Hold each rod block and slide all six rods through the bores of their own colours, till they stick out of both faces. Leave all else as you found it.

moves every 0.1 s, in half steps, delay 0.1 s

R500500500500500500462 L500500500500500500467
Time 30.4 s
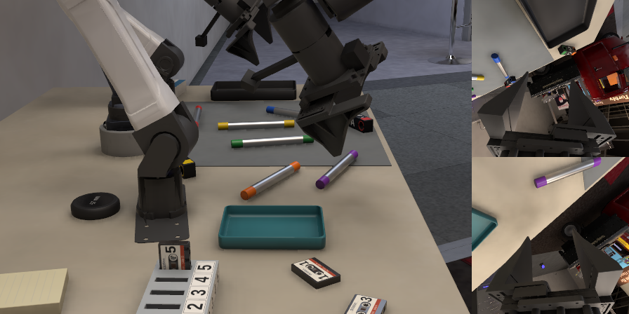C519 R535564464561578514538457582075 L514561614575566504538452579075

R488502521498496502500 L520504505496490504500
R470504558494490504500 L551510514487472507500
R449510592488484505500 L575510520477454510500
R435514613481476509500 L582516524473444514500
R431514623475470510500 L576518524471438516500
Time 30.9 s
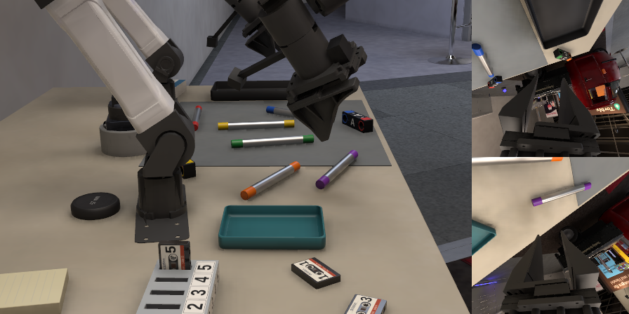C519 R528565480557581514530463588037 L525563617568572513520464591042

R426514625471466512500 L571518521469436516500
R429512623471462512500 L567518519469436516500
R427514623469460512500 L563522519469436518500
R431516615471464512500 L567522521470436520500
R438516602477472508500 L574522524470436520500
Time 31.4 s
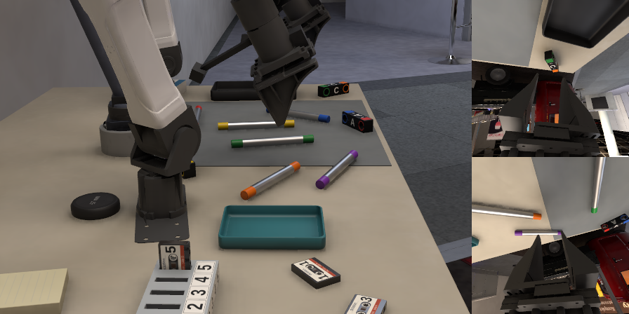C519 R512568509546588511505485599037 L541568622548584523475488596042

R447518590483480507500 L568532523471438518500
R451518587484482505500 L551548520473444516500
R465524572484484505500 L527546514481458513500
R482534547486484505500 L512528507489478507500
R496532522490488505500 L502510502496492504500
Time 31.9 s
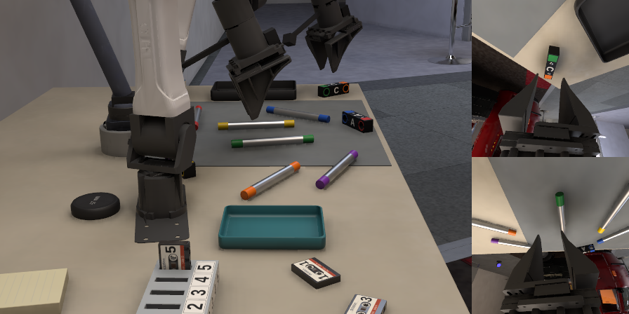C519 R502574528540591506490497600037 L552575626530593523442499581042

R501520510494492502500
hold
hold
R502502504502500500500 L500506498
R505512516508504499500 L510532503
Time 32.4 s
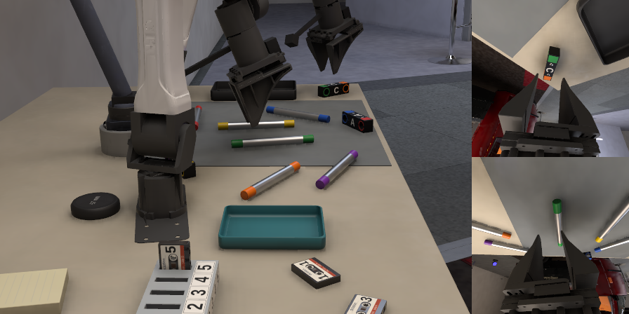C519 R503576529539592505487500599037 L552576626529593523441499581042

R508528527514508497500 L518558507
R514540525514508497500 L519566509
R515546517512506497500 L517554509500500500500
R513542509 L512534507
R510534505 L506518502500502500460
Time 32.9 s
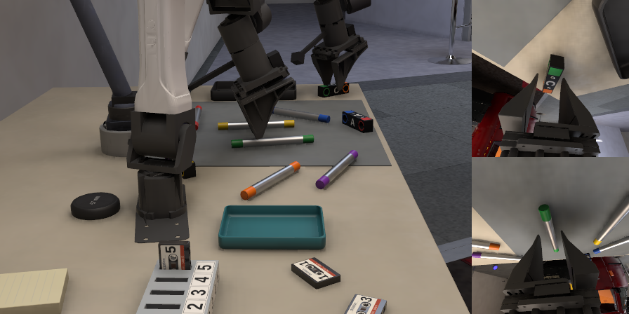C519 R505584533542590511492491599037 L556587628529593523441499581042

R508522503 L502508500500502500460
R504512502500500500463 L500504500500502500460
hold
hold
hold
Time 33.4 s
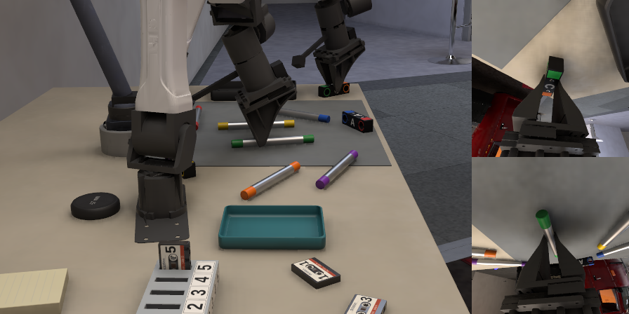C519 R506587533542590511492492599014 L556588628529593523441499581019

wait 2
R498476504508484503500 L500466496501512492500
R495450508514468505500 L493432483501524482500
R487440515521450508500 L464418445503540466500
R478450524523440508500 L431434409501552456500
R474464530527434508500 L414454391502562450500
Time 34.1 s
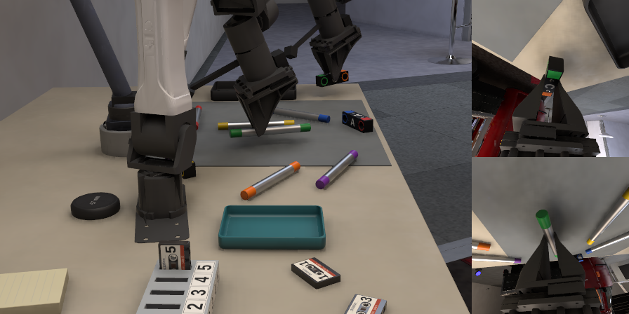C519 R505579534535590527472482594014 L551577622545588517456505590019

R474474532527432508500 L416468393504564448500
R473484534527430510500 L420476394504564446500
R475490536527430510500 L418478394504562446500
R477496538527432508500 L414480391504560448500
R481498541527432508500 L412482389504556450500
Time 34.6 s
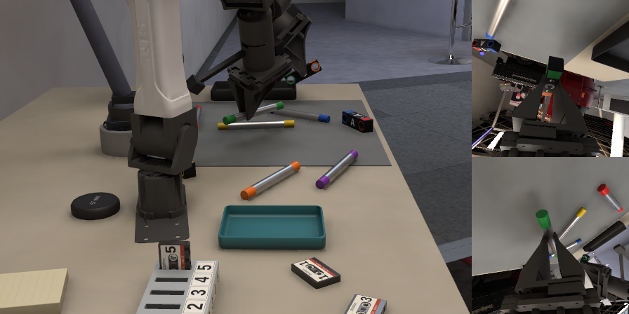C519 R499575542504582557430462560014 L531570596578562487508510599019

R487500545527432508500 L421484402501546460500
R492502550527432508500 L436486421500532470500
R502502548521448508500 L463486453500518480500
R509500543514464505500
R508500527
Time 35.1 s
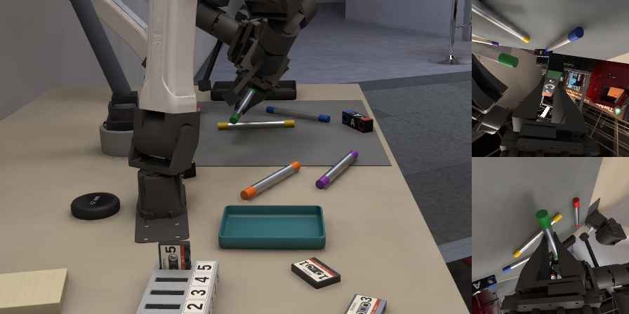C519 R497575552469569566414450512014 L516568579583543465538504593019

R503500510502492502500
hold
L504494498
hold
R498500502
R503504512
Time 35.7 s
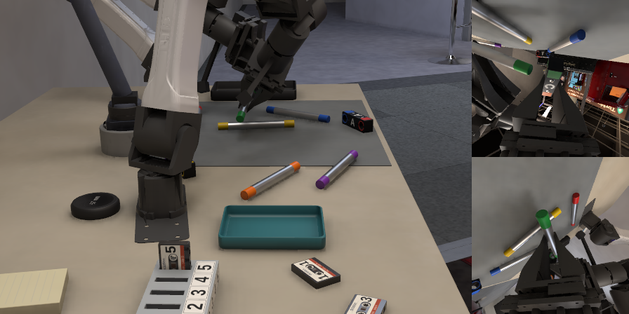C519 R498575555466568565414449507014 L515568578583543464538504592019

R508508523498498502500
R512506527500500500500
R512502525 L504494498
R515500519502502496500 L503494492496502498500
R517498517504504496500 L499494486494504500500
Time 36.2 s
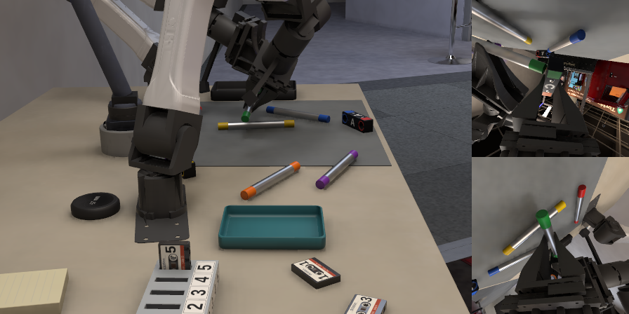C519 R501577559466568565414449507014 L515568578583543464538504592019

R517496517502510496500 L495496484492506501500
R512490521500518496500 L493496481492508501500
R510480531502528496500 L492494477490510503500
R509470543504534496500 L488492469486514505500
R508460557510534497500 L487492463484516505500
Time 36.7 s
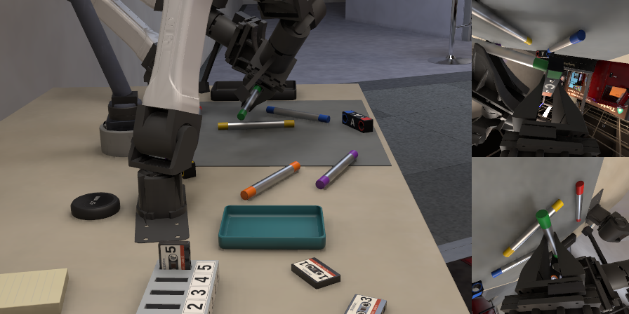C519 R499575560471571564418447521014 L515568578583543464539504592019

R511454565518530495500 L483490459482518505500
R517456563525522490500 L483490457480518504500
R526462558527512486500
R530464554
hold
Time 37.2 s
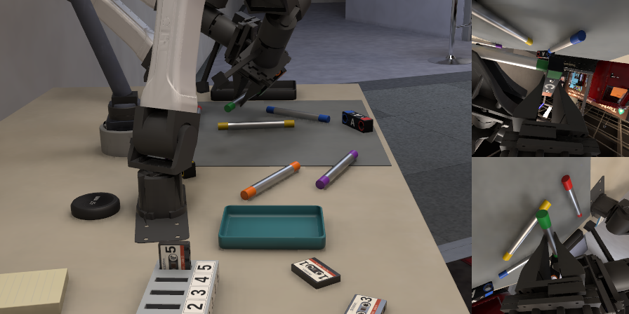C519 R496573562477573565424445534014 L515568577582543463540504592019

hold
R530464554527504484500
R528462556527506486500
R528464556525506488500 L487490463
R528468554523504488500 L488490467484514505500
R528474556521500490500 L492492471486510503500
R530478556519500489500 L492494473
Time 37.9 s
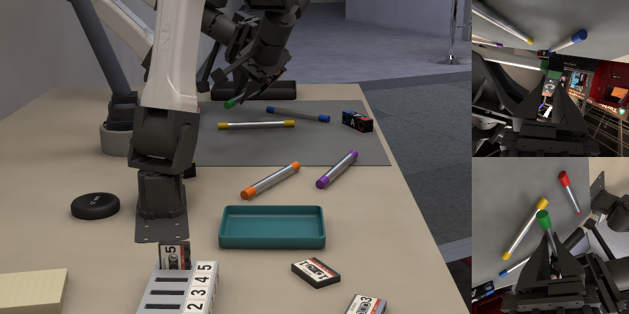C519 R497572565478573565425445537014 L515568577582542462540504591019

R528480556 L492494475
R528480556
R532480561
R530482558515498491500 L492494477488508503500
R517490537506496496500 L497496488492502501500
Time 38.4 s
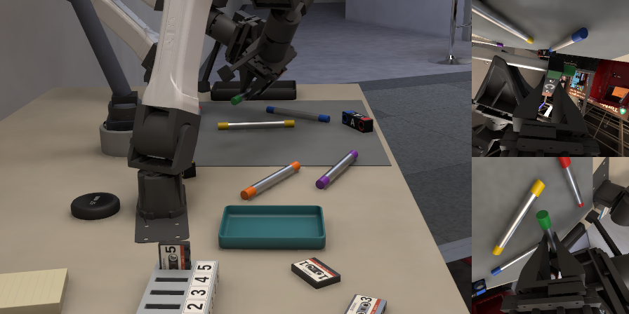C519 R500572571478573565425445537014 L515568577582542462540504591019

R503498514500496504500 L502496498498498500500
R498500506500496504500 L504496500498498500500
L502494498498500498500
hold
R498498504500500502500
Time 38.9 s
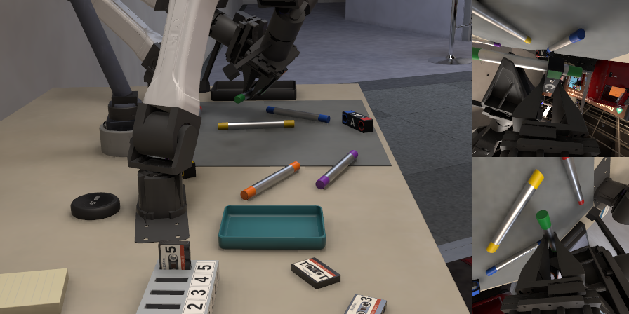C519 R500572572476573564425445536014 L516568578583542464538504592019

hold
L502494494
R500498504502500502515
hold
hold
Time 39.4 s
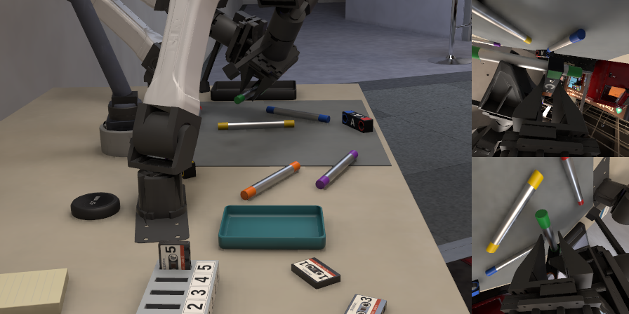C519 R500572572476574563425444536029 L516568578583543464538504592019

hold
R500496498
R504478472500500498500
R511462439498500494516 L503494488
R526466398495500486500 L505496458500506502500
R538486366491500481500 L510496423501510508500
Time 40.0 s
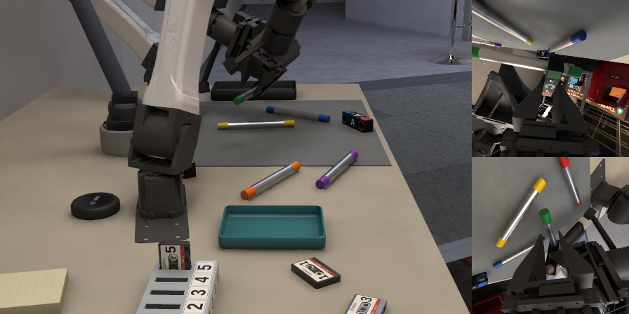C519 R503567562479575563423448537045 L515569576582544463539504592019

R539498351490498477500 L514494389505514514500
R536500346490498475500 L516496367509518519500
R530500346488498471500 L517500359510520521500
R524502345488498471500 L514502363510520521500
R516504347488498471500 L511504384509514517500
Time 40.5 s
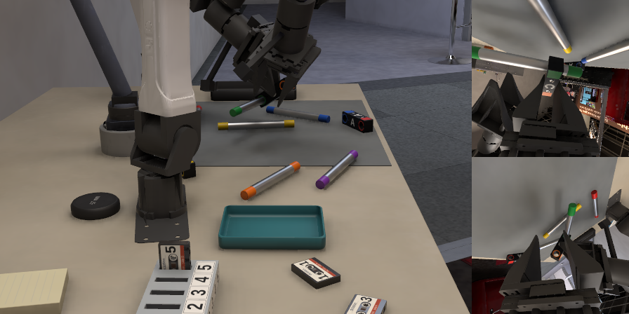C519 R510567528494583556414468539045 L518570548567560457552503586019

R510508344486498471500 L509502410505510510500
R502512346486498471500 L506500446
R495516347486498473500 L504498474
R484520362488498477500
R477526382489498483500
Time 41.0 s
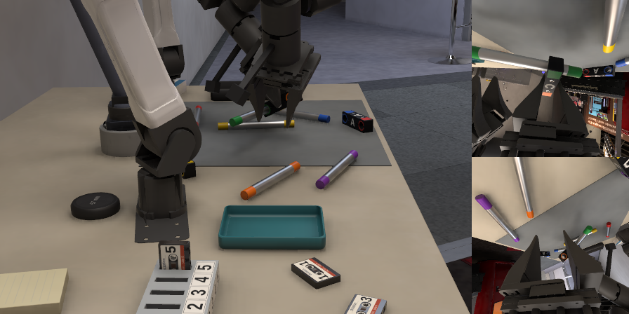C519 R511569493512587547409491540045 L518571536562565455556504583019

R472528394491498487500
R473530402493500487500
R479528430495500490500
R487526463495498490500
R493518485
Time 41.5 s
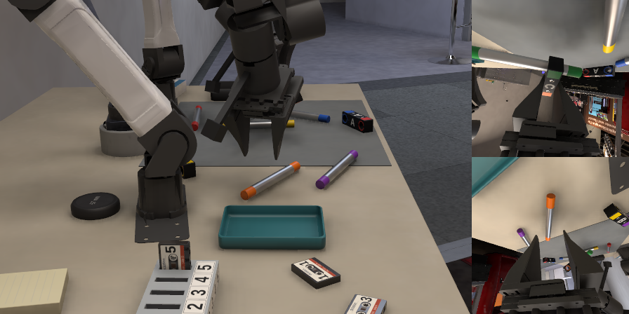C519 R505576473520589542408502540045 L518571536562565455556504583019

hold
hold
hold
R507528513500500500500
R512554525500500502500
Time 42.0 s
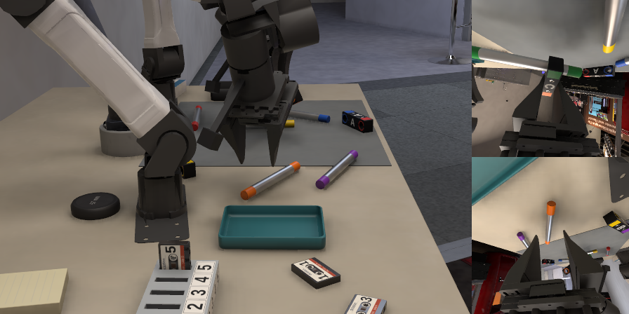C519 R505578473521589541408503539045 L518571536562565455556504583019

R514562527
R512548523
R507530515500500500500
R504516506500500500460
R502506502500500500460
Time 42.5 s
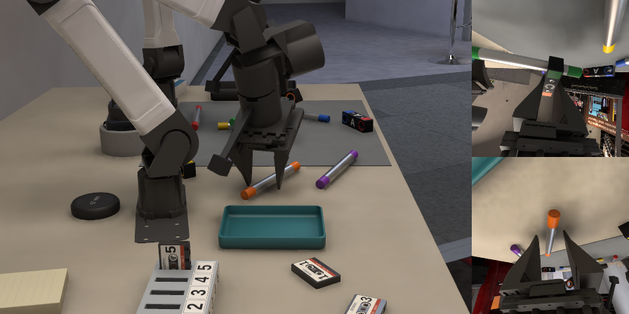C519 R507588478520589541408503539029 L518571536562565455556504583019

R500504500500500502471
R498502500500500502500
hold
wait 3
R496468500504500506500
R493434512511498515500
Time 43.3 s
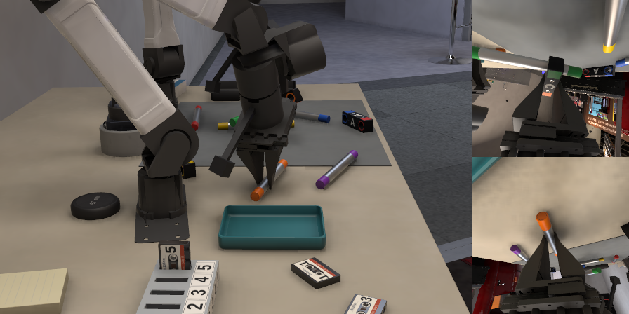C519 R507588478520589542408502539014 L518571536562565455556504583019

R487416561522496528500
R480426611531494538500
R488448637535494543500
R496468634531492540500
R510482603522494528500
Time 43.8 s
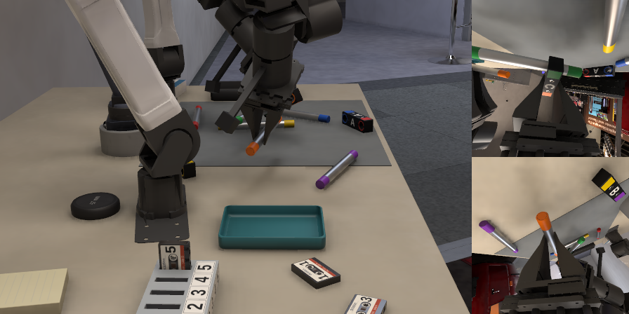C519 R506573498497580559410472533014 L518571536562565455556504583019

R517490567513496515500
R513494537
R507498517502500504500
hold
hold
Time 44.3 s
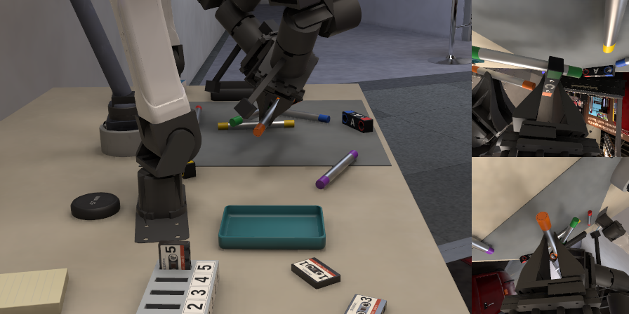C519 R508571509489575565412462529014 L518571536562565455556504583019

R504496506502504500500
R509494511502506500500
R513494517
R517496519504502498500 L502496496498498500500
R521498516504502496500 L499496492496502502500
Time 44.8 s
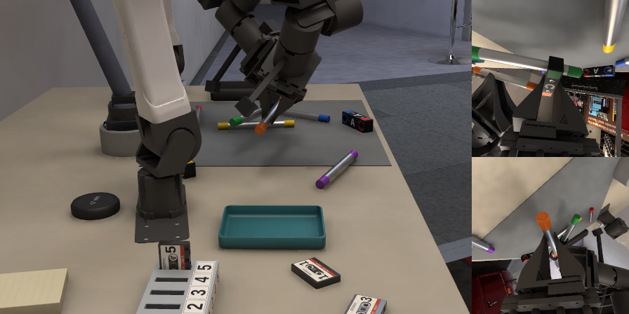C519 R510571511490575565413461531014 L518571536562565455556504583019

R523496512504504494500 L495494486494504502500
R521492514503510492500 L491494481492506503500
R521488520503518492500 L490494479492508503500
R520480530505526492500 L486494475490512505500
R519470542511532491500 L480492468487514507500
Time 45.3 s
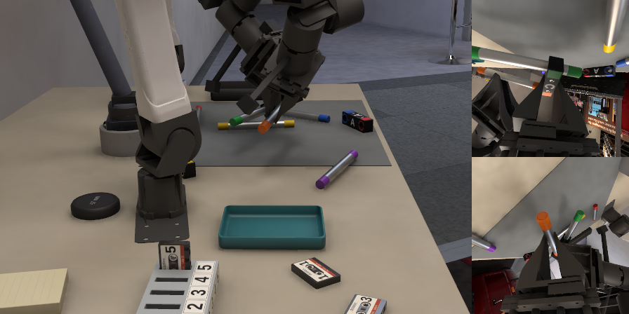C519 R511570512494576565416461537014 L518571536561565454557504582019

R520462554515534489500 L477488460483518509500
R525456564521530488500 L473486454481520509500
R532458561523520484500 L474486452
hold
L475486456479518508500
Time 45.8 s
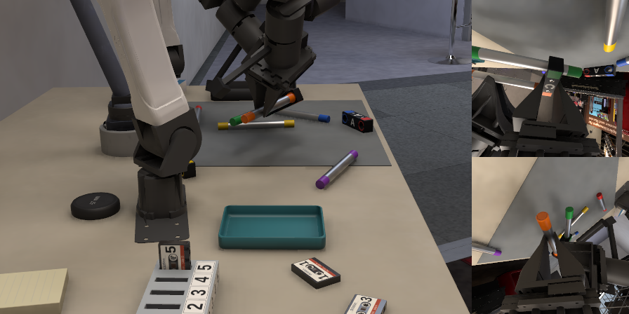C519 R507568516504578562428459556014 L518570535561564454557504582019

hold
hold
R545466547524498478500
R544466549524500480500
R542468549521500482500 L477488458481516509500
R542470549519498481500 L479488462483516507500
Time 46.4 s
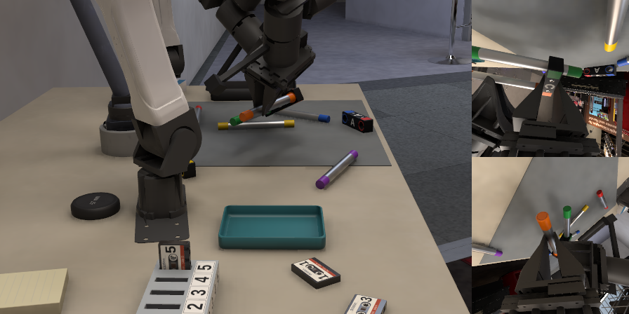C519 R507567517504578562429458557014 L518570535561564454557505582019

R542474549517498483500 L483488465485514507500
R542478551517498485500 L486488469486512505500
R542478553
R544480553
R544480555515498487500
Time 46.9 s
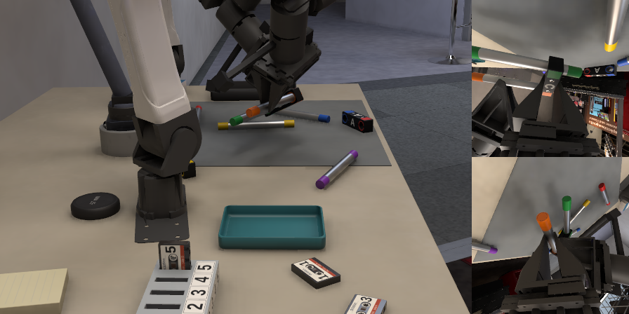C519 R510567521504578562429458557014 L518570535561564454557504582019

R542480553513498489500 L486490469486510505500
R525488536506498494500 L495492482490504501500
R507496517502498502500 L504494496496498498500
R499498508500498504500 L506494498498496498500
hold
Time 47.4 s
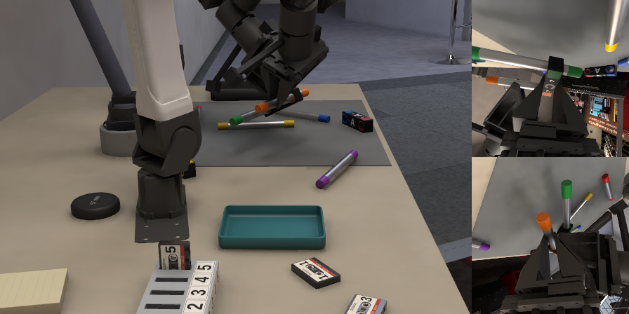C519 R513567525503579561429458557014 L519570536562564455556504583019

hold
hold
R498498504502500502515
hold
hold
R500498504 L504494494
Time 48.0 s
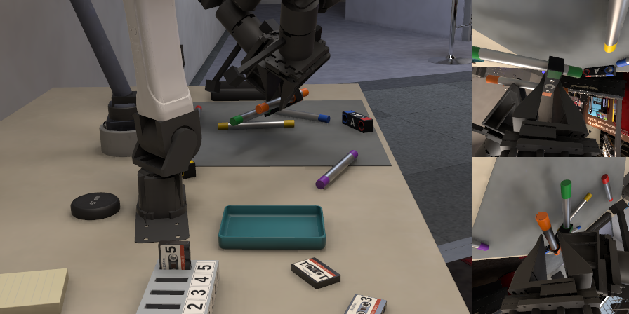C519 R513567525502579561429458557029 L518570536562564455556504583019

R497488488500500498500
R495466458494498494500
R509468412485494485508 L513494515498498500500
R540494369476490476500 L528494552500492502500
R559522356472488472500 L543494591504482506500
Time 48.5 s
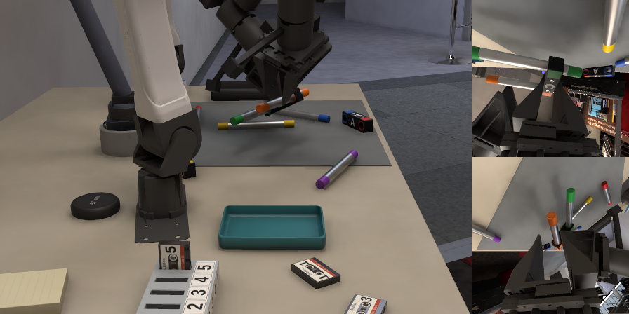C519 R516563511508583555424469558037 L520570540562566457554505584019

R562532374474488474500 L553496620507474511500
R556534390476492478500 L558498637509468515500
R554534400479492482500 L558498641509464517500
R548540419481494485500 L558498641507462519500
R539548455483494483500 L556498641506460521500
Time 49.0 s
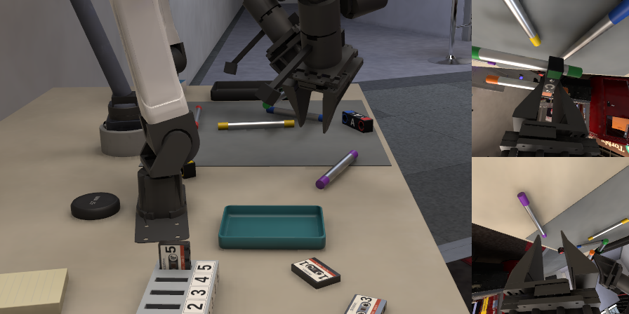C519 R529571486519590540417493555037 L532571571561576478530503595019

R525544482487494485500 L556502641506458523500
L556506641506456525500
R506510498 L555510643504456524500
R502502500498500500500 L553512642502458524500
R502502500 L553518644500462522500
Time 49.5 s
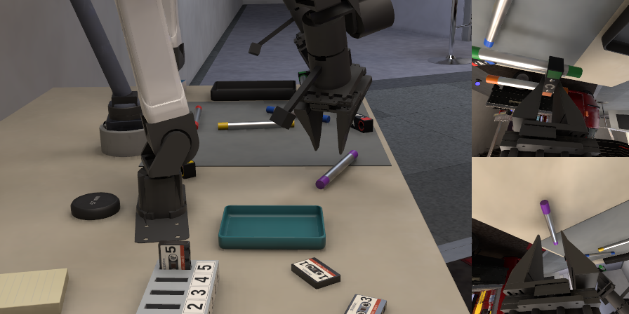C519 R532576484524591535415501553037 L545573604548588502495501600019

L553528646499466520500
L543540622497472516500
L527548572497480512500
L510550529
L506542506500496502500
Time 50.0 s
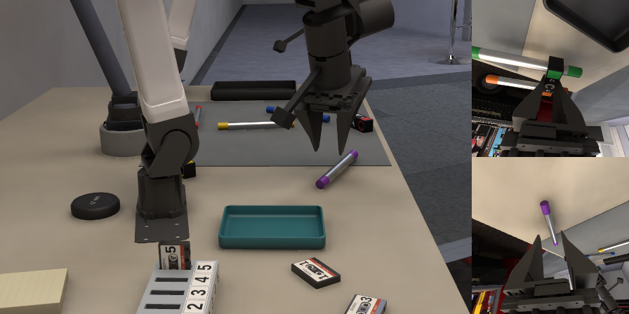C519 R532576484523591535415501553037 L552583627535593509475500597019

L506532502
L504530500
L504524500
hold
hold
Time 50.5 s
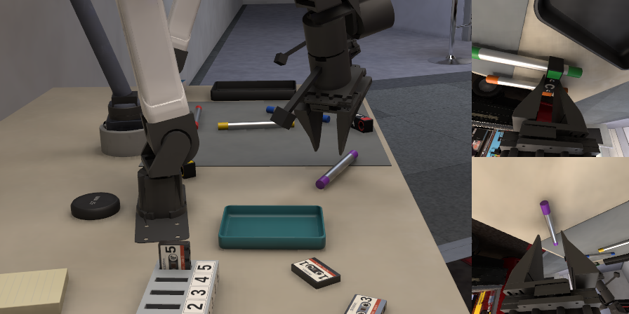C519 R532576484523591535415501553037 L552588627535593510475499597019

R507528509 L506506500500498498518
R511554519 L504500498500500498500
R512562521 L502474494500504500500
R509550517 L493444483502508502512
R505530510 L465436437502516504500
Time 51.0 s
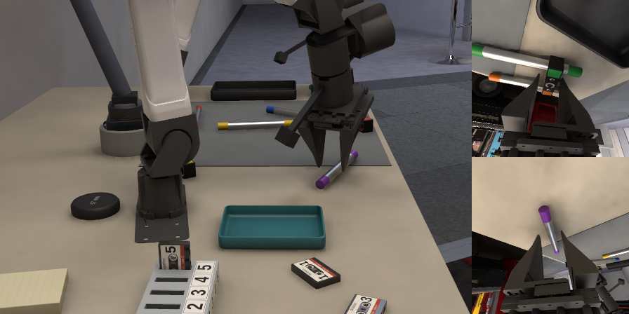C519 R534586487524591535415502553037 L552584626534594509477499597049

R502516506500502500463 L432448389502524506500
L416464365503530510500
L414474365505532512500
L416480367505534512500
L414484369505536512500
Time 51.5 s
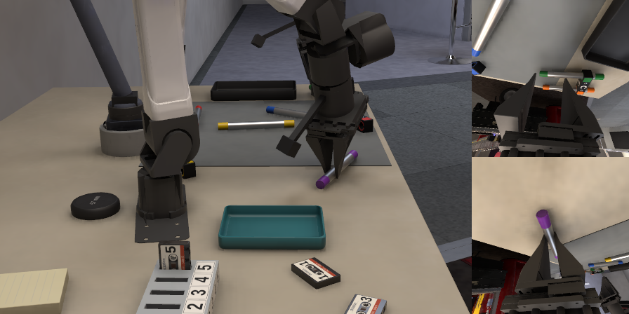C519 R534588488524591535415502553014 L536575597529596503501496600049

L413488371505538512500
L415490373505538514500
L417494375505538514500
L417494373505538514500
L415496373505538512500
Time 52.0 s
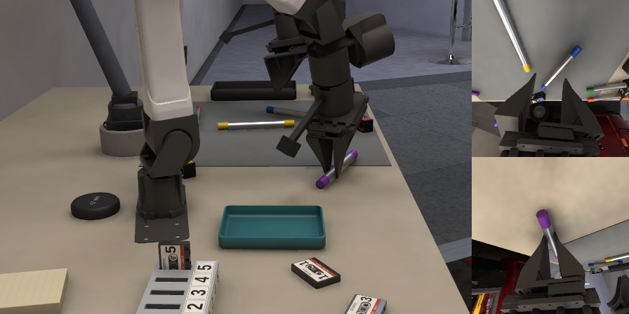C519 R534588488524591535415502553014 L517573566519598498532495595049

R502502500498500500500 L417496373505536512500
L415498371505536512500
L415500371503534512500
L413500371503530512500
L417500375503526510500
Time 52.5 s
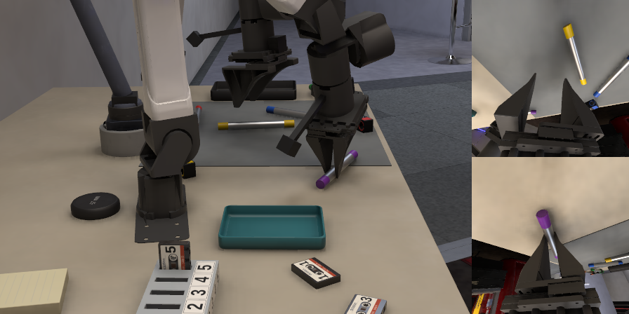C519 R534588488524591535415502553014 L498572536510599496558497581049

L422500386503522508500
L431500405503518508500
L454500440502510506500
L478502472
hold
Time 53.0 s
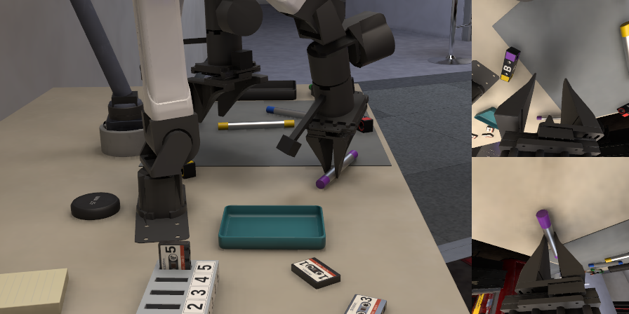C519 R534588488524591535415502553014 L485572517505600497568499573049

hold
R500468494502500502500
R498436480504498506500
R491428431507496511500
R483444376511494515500 L494500498500502500500
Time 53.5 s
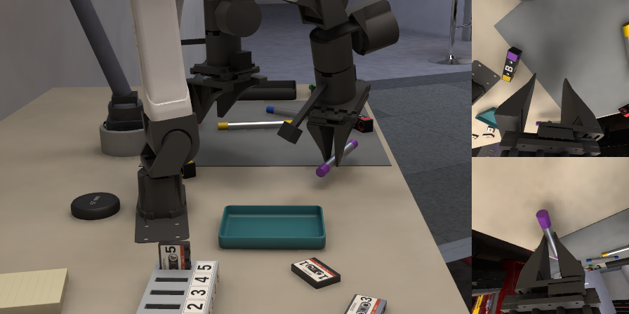C519 R534579483520591537415498552014 L485572517505600497568499573049

R475462348513494519500 L478500476500516500500
R476474344514494521500 L462498449498532498500
R473486352516494521500 L444500424496550498500
R473492358514496521500 L438504417496560496500
R475496376513496517500 L451516436496562496500
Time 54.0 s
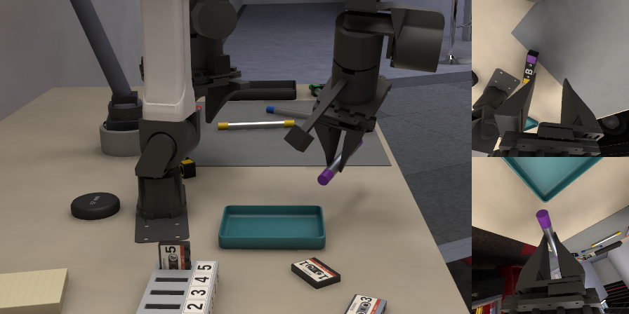C519 R528574447504589545414480547014 L476572504505600492586499552049

R480498394511498513500 L471524462496556496500
R485500433 L487520483498538496500
L497512492
L500506498500506500500
R498498500
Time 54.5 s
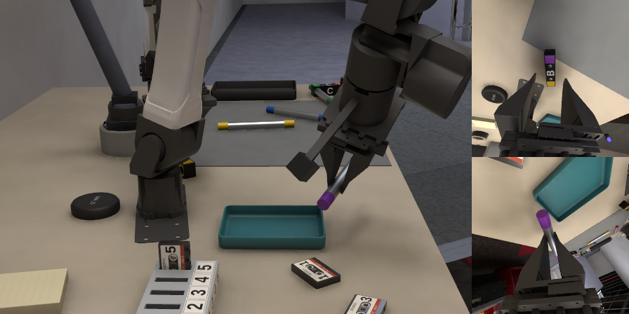C519 R526574433499587549415473546014 L473575499505599489596498528049

hold
L500508498
L500530496500502500500
L502554496500504500500
L502560496
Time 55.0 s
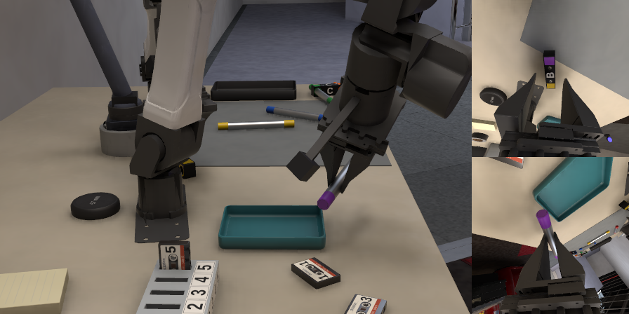C519 R526574433499587549415473546014 L473580499505599490596498527049

L500548496
L500528496
L500514498500502500460
L500506500500502500460
L500504500502500500460
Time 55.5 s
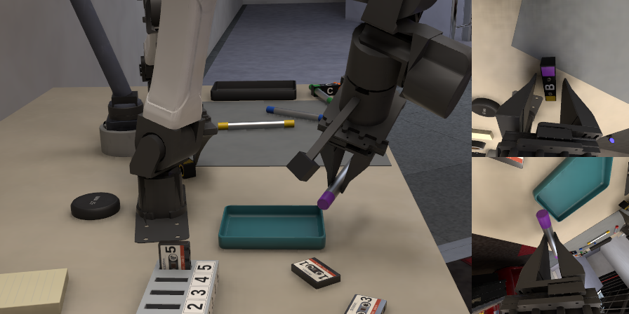C519 R526574433499587549415473546014 L473586499505599489596498526024

L500504500500500500476
hold
hold
R483500541504498504500 L503466514490494495500
R470502582506498504500 L516432531477486488500
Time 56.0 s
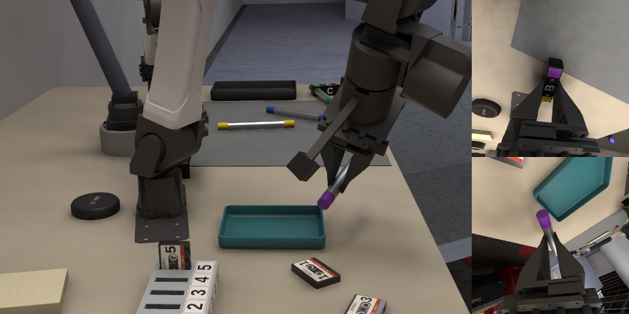C519 R525574434498587550415472545014 L473585499506599488596497528019

R457502619510498507500 L558420556460476477500
R456504635512498507500 L603430576446468468500
R453504647515498509500 L624446584439462463500
R453504651515498511500 L618458579437462463500
R452504655517498513500 L621466577435462463500
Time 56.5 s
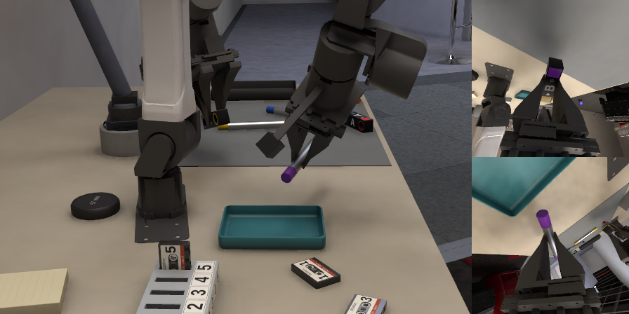C519 R515575466491581558416462540014 L494570515535582455585493553019

R454502655517498513500 L621468575437462461500
R456500657519498511500 L629468578437464461500
R460498655517498511500 L629470578441466463500
R466498656517496513500 L615472573452474470500
R477496649515496513500 L590476557466482477500
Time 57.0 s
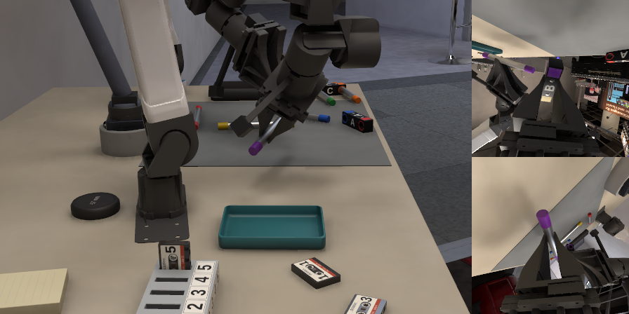C519 R507575502483572568420450533014 L522564533568542440565503576019

R495496616511498509500 L556480534481490485500
R510496577508498507500
R511496539
R505496516
hold
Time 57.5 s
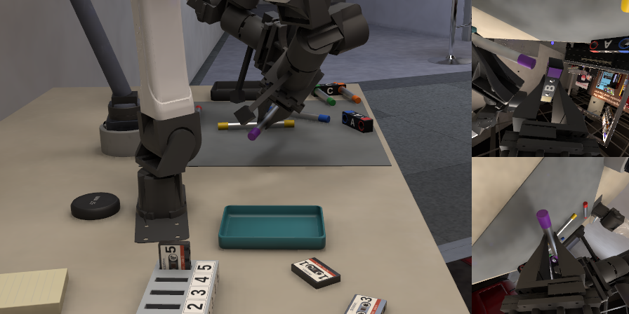C519 R508575518480567571421446529014 L528563538573535441561505579019

hold
R505496508
R513494513500500502500
R517492517
R515494519500500500500 L502492494496504498500
R517498515502500498500 L497490490494506498500
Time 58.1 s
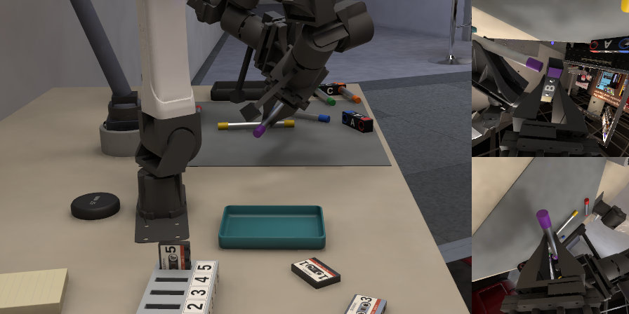C519 R510574521480567571421446529014 L528563538573535441561505579019

R519500511502502494500 L491490483492508499500
R519498511500508494500 L491490483492508501500
R521492516498516496500 L488490479492510503500
R518482525500526496500 L484488475490514503500
R519474536502532496500 L478486470488516505500
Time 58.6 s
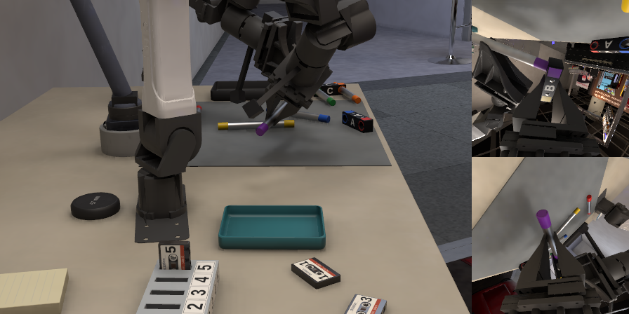C519 R511574522481569570424445535014 L528563537572535440562505578019

R522466548507532492500 L475486464485520507500
R528460556513528489500 L471486460483522509500
R534464553517520485500 L469484460
hold
L469486460
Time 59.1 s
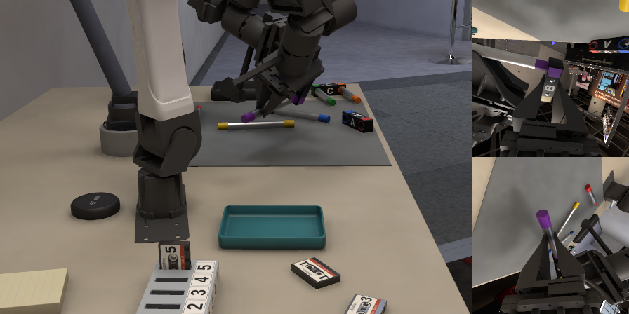C519 R507570525490572568437442552014 L528563537572535440563505578019

hold
R543476537
R543474539
R541472539520502477500
R541474541518502479500 L473486462483520507500
R543476541515502483500 L476486466485518507500
R545480543515500485500 L478488468485516507500
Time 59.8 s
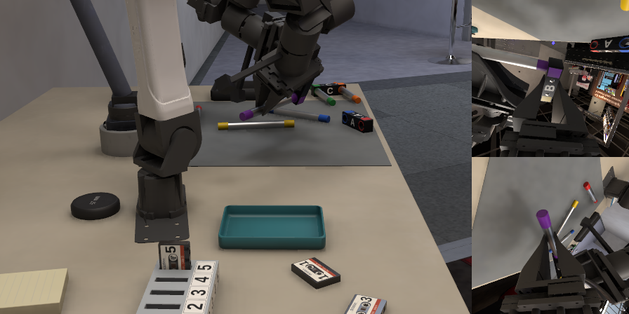C519 R507570526490573568439442553014 L528563537572534439563505577019

R545482545515500485500 L480488470488514505500
R547484546 L480490470
R549486548
R548484550 L482490473
R547486548511498485500 L484490475487512507500
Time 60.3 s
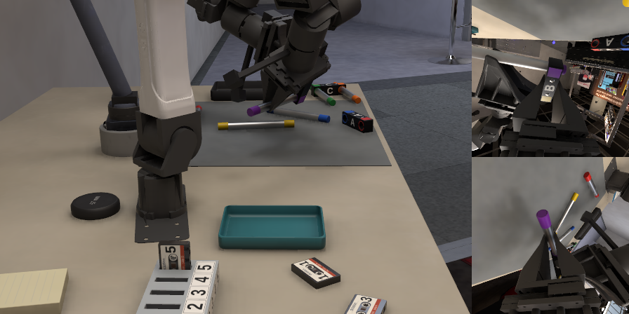C519 R511569531490572569440441554014 L528562537572534439563504577019

R530492532507498492500 L491490485490504503500
R511498515500496500500 L500492496494498500500
R504500506500498502500 L502492498496498500500
hold
hold
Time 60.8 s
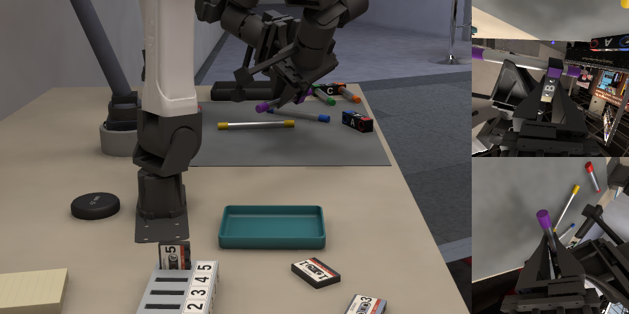C519 R514569534489573568440441554014 L528563538573535441562504578019

hold
R500498504500498500515
hold
R502500502
hold
R498498500500502498500 L506492498496502500500
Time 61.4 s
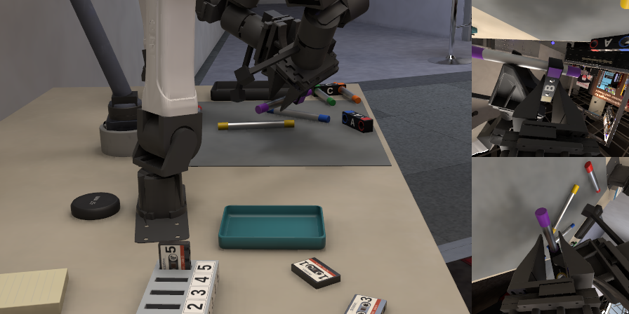C519 R514569534489573568440441554029 L528563538573535441562504578019

R494488494494512496500 L526502522504510506500
R487478491484526493508 L548512550515522515500
R458478525477542488500 L568524579530534524500
R433486563471554486500 L573528592538540529500
R430498583467562485500 L568526587536536525500
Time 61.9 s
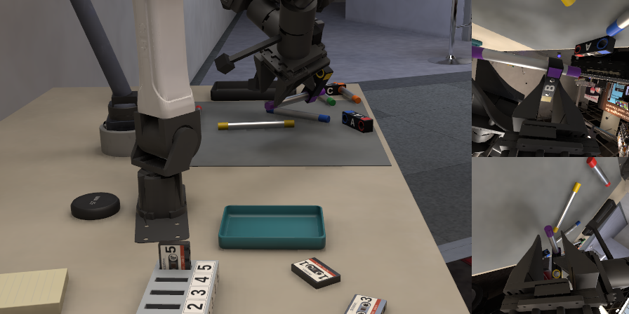C519 R507566538508582557451453574037 L539567551555555437575502566019

R439508586465564483500 L553520570527526516500
R439522596463564483500 L533512541514514507500
R436534602463560483500 L517502517504506502500
R454544579467552483500
R481548543473542486500
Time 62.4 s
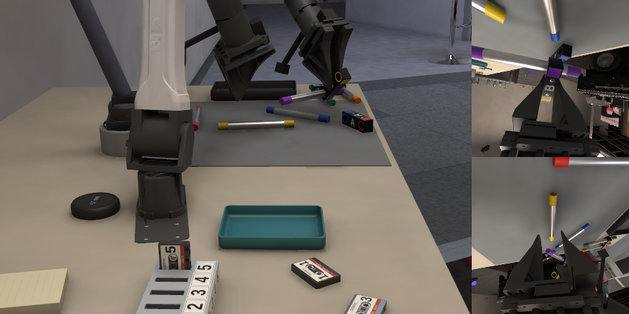C519 R493571560538590521490481598037 L546570561543567439582501558019

R499534514483526491500
R502518504
hold
R502502500498502500500
hold
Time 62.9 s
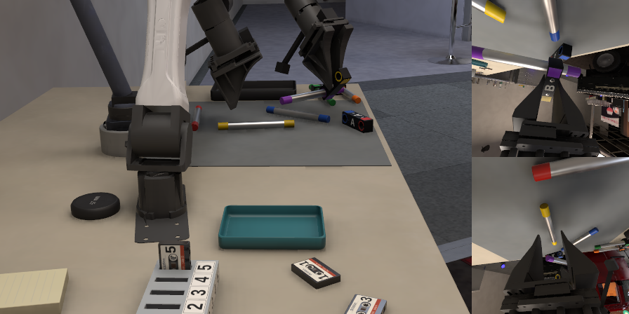C519 R493576562543590510500489599037 L546570561543567439582500558019

hold
R514528499498502500500
R528554498498504500500
R532562498
R526550500
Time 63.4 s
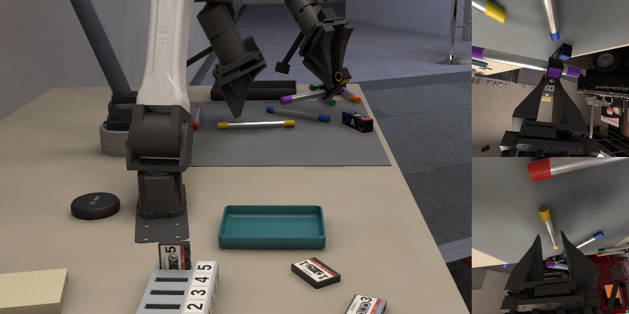C519 R497583562544590508502490599037 L546570561543567439582500558019

R516532501
R508518501500500502463
hold
hold
hold
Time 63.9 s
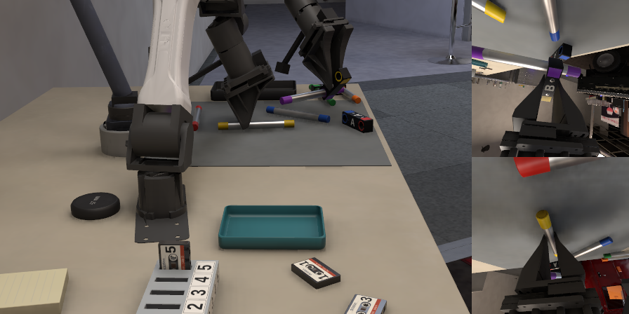C519 R499586562544590508503490599014 L546570561543567439582500558019

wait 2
R500466498506486500500 L504466500
R505430490514470501500 L509434509
R523412460524452500500 L517406519
R546426427530440498500 L524410530500502498500
R557444412534430499500 L526468534
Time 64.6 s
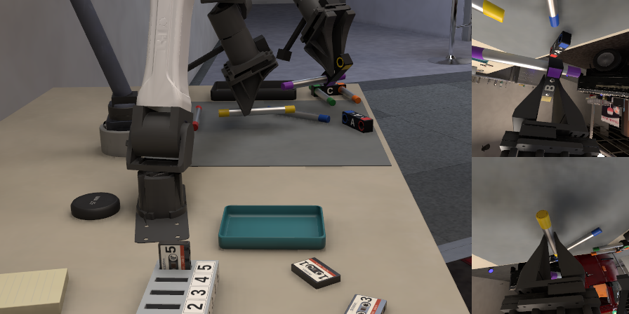C519 R502575557540588525483480597014 L548560563543567439582501558019

R560456416534426499500 L526540532
R574468423532428498500 L518580523498502500500
R583476432530432496500 L515574513
R577484464524450496500 L512544505
R561488495516470497500
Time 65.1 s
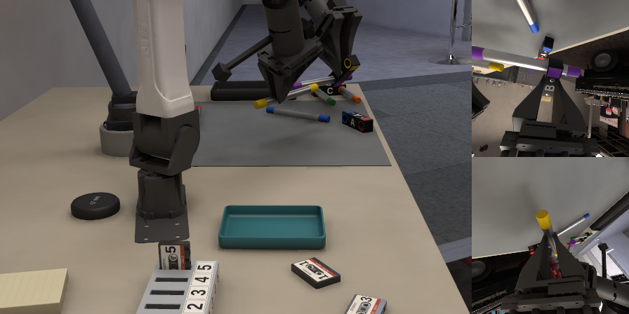C519 R519567539516576562436460565014 L552569570542568440582501558019

R535492511
L504498496
hold
R500500500
L503496492
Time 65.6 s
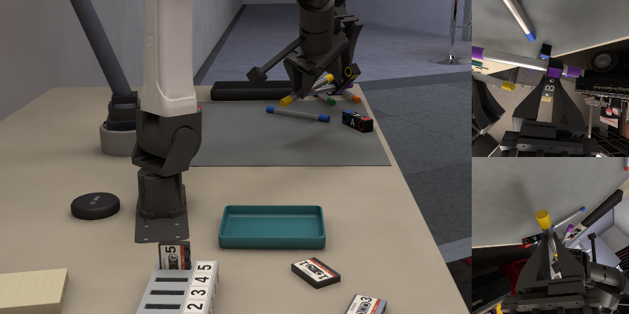C519 R525566540512573567430458558014 L552571570542568440582501558019

L490496475
L479496456
L472494448496500496500
L478492452
L486492467
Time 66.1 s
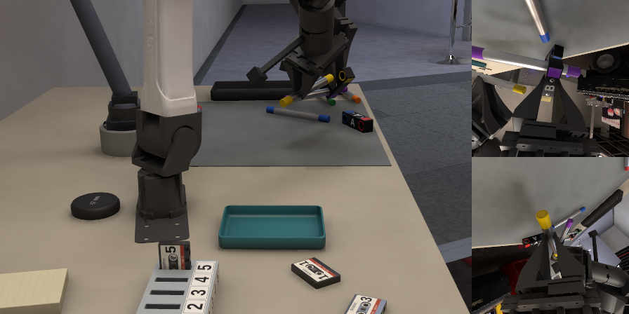C519 R525566540512573567430458558014 L547571562542567439582501557019

hold
hold
hold
R504500504
R509498509500500500500
R515498513502502500500
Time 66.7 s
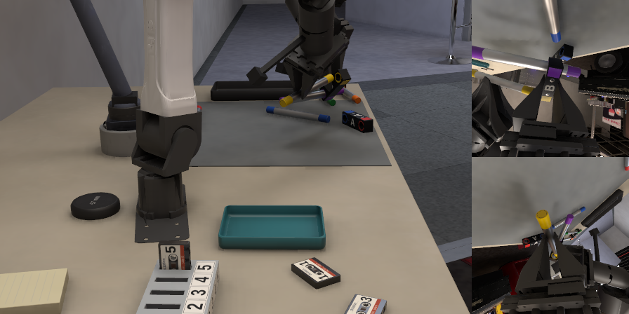C519 R526566540512573567430458558014 L546571560542567439582501557019

R519496511502502498500 L504494498
R523496510502504496500 L496496494496502502500
R526496506503506492500 L489496491496504506500
R523494508500514494500 L485498491495504508500
R523490514500522496500 L481500491493506510500
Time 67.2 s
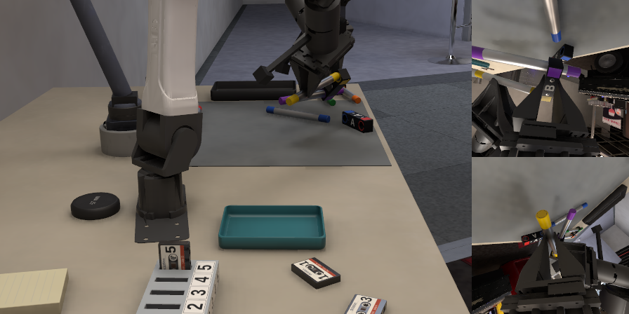C519 R529566541514573567431459560014 L545571560541567438583502556019

R524478526504532496500 L475502488493508512500
R527468538508540497500 L465502483491510513500
R532458551515542493500 L456502477489512517500
R540450557519540487500 L452502472487514519500
R546450552519530481500 L452502472486514521500
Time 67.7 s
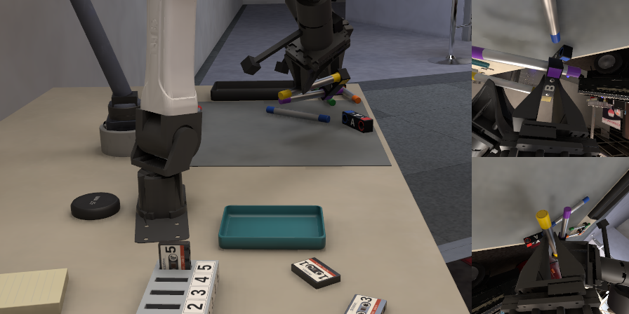C519 R527564545521576562448455572014 L545571560540567438583502556019

R551454544
hold
hold
R551458538520508477500
R551456538 L452504472
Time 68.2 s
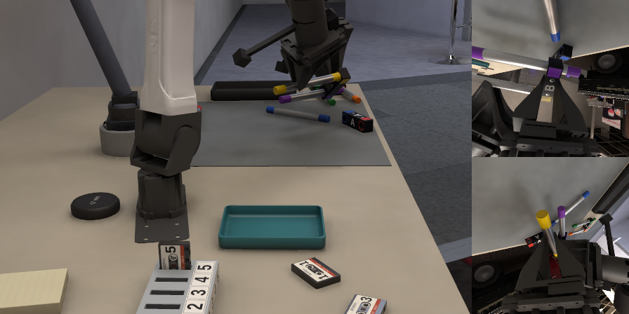C519 R526563547524576560454454576014 L545571560540567438583502556019

R553460540517508481500 L456504475489514519500
R553464540515506481500 L460502477489512517500
R553468540515506483500 L463502479489512515500
R555472538515504483500 L467500480489510513500
R559474541
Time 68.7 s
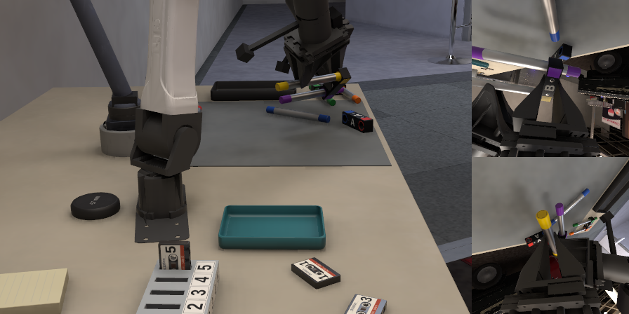C519 R528562549523577559456454577014 L545570560541567438583502556019

R561474541
R559476541 L471500482491510511500
R555478538511502487500 L475498484491508509500
R534488527504500494500 L491494489494504504500
R511498513500496502500 L506492496498500498500
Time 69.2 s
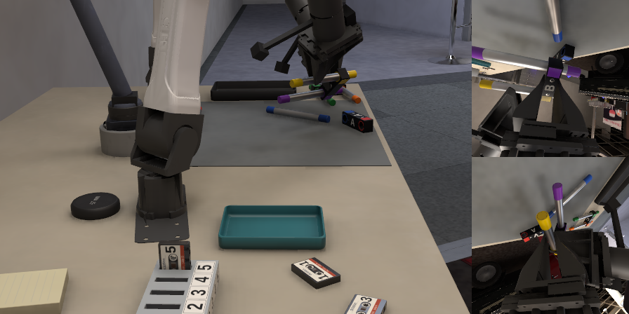C519 R535562553524577559456454577014 L545570560540567437583503556019

R500502504500496504500 L510492499498498496500
hold
hold
R498502502500498502515
hold
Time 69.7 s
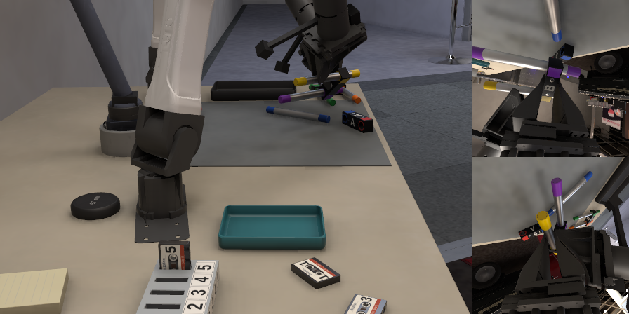C519 R535562553522577559456454577025 L545570560541567438582502557019

hold
hold
R494498498500496500500
R485484485498484496500
R478468474497468490516 L500492496
R481462491497450484500 L467492506502502498500
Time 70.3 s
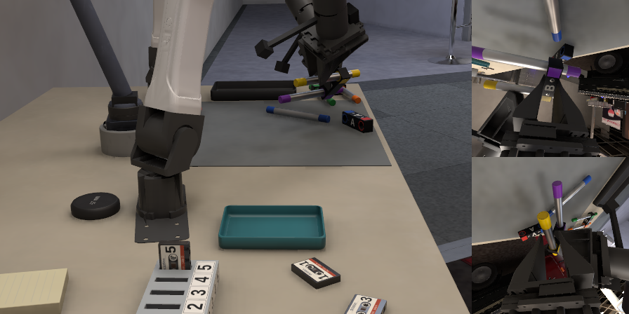C519 R533559551519577561448456573031 L545570560541567438582502557019

R493470516498440480500 L427492517506504500500
R504490532498434476500 L390496526512506505500
R505512536496432476500 L370498528518508507500
R505526536496430476500 L356500523523510510500
R505530535496430478500 L353500513525510510500
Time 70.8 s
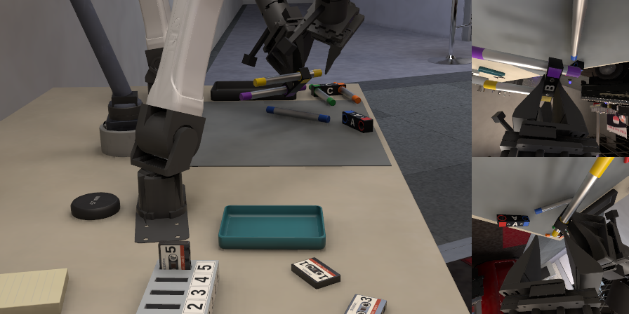C519 R534558557501577564412471537045 L520570566534576445585500553019

R504534532496430478500 L352500495523510510500
R504536530494432477500 L360500473521508510500
R502540528494432475500 L387500449518506507500
R504542526496432476500 L419500434512504505500
R506546527496434478500 L456498447
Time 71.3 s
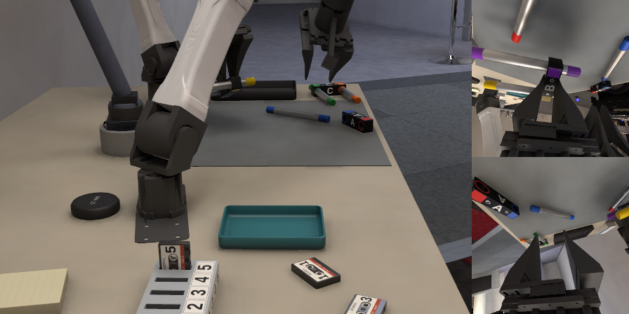C519 R535566564484581557402490485045 L491570559525587457588498547019

R508548527496436480500
R502548526495442482500
R492546521495450486500
R491532513497470490500
R494518504498486496500
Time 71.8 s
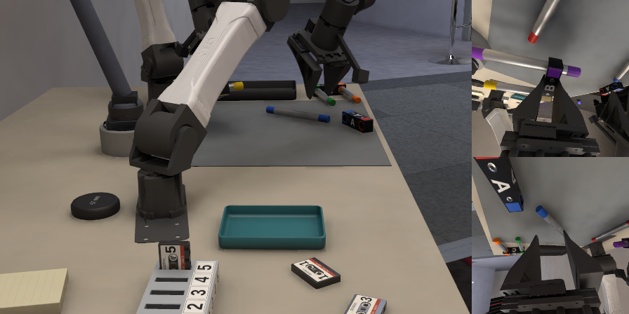C519 R536576570474585546416503446045 L488571556524587457589498546019

hold
hold
R489528513
R480552527498498500500
R478560530
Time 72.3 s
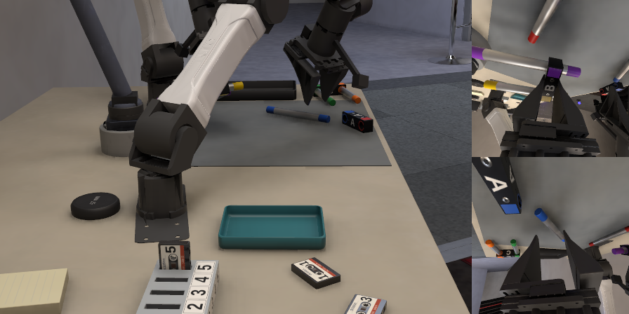C519 R533580572473585545417503444045 L488571556524587457589498546019

R482548525
R489532515
R495518508500500500460
R498508502500500500460
R500504500500502500460
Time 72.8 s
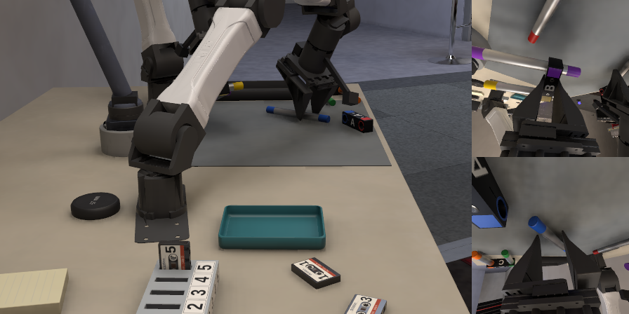C519 R531587576473585545417504444018 L488571556524587457589498546019

R498506496498502502500
hold
hold
R488474477497508508500 L511496463504500502500
R476446452499516518500 L517496429510502505500
R457440411500532532500 L520498397517506509500
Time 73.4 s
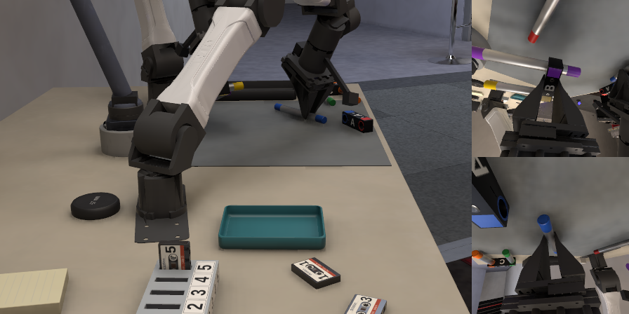C519 R530585574472585545415501447014 L489571553523589460589498546019

R447456378503544544500 L517502383527508512500
R442474363502552552500 L511504376533510515500
R444484367504554556500 L503506380535510515500
R447490374502552552500 L485506401531510512500
R449496384503548546500 L471506426523506510500
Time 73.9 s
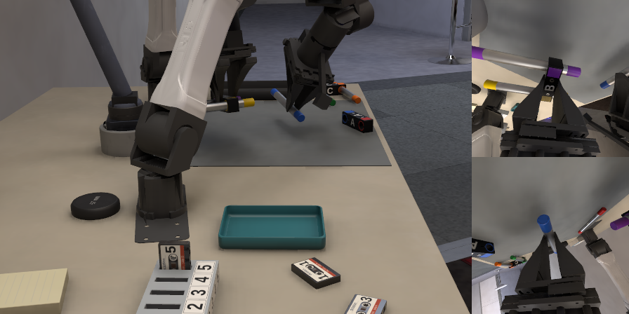C519 R519577546462572558408467480014 L492571526511597479592498538019

R465498427503534534500 L475504460514504507500
R484496475504520522500
hold
L498498500502498500500
L498498500
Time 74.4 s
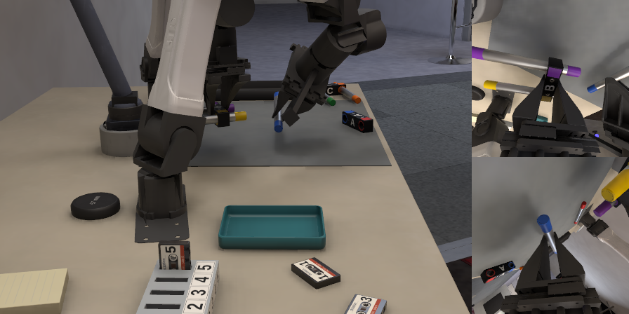C519 R514576534461564567414450498014 L488572518507599487594498535019

hold
hold
R504498470 L476506476500504500500
R509498436500500502500 L453514454500508500500
R511498403 L438536441500512500500
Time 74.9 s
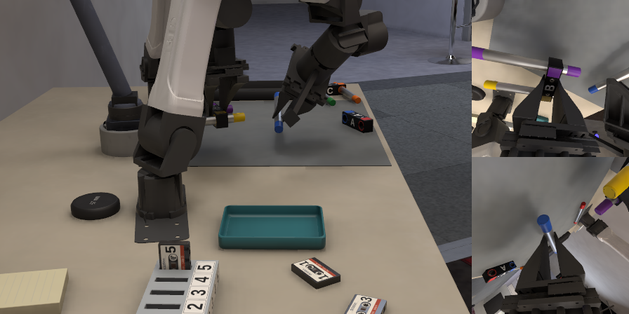C519 R515577528461564566414449498014 L485573514507599487595498533019

R515496387498500500500 L440556443500514500500
R515494377 L457562459500512500500
R515496377498500500500 L478554478
R512496389 L493544491500502500500
R511494411498500500500 L498534498
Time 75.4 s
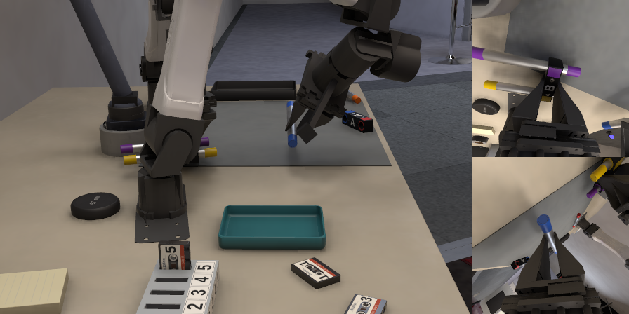C519 R518576501461565565414450499014 L476585506506599487597498525019

R506496444 L500520500
R502498476
hold
hold
L500508500500500500518
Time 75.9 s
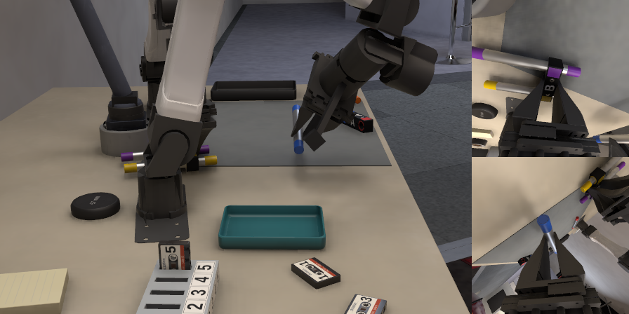C519 R519576494462566565413450499014 L476586506506599486597498525019

hold
hold
hold
L502500500
L506476502
L517448511500498502505
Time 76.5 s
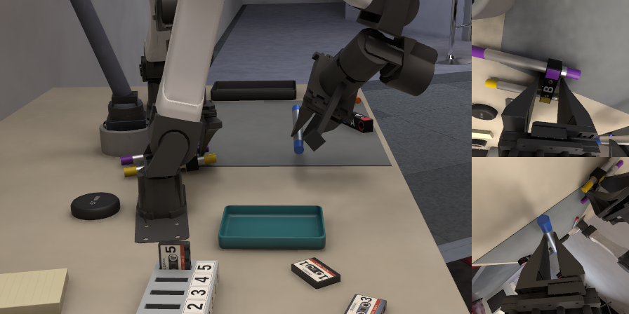C519 R519576494462566565413450499014 L476586507506599486597498525037

L561436541496496502500
L605444574494494504500
L624460590494494504500
L622472587492494503500
L620478583490492501500
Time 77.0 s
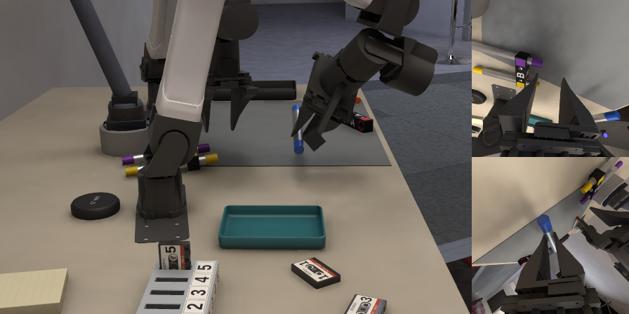C519 R519576494462566565413450499014 L495575519505598483596501530042

R496500506 L618482581490492499500
R485502535 L618486583488492497500
R474504574502500502500 L620490583488492497500
R468504610 L620494581488492495500
R468502630504500500500 L622496581488492493500
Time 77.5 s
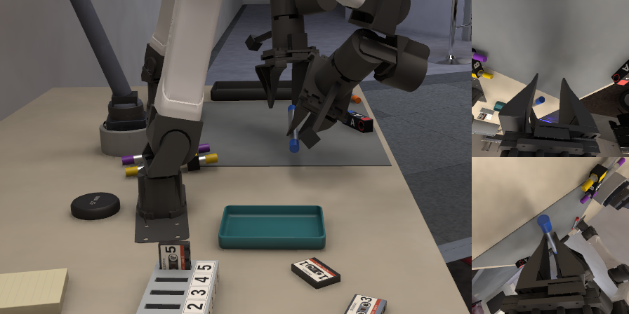C519 R516576503461566565414450499014 L523572539507597475593502536042

R474500634504500502500 L638504591491494491500
R484498629504500502500 L645512595491494491500
R494496602504500502500 L613518569492496493500
R501496570 L566522533494496496500
R503496538 L527518508
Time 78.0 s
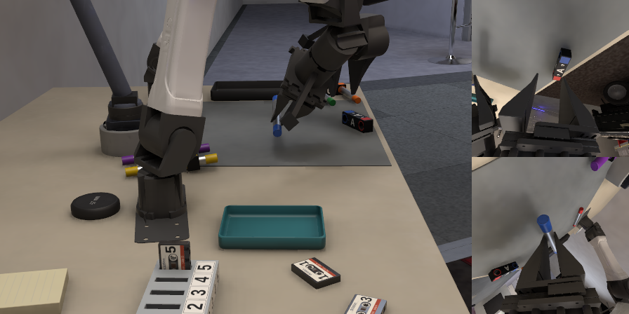C519 R513577530462564566413450498014 L552574557515594469591499541042

hold
R500498506502500502500
hold
L504506496
L507530486498502498500
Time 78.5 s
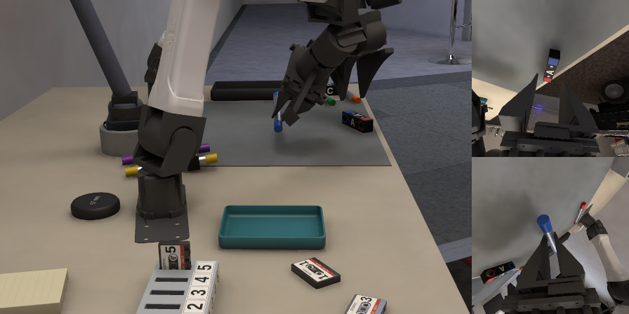C519 R514576533461564566414450498014 L554576558516594469590499543042

L512556475
L510562471498502498500
L508550477
L505532484
L503516492500500500460
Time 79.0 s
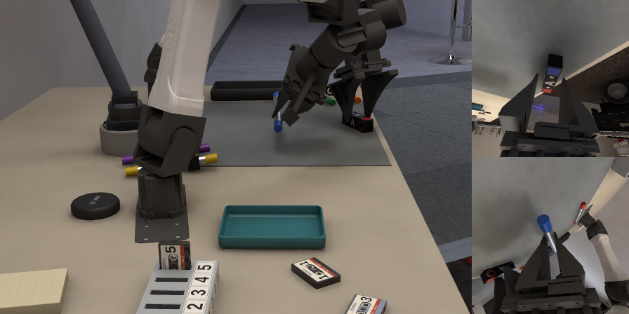C519 R514576533461564566414450498014 L556586553517593468591498541042

L500508498500500502460
L500504500500498502462
hold
hold
L500504498500500500500
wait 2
L502472498492488493500
L500444500485478485500
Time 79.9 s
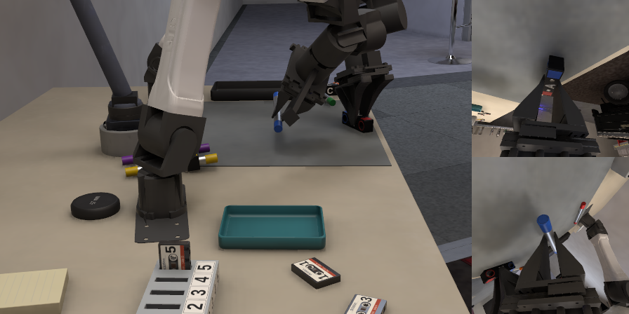C519 R514576533461564566414450498014 L556587552516593468591498542019

L484426501476464474500
L468432504468456468500
L455444509465450463500
L449454508463450463500
L445462510463448463500
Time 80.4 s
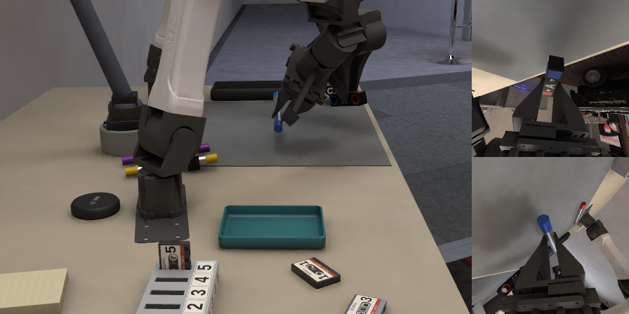C519 R514576533461564566414450498014 L549573553547578459572492569019

L441466512463448463500
L435470513463448463500
L431474515463452465500
L433478515466458469500
L441480512474468476500
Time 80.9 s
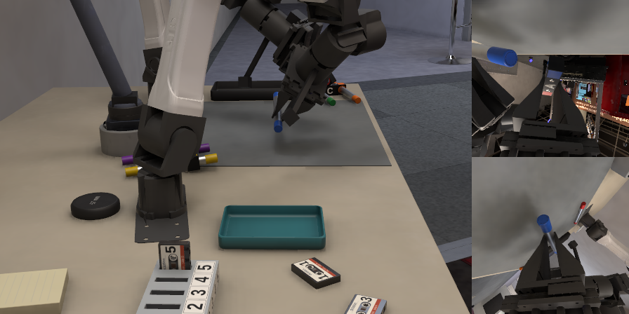C519 R514576533461564566414450498014 L533567557580550467538500593019

L463484507483480483500
hold
L500492498
hold
hold
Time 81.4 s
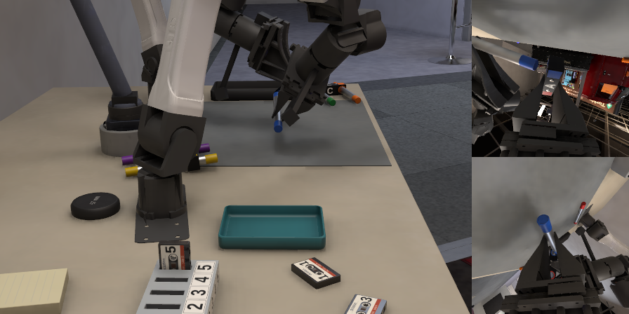C519 R514576533461564566414450498014 L527566558587541473528505596019

R501500508
R503500514504500502500
R506498521
R506496525504500500500 L504492496496500498500
R510496523504500496500 L503490490492502497500
R513496517504502496500 L499488482490504499500
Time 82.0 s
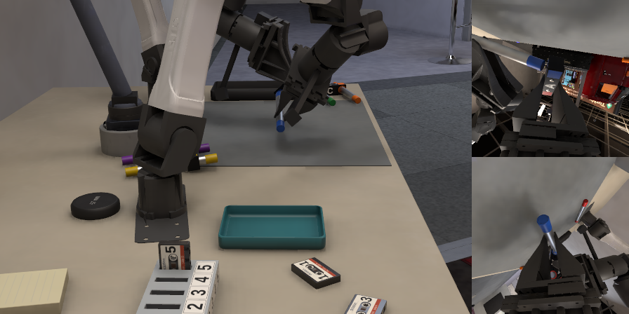C519 R515577537461563567413450497014 L527566558587541472528505596019

R513494515502508496500 L500486480488506499500
R513490519500516496500 L500484478486506499500
R510482525500526496500 L496482470484510499500
R508474533502532494500 L495480462480512500500
R507466543507532492500 L491478453476516500500
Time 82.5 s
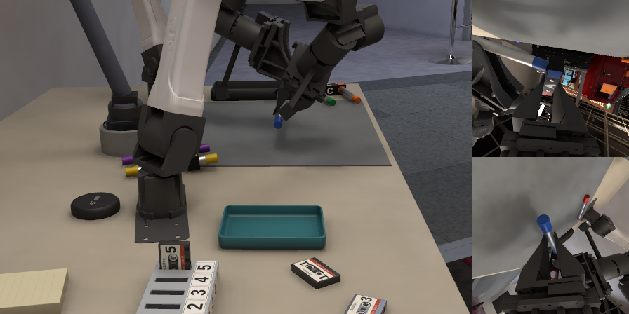C519 R513575538466565568415448508014 L527566558587541472528506596019

R510462551513526491500 L490474447474518500500
R516466551517518489500 L490474447
hold
R529474542
hold
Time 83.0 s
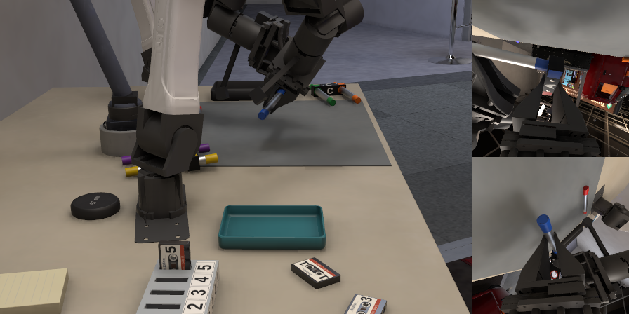C519 R510573540475568569420446525014 L526565558587541471529506595019

hold
R529474542
R527472542523500484500
R527474544521500486500 L493476453474516500500
R527476546519500487500 L495478458476514500500
R526478550517500487500 L495480462478512500500
R526480552517498489500 L495480462480512500500
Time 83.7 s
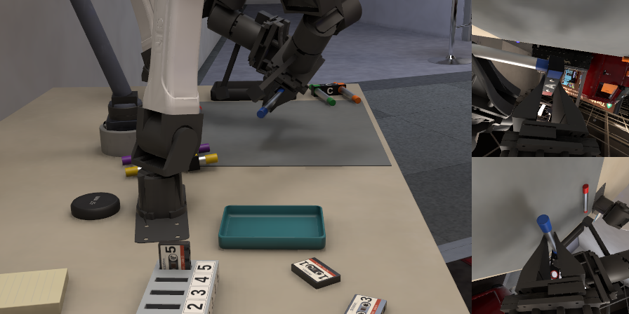C519 R510572541476569568421446527014 L527565558587540471529506596019

R528482556517498489500 L495482462
R528482560
R529482562 L495482462478510500500
R528484558 L497482464480510500500
R517490539508498497500 L500488480488504499500
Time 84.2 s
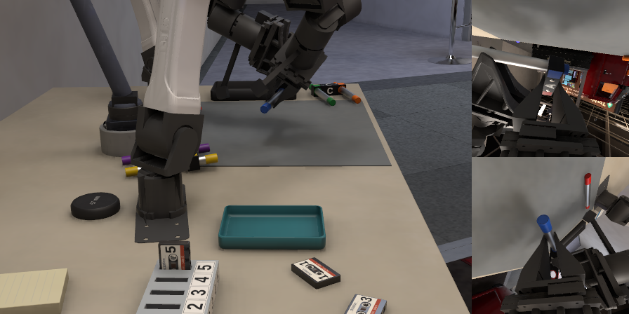C519 R512571547476569568421446527014 L527565558587540472529505596019

R504496520502498500500 L502492494494500500500
R501498510500498502500 L502492496494498500500
hold
hold
L503492492494502498500
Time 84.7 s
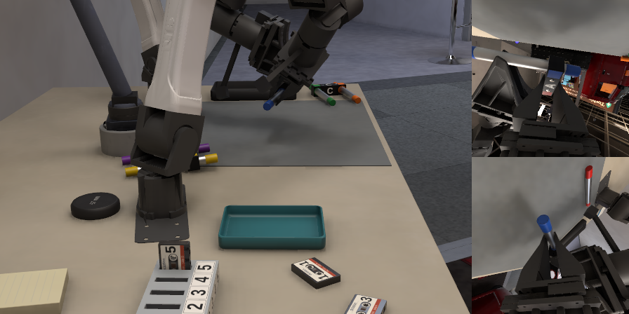C519 R513571550475570567421445528014 L527565559587541473527505596019

hold
hold
R502498506502500498515
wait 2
L503490492
R500496498
R501482480498498494500
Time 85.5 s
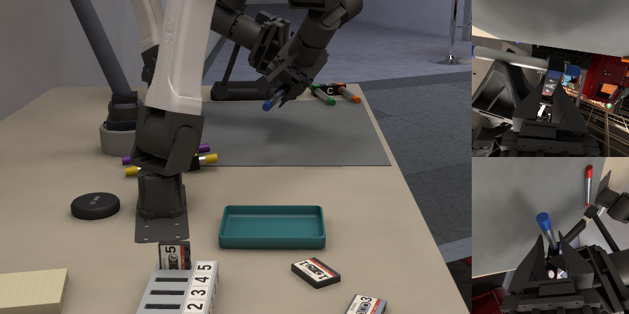C519 R513571550475569568421445527029 L527566559587541473528505596019

R492464467495492486508 L498492498496502498500
R445450490492486475500 L480494521498510502500
R398448526489482465500 L462500549503522508500
R370470554487478459500 L460508579511540517500
R367498566485476455500 L473516594518552523500
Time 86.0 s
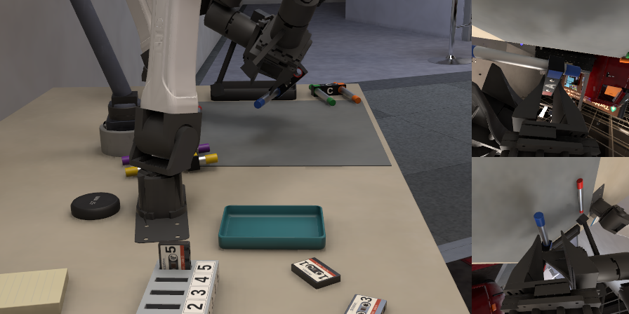C519 R501562550482577562410461522037 L522566565582545466536505593019

R366526574485476457500 L518518582522558526500
R374542579487478459500 L564514555520556524500
R409558565490482467500 L586508529515544515500
R448562548494488475500 L577506512511528509500
R480546527495494488500 L548504504506516504500
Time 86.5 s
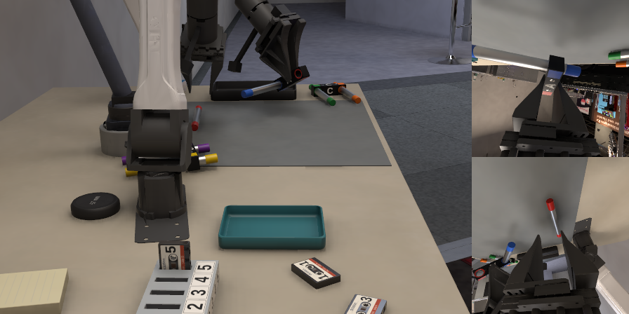C519 R474571566498586551400493507037 L531570579554565447570501572019

hold
L506498496
R502500504502498498500
R502500504
hold
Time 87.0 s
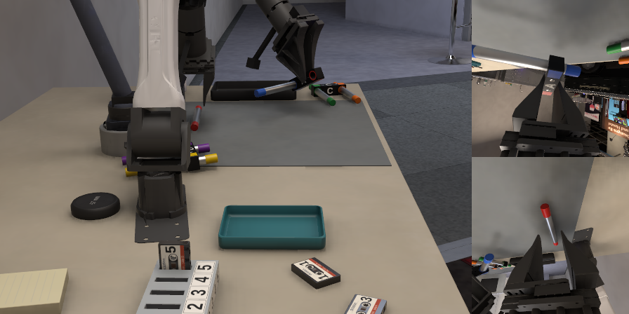C519 R472575568500587549400497505037 L535571580550567446573501569019

R502506504
R501528514
R502552526502502498500
R502558528
R500548524
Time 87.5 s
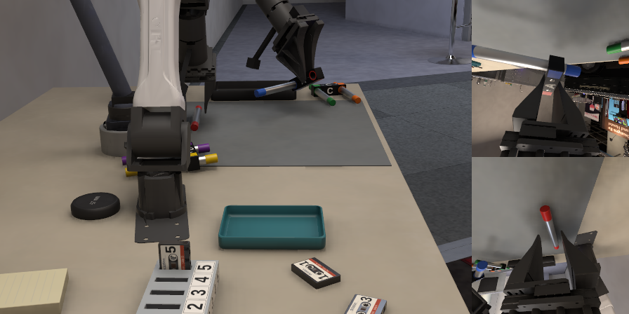C519 R472582572500587550400497506037 L535571580550567446573501569019

R501530514500500500500
R499516508500500500463
hold
R500504504500500500500
hold
hold
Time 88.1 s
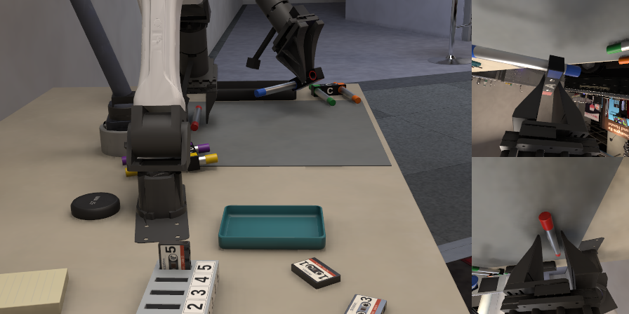C519 R472585573500587549400497506028 L535571580550567446573501569019

hold
hold
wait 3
R502464502502506504500
R508424497505510508500
R530390478511520515500
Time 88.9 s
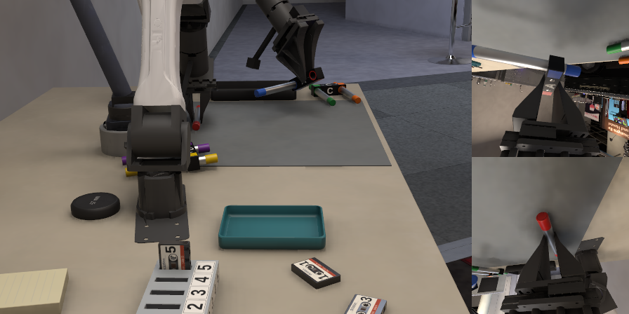C519 R473582573500587550400496507014 L535571580550567446573501569019

R557382456514528521500
R583396438518536525500
R598426427518538527500
R612470424518540529500
R622506431518538529500
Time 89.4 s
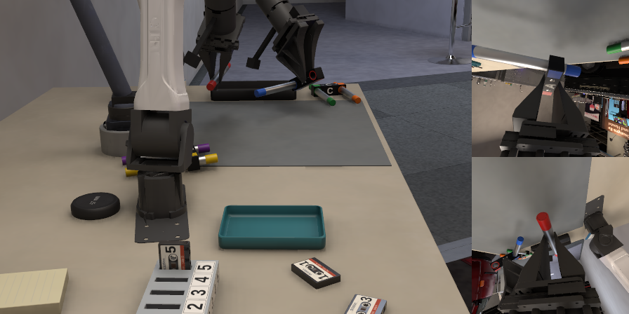C519 R490560562500580561407477530014 L535571580550567446573501569019

R620538451516534525500
R610552474514528521500
R586542498511518515500
R557520516507510509500
R529504518
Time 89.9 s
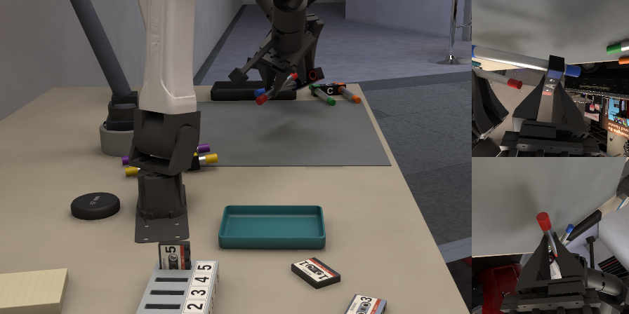C519 R514569554502573568421459546014 L535571580550567446573501569019

hold
hold
hold
R505494510
R513492515500502502500
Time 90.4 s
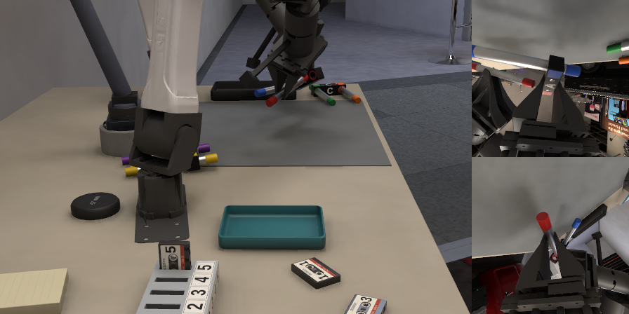C519 R517569556502572569422458546014 L535571580550567446573501569019

R517490519500502500500
R517494517502502500500
R521496512502504496500 L495498492498502502500
R523496510502506494500 L485500489496504506500
R523492512502514494500 L481500487493506508500
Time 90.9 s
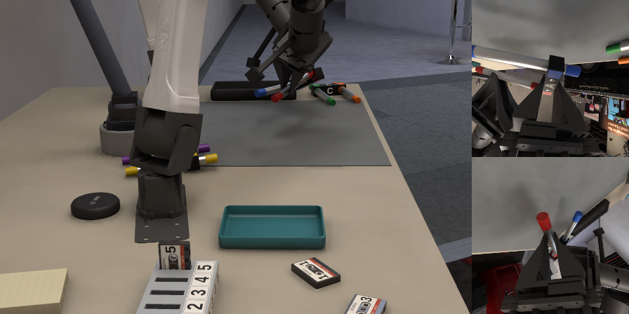C519 R520568558503573569422458547014 L535571579550568446572501569019

R525488518502522496500 L475502484491508511500
R524478530504534496500 L469504480489510513500
R523466544510540495500 L462504473487512517500
R526456556517542493500 L456504469485514519500
R533446565523538490500 L451504464480516521500
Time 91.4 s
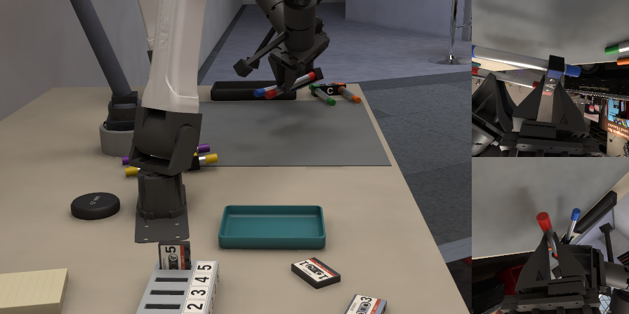C519 R518567561511575565436455562014 L534571580549568446573502568019

R540448561525528486500 L451504462
R544452551524518480500
hold
hold
R547454548526508480500
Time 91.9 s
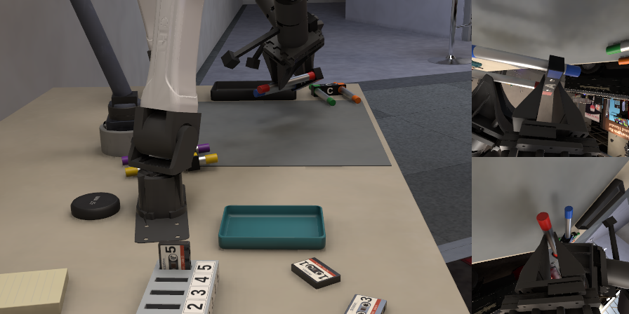C519 R517565563515576563443454569014 L534571579549568445573502568019

R546454550524508480500 L452504466
R546456550521508482500 L456502469483512519500
R546462550519506483500 L462502471485512517500
R546468550519504485500 L466502475487510515500
R545472547517502487500 L472500478489508513500
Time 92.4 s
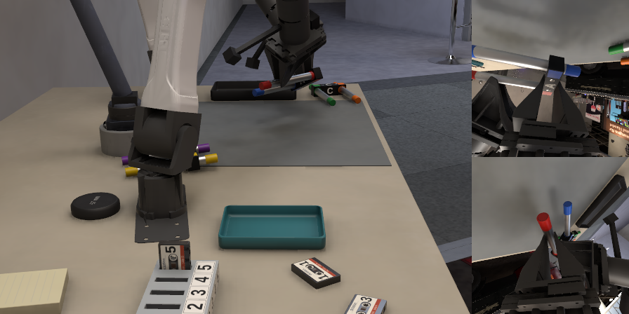C519 R519564565515577562445454570014 L534571579548567444574503567019

R545474545 L473500480
R547474548
R549476548 L475502480
R547478546513500489500 L479500482489506509500
R526488530506498496500 L493498491494502502500
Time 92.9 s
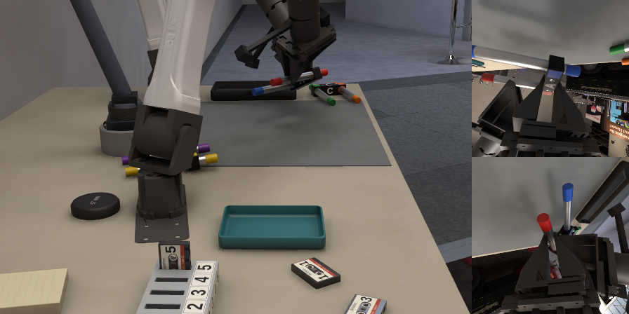C519 R525564570516576563445454570014 L534571579548567444574503567019

R505498512500496502500 L508494499498498496500
R498500504498494504500 L512494501500498496500
L510494499500498496500
R496500502
L508494499
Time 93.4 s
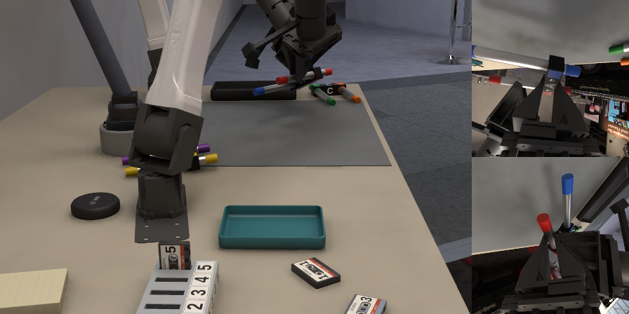C519 R526564571514577562444455569014 L534570579549567445573503569019

R496500502502498502515
hold
hold
hold
R496496498
R490480477498500500500
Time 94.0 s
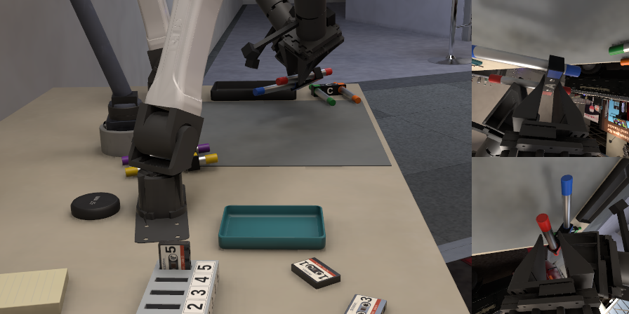C519 R525564570513577562444454569029 L534570579549567445573503569019

R486462449494500498516 L511494493500504496500
R503464410486502493500 L527498466508512501500
R527482378481502489500 L545502435518524507500
R544498363475502486500 L557510408529538514500
R550508363475502486500 L560520398539548519500
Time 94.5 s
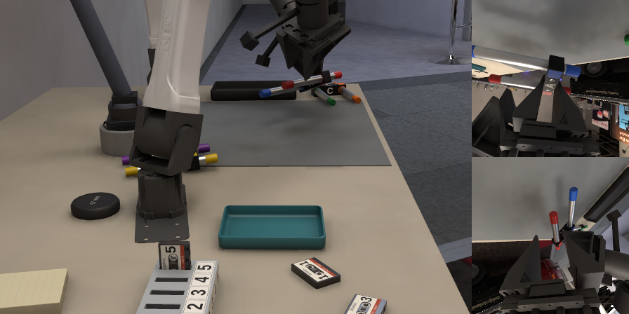C519 R528559550519583553443465574045 L541571569538575447581500559019

R556514366475504486500 L556538398545552519500
R556516368477504488500 L549554407547552518500
R553516382481502491500 L529564438537540513500
R544514401484502493500 L510564469523528510500
R527508440 L499550492512514507500
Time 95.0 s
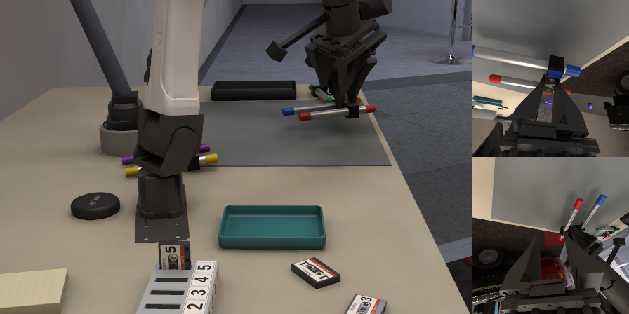C519 R541562522527588538442483580045 L550583552512593464596498527019

R510502471496500498500 L498536498
R503500490
L502508498
L502506498
hold
L502506500500500498518
hold
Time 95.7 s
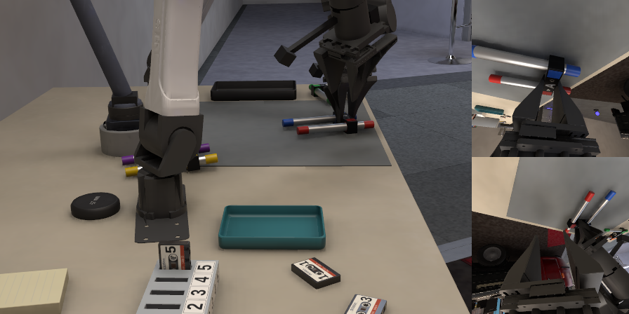C519 R542563518528588537442485580045 L549587552510593466597499525019

hold
L504502498500500500500
L504496498
L504462500500494500500
L499426510500488500508
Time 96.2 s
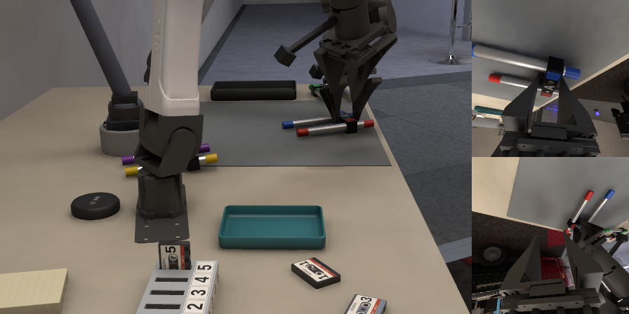C519 R542563518528588537442485580045 L550587552510593466597499525037

L489398537500476500500
L479392569500468500500
L473410588500468500500
L471438586500474500500
L480468559
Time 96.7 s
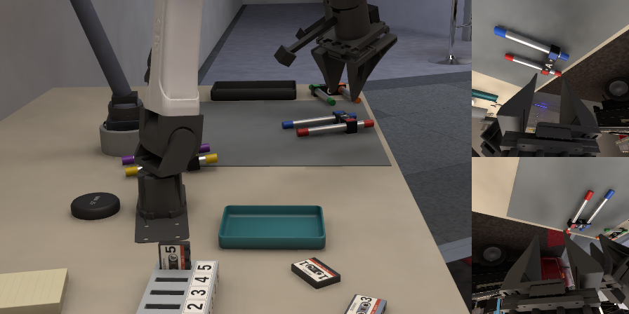C519 R542563518528588537442485580045 L547566564517593468590499543045

L490486529
hold
hold
hold
hold
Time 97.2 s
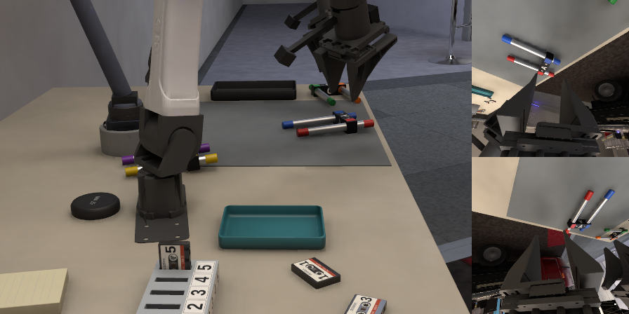C519 R542563518528588537442485580045 L545563569518593468588499547045

hold
hold
hold
hold
hold
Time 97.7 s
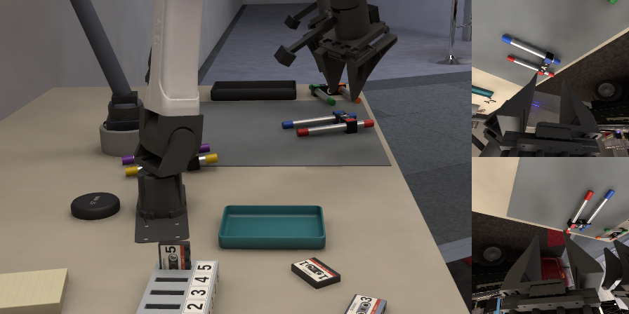C519 R542563518528588537442485580045 L545563569518593468588499547045

done
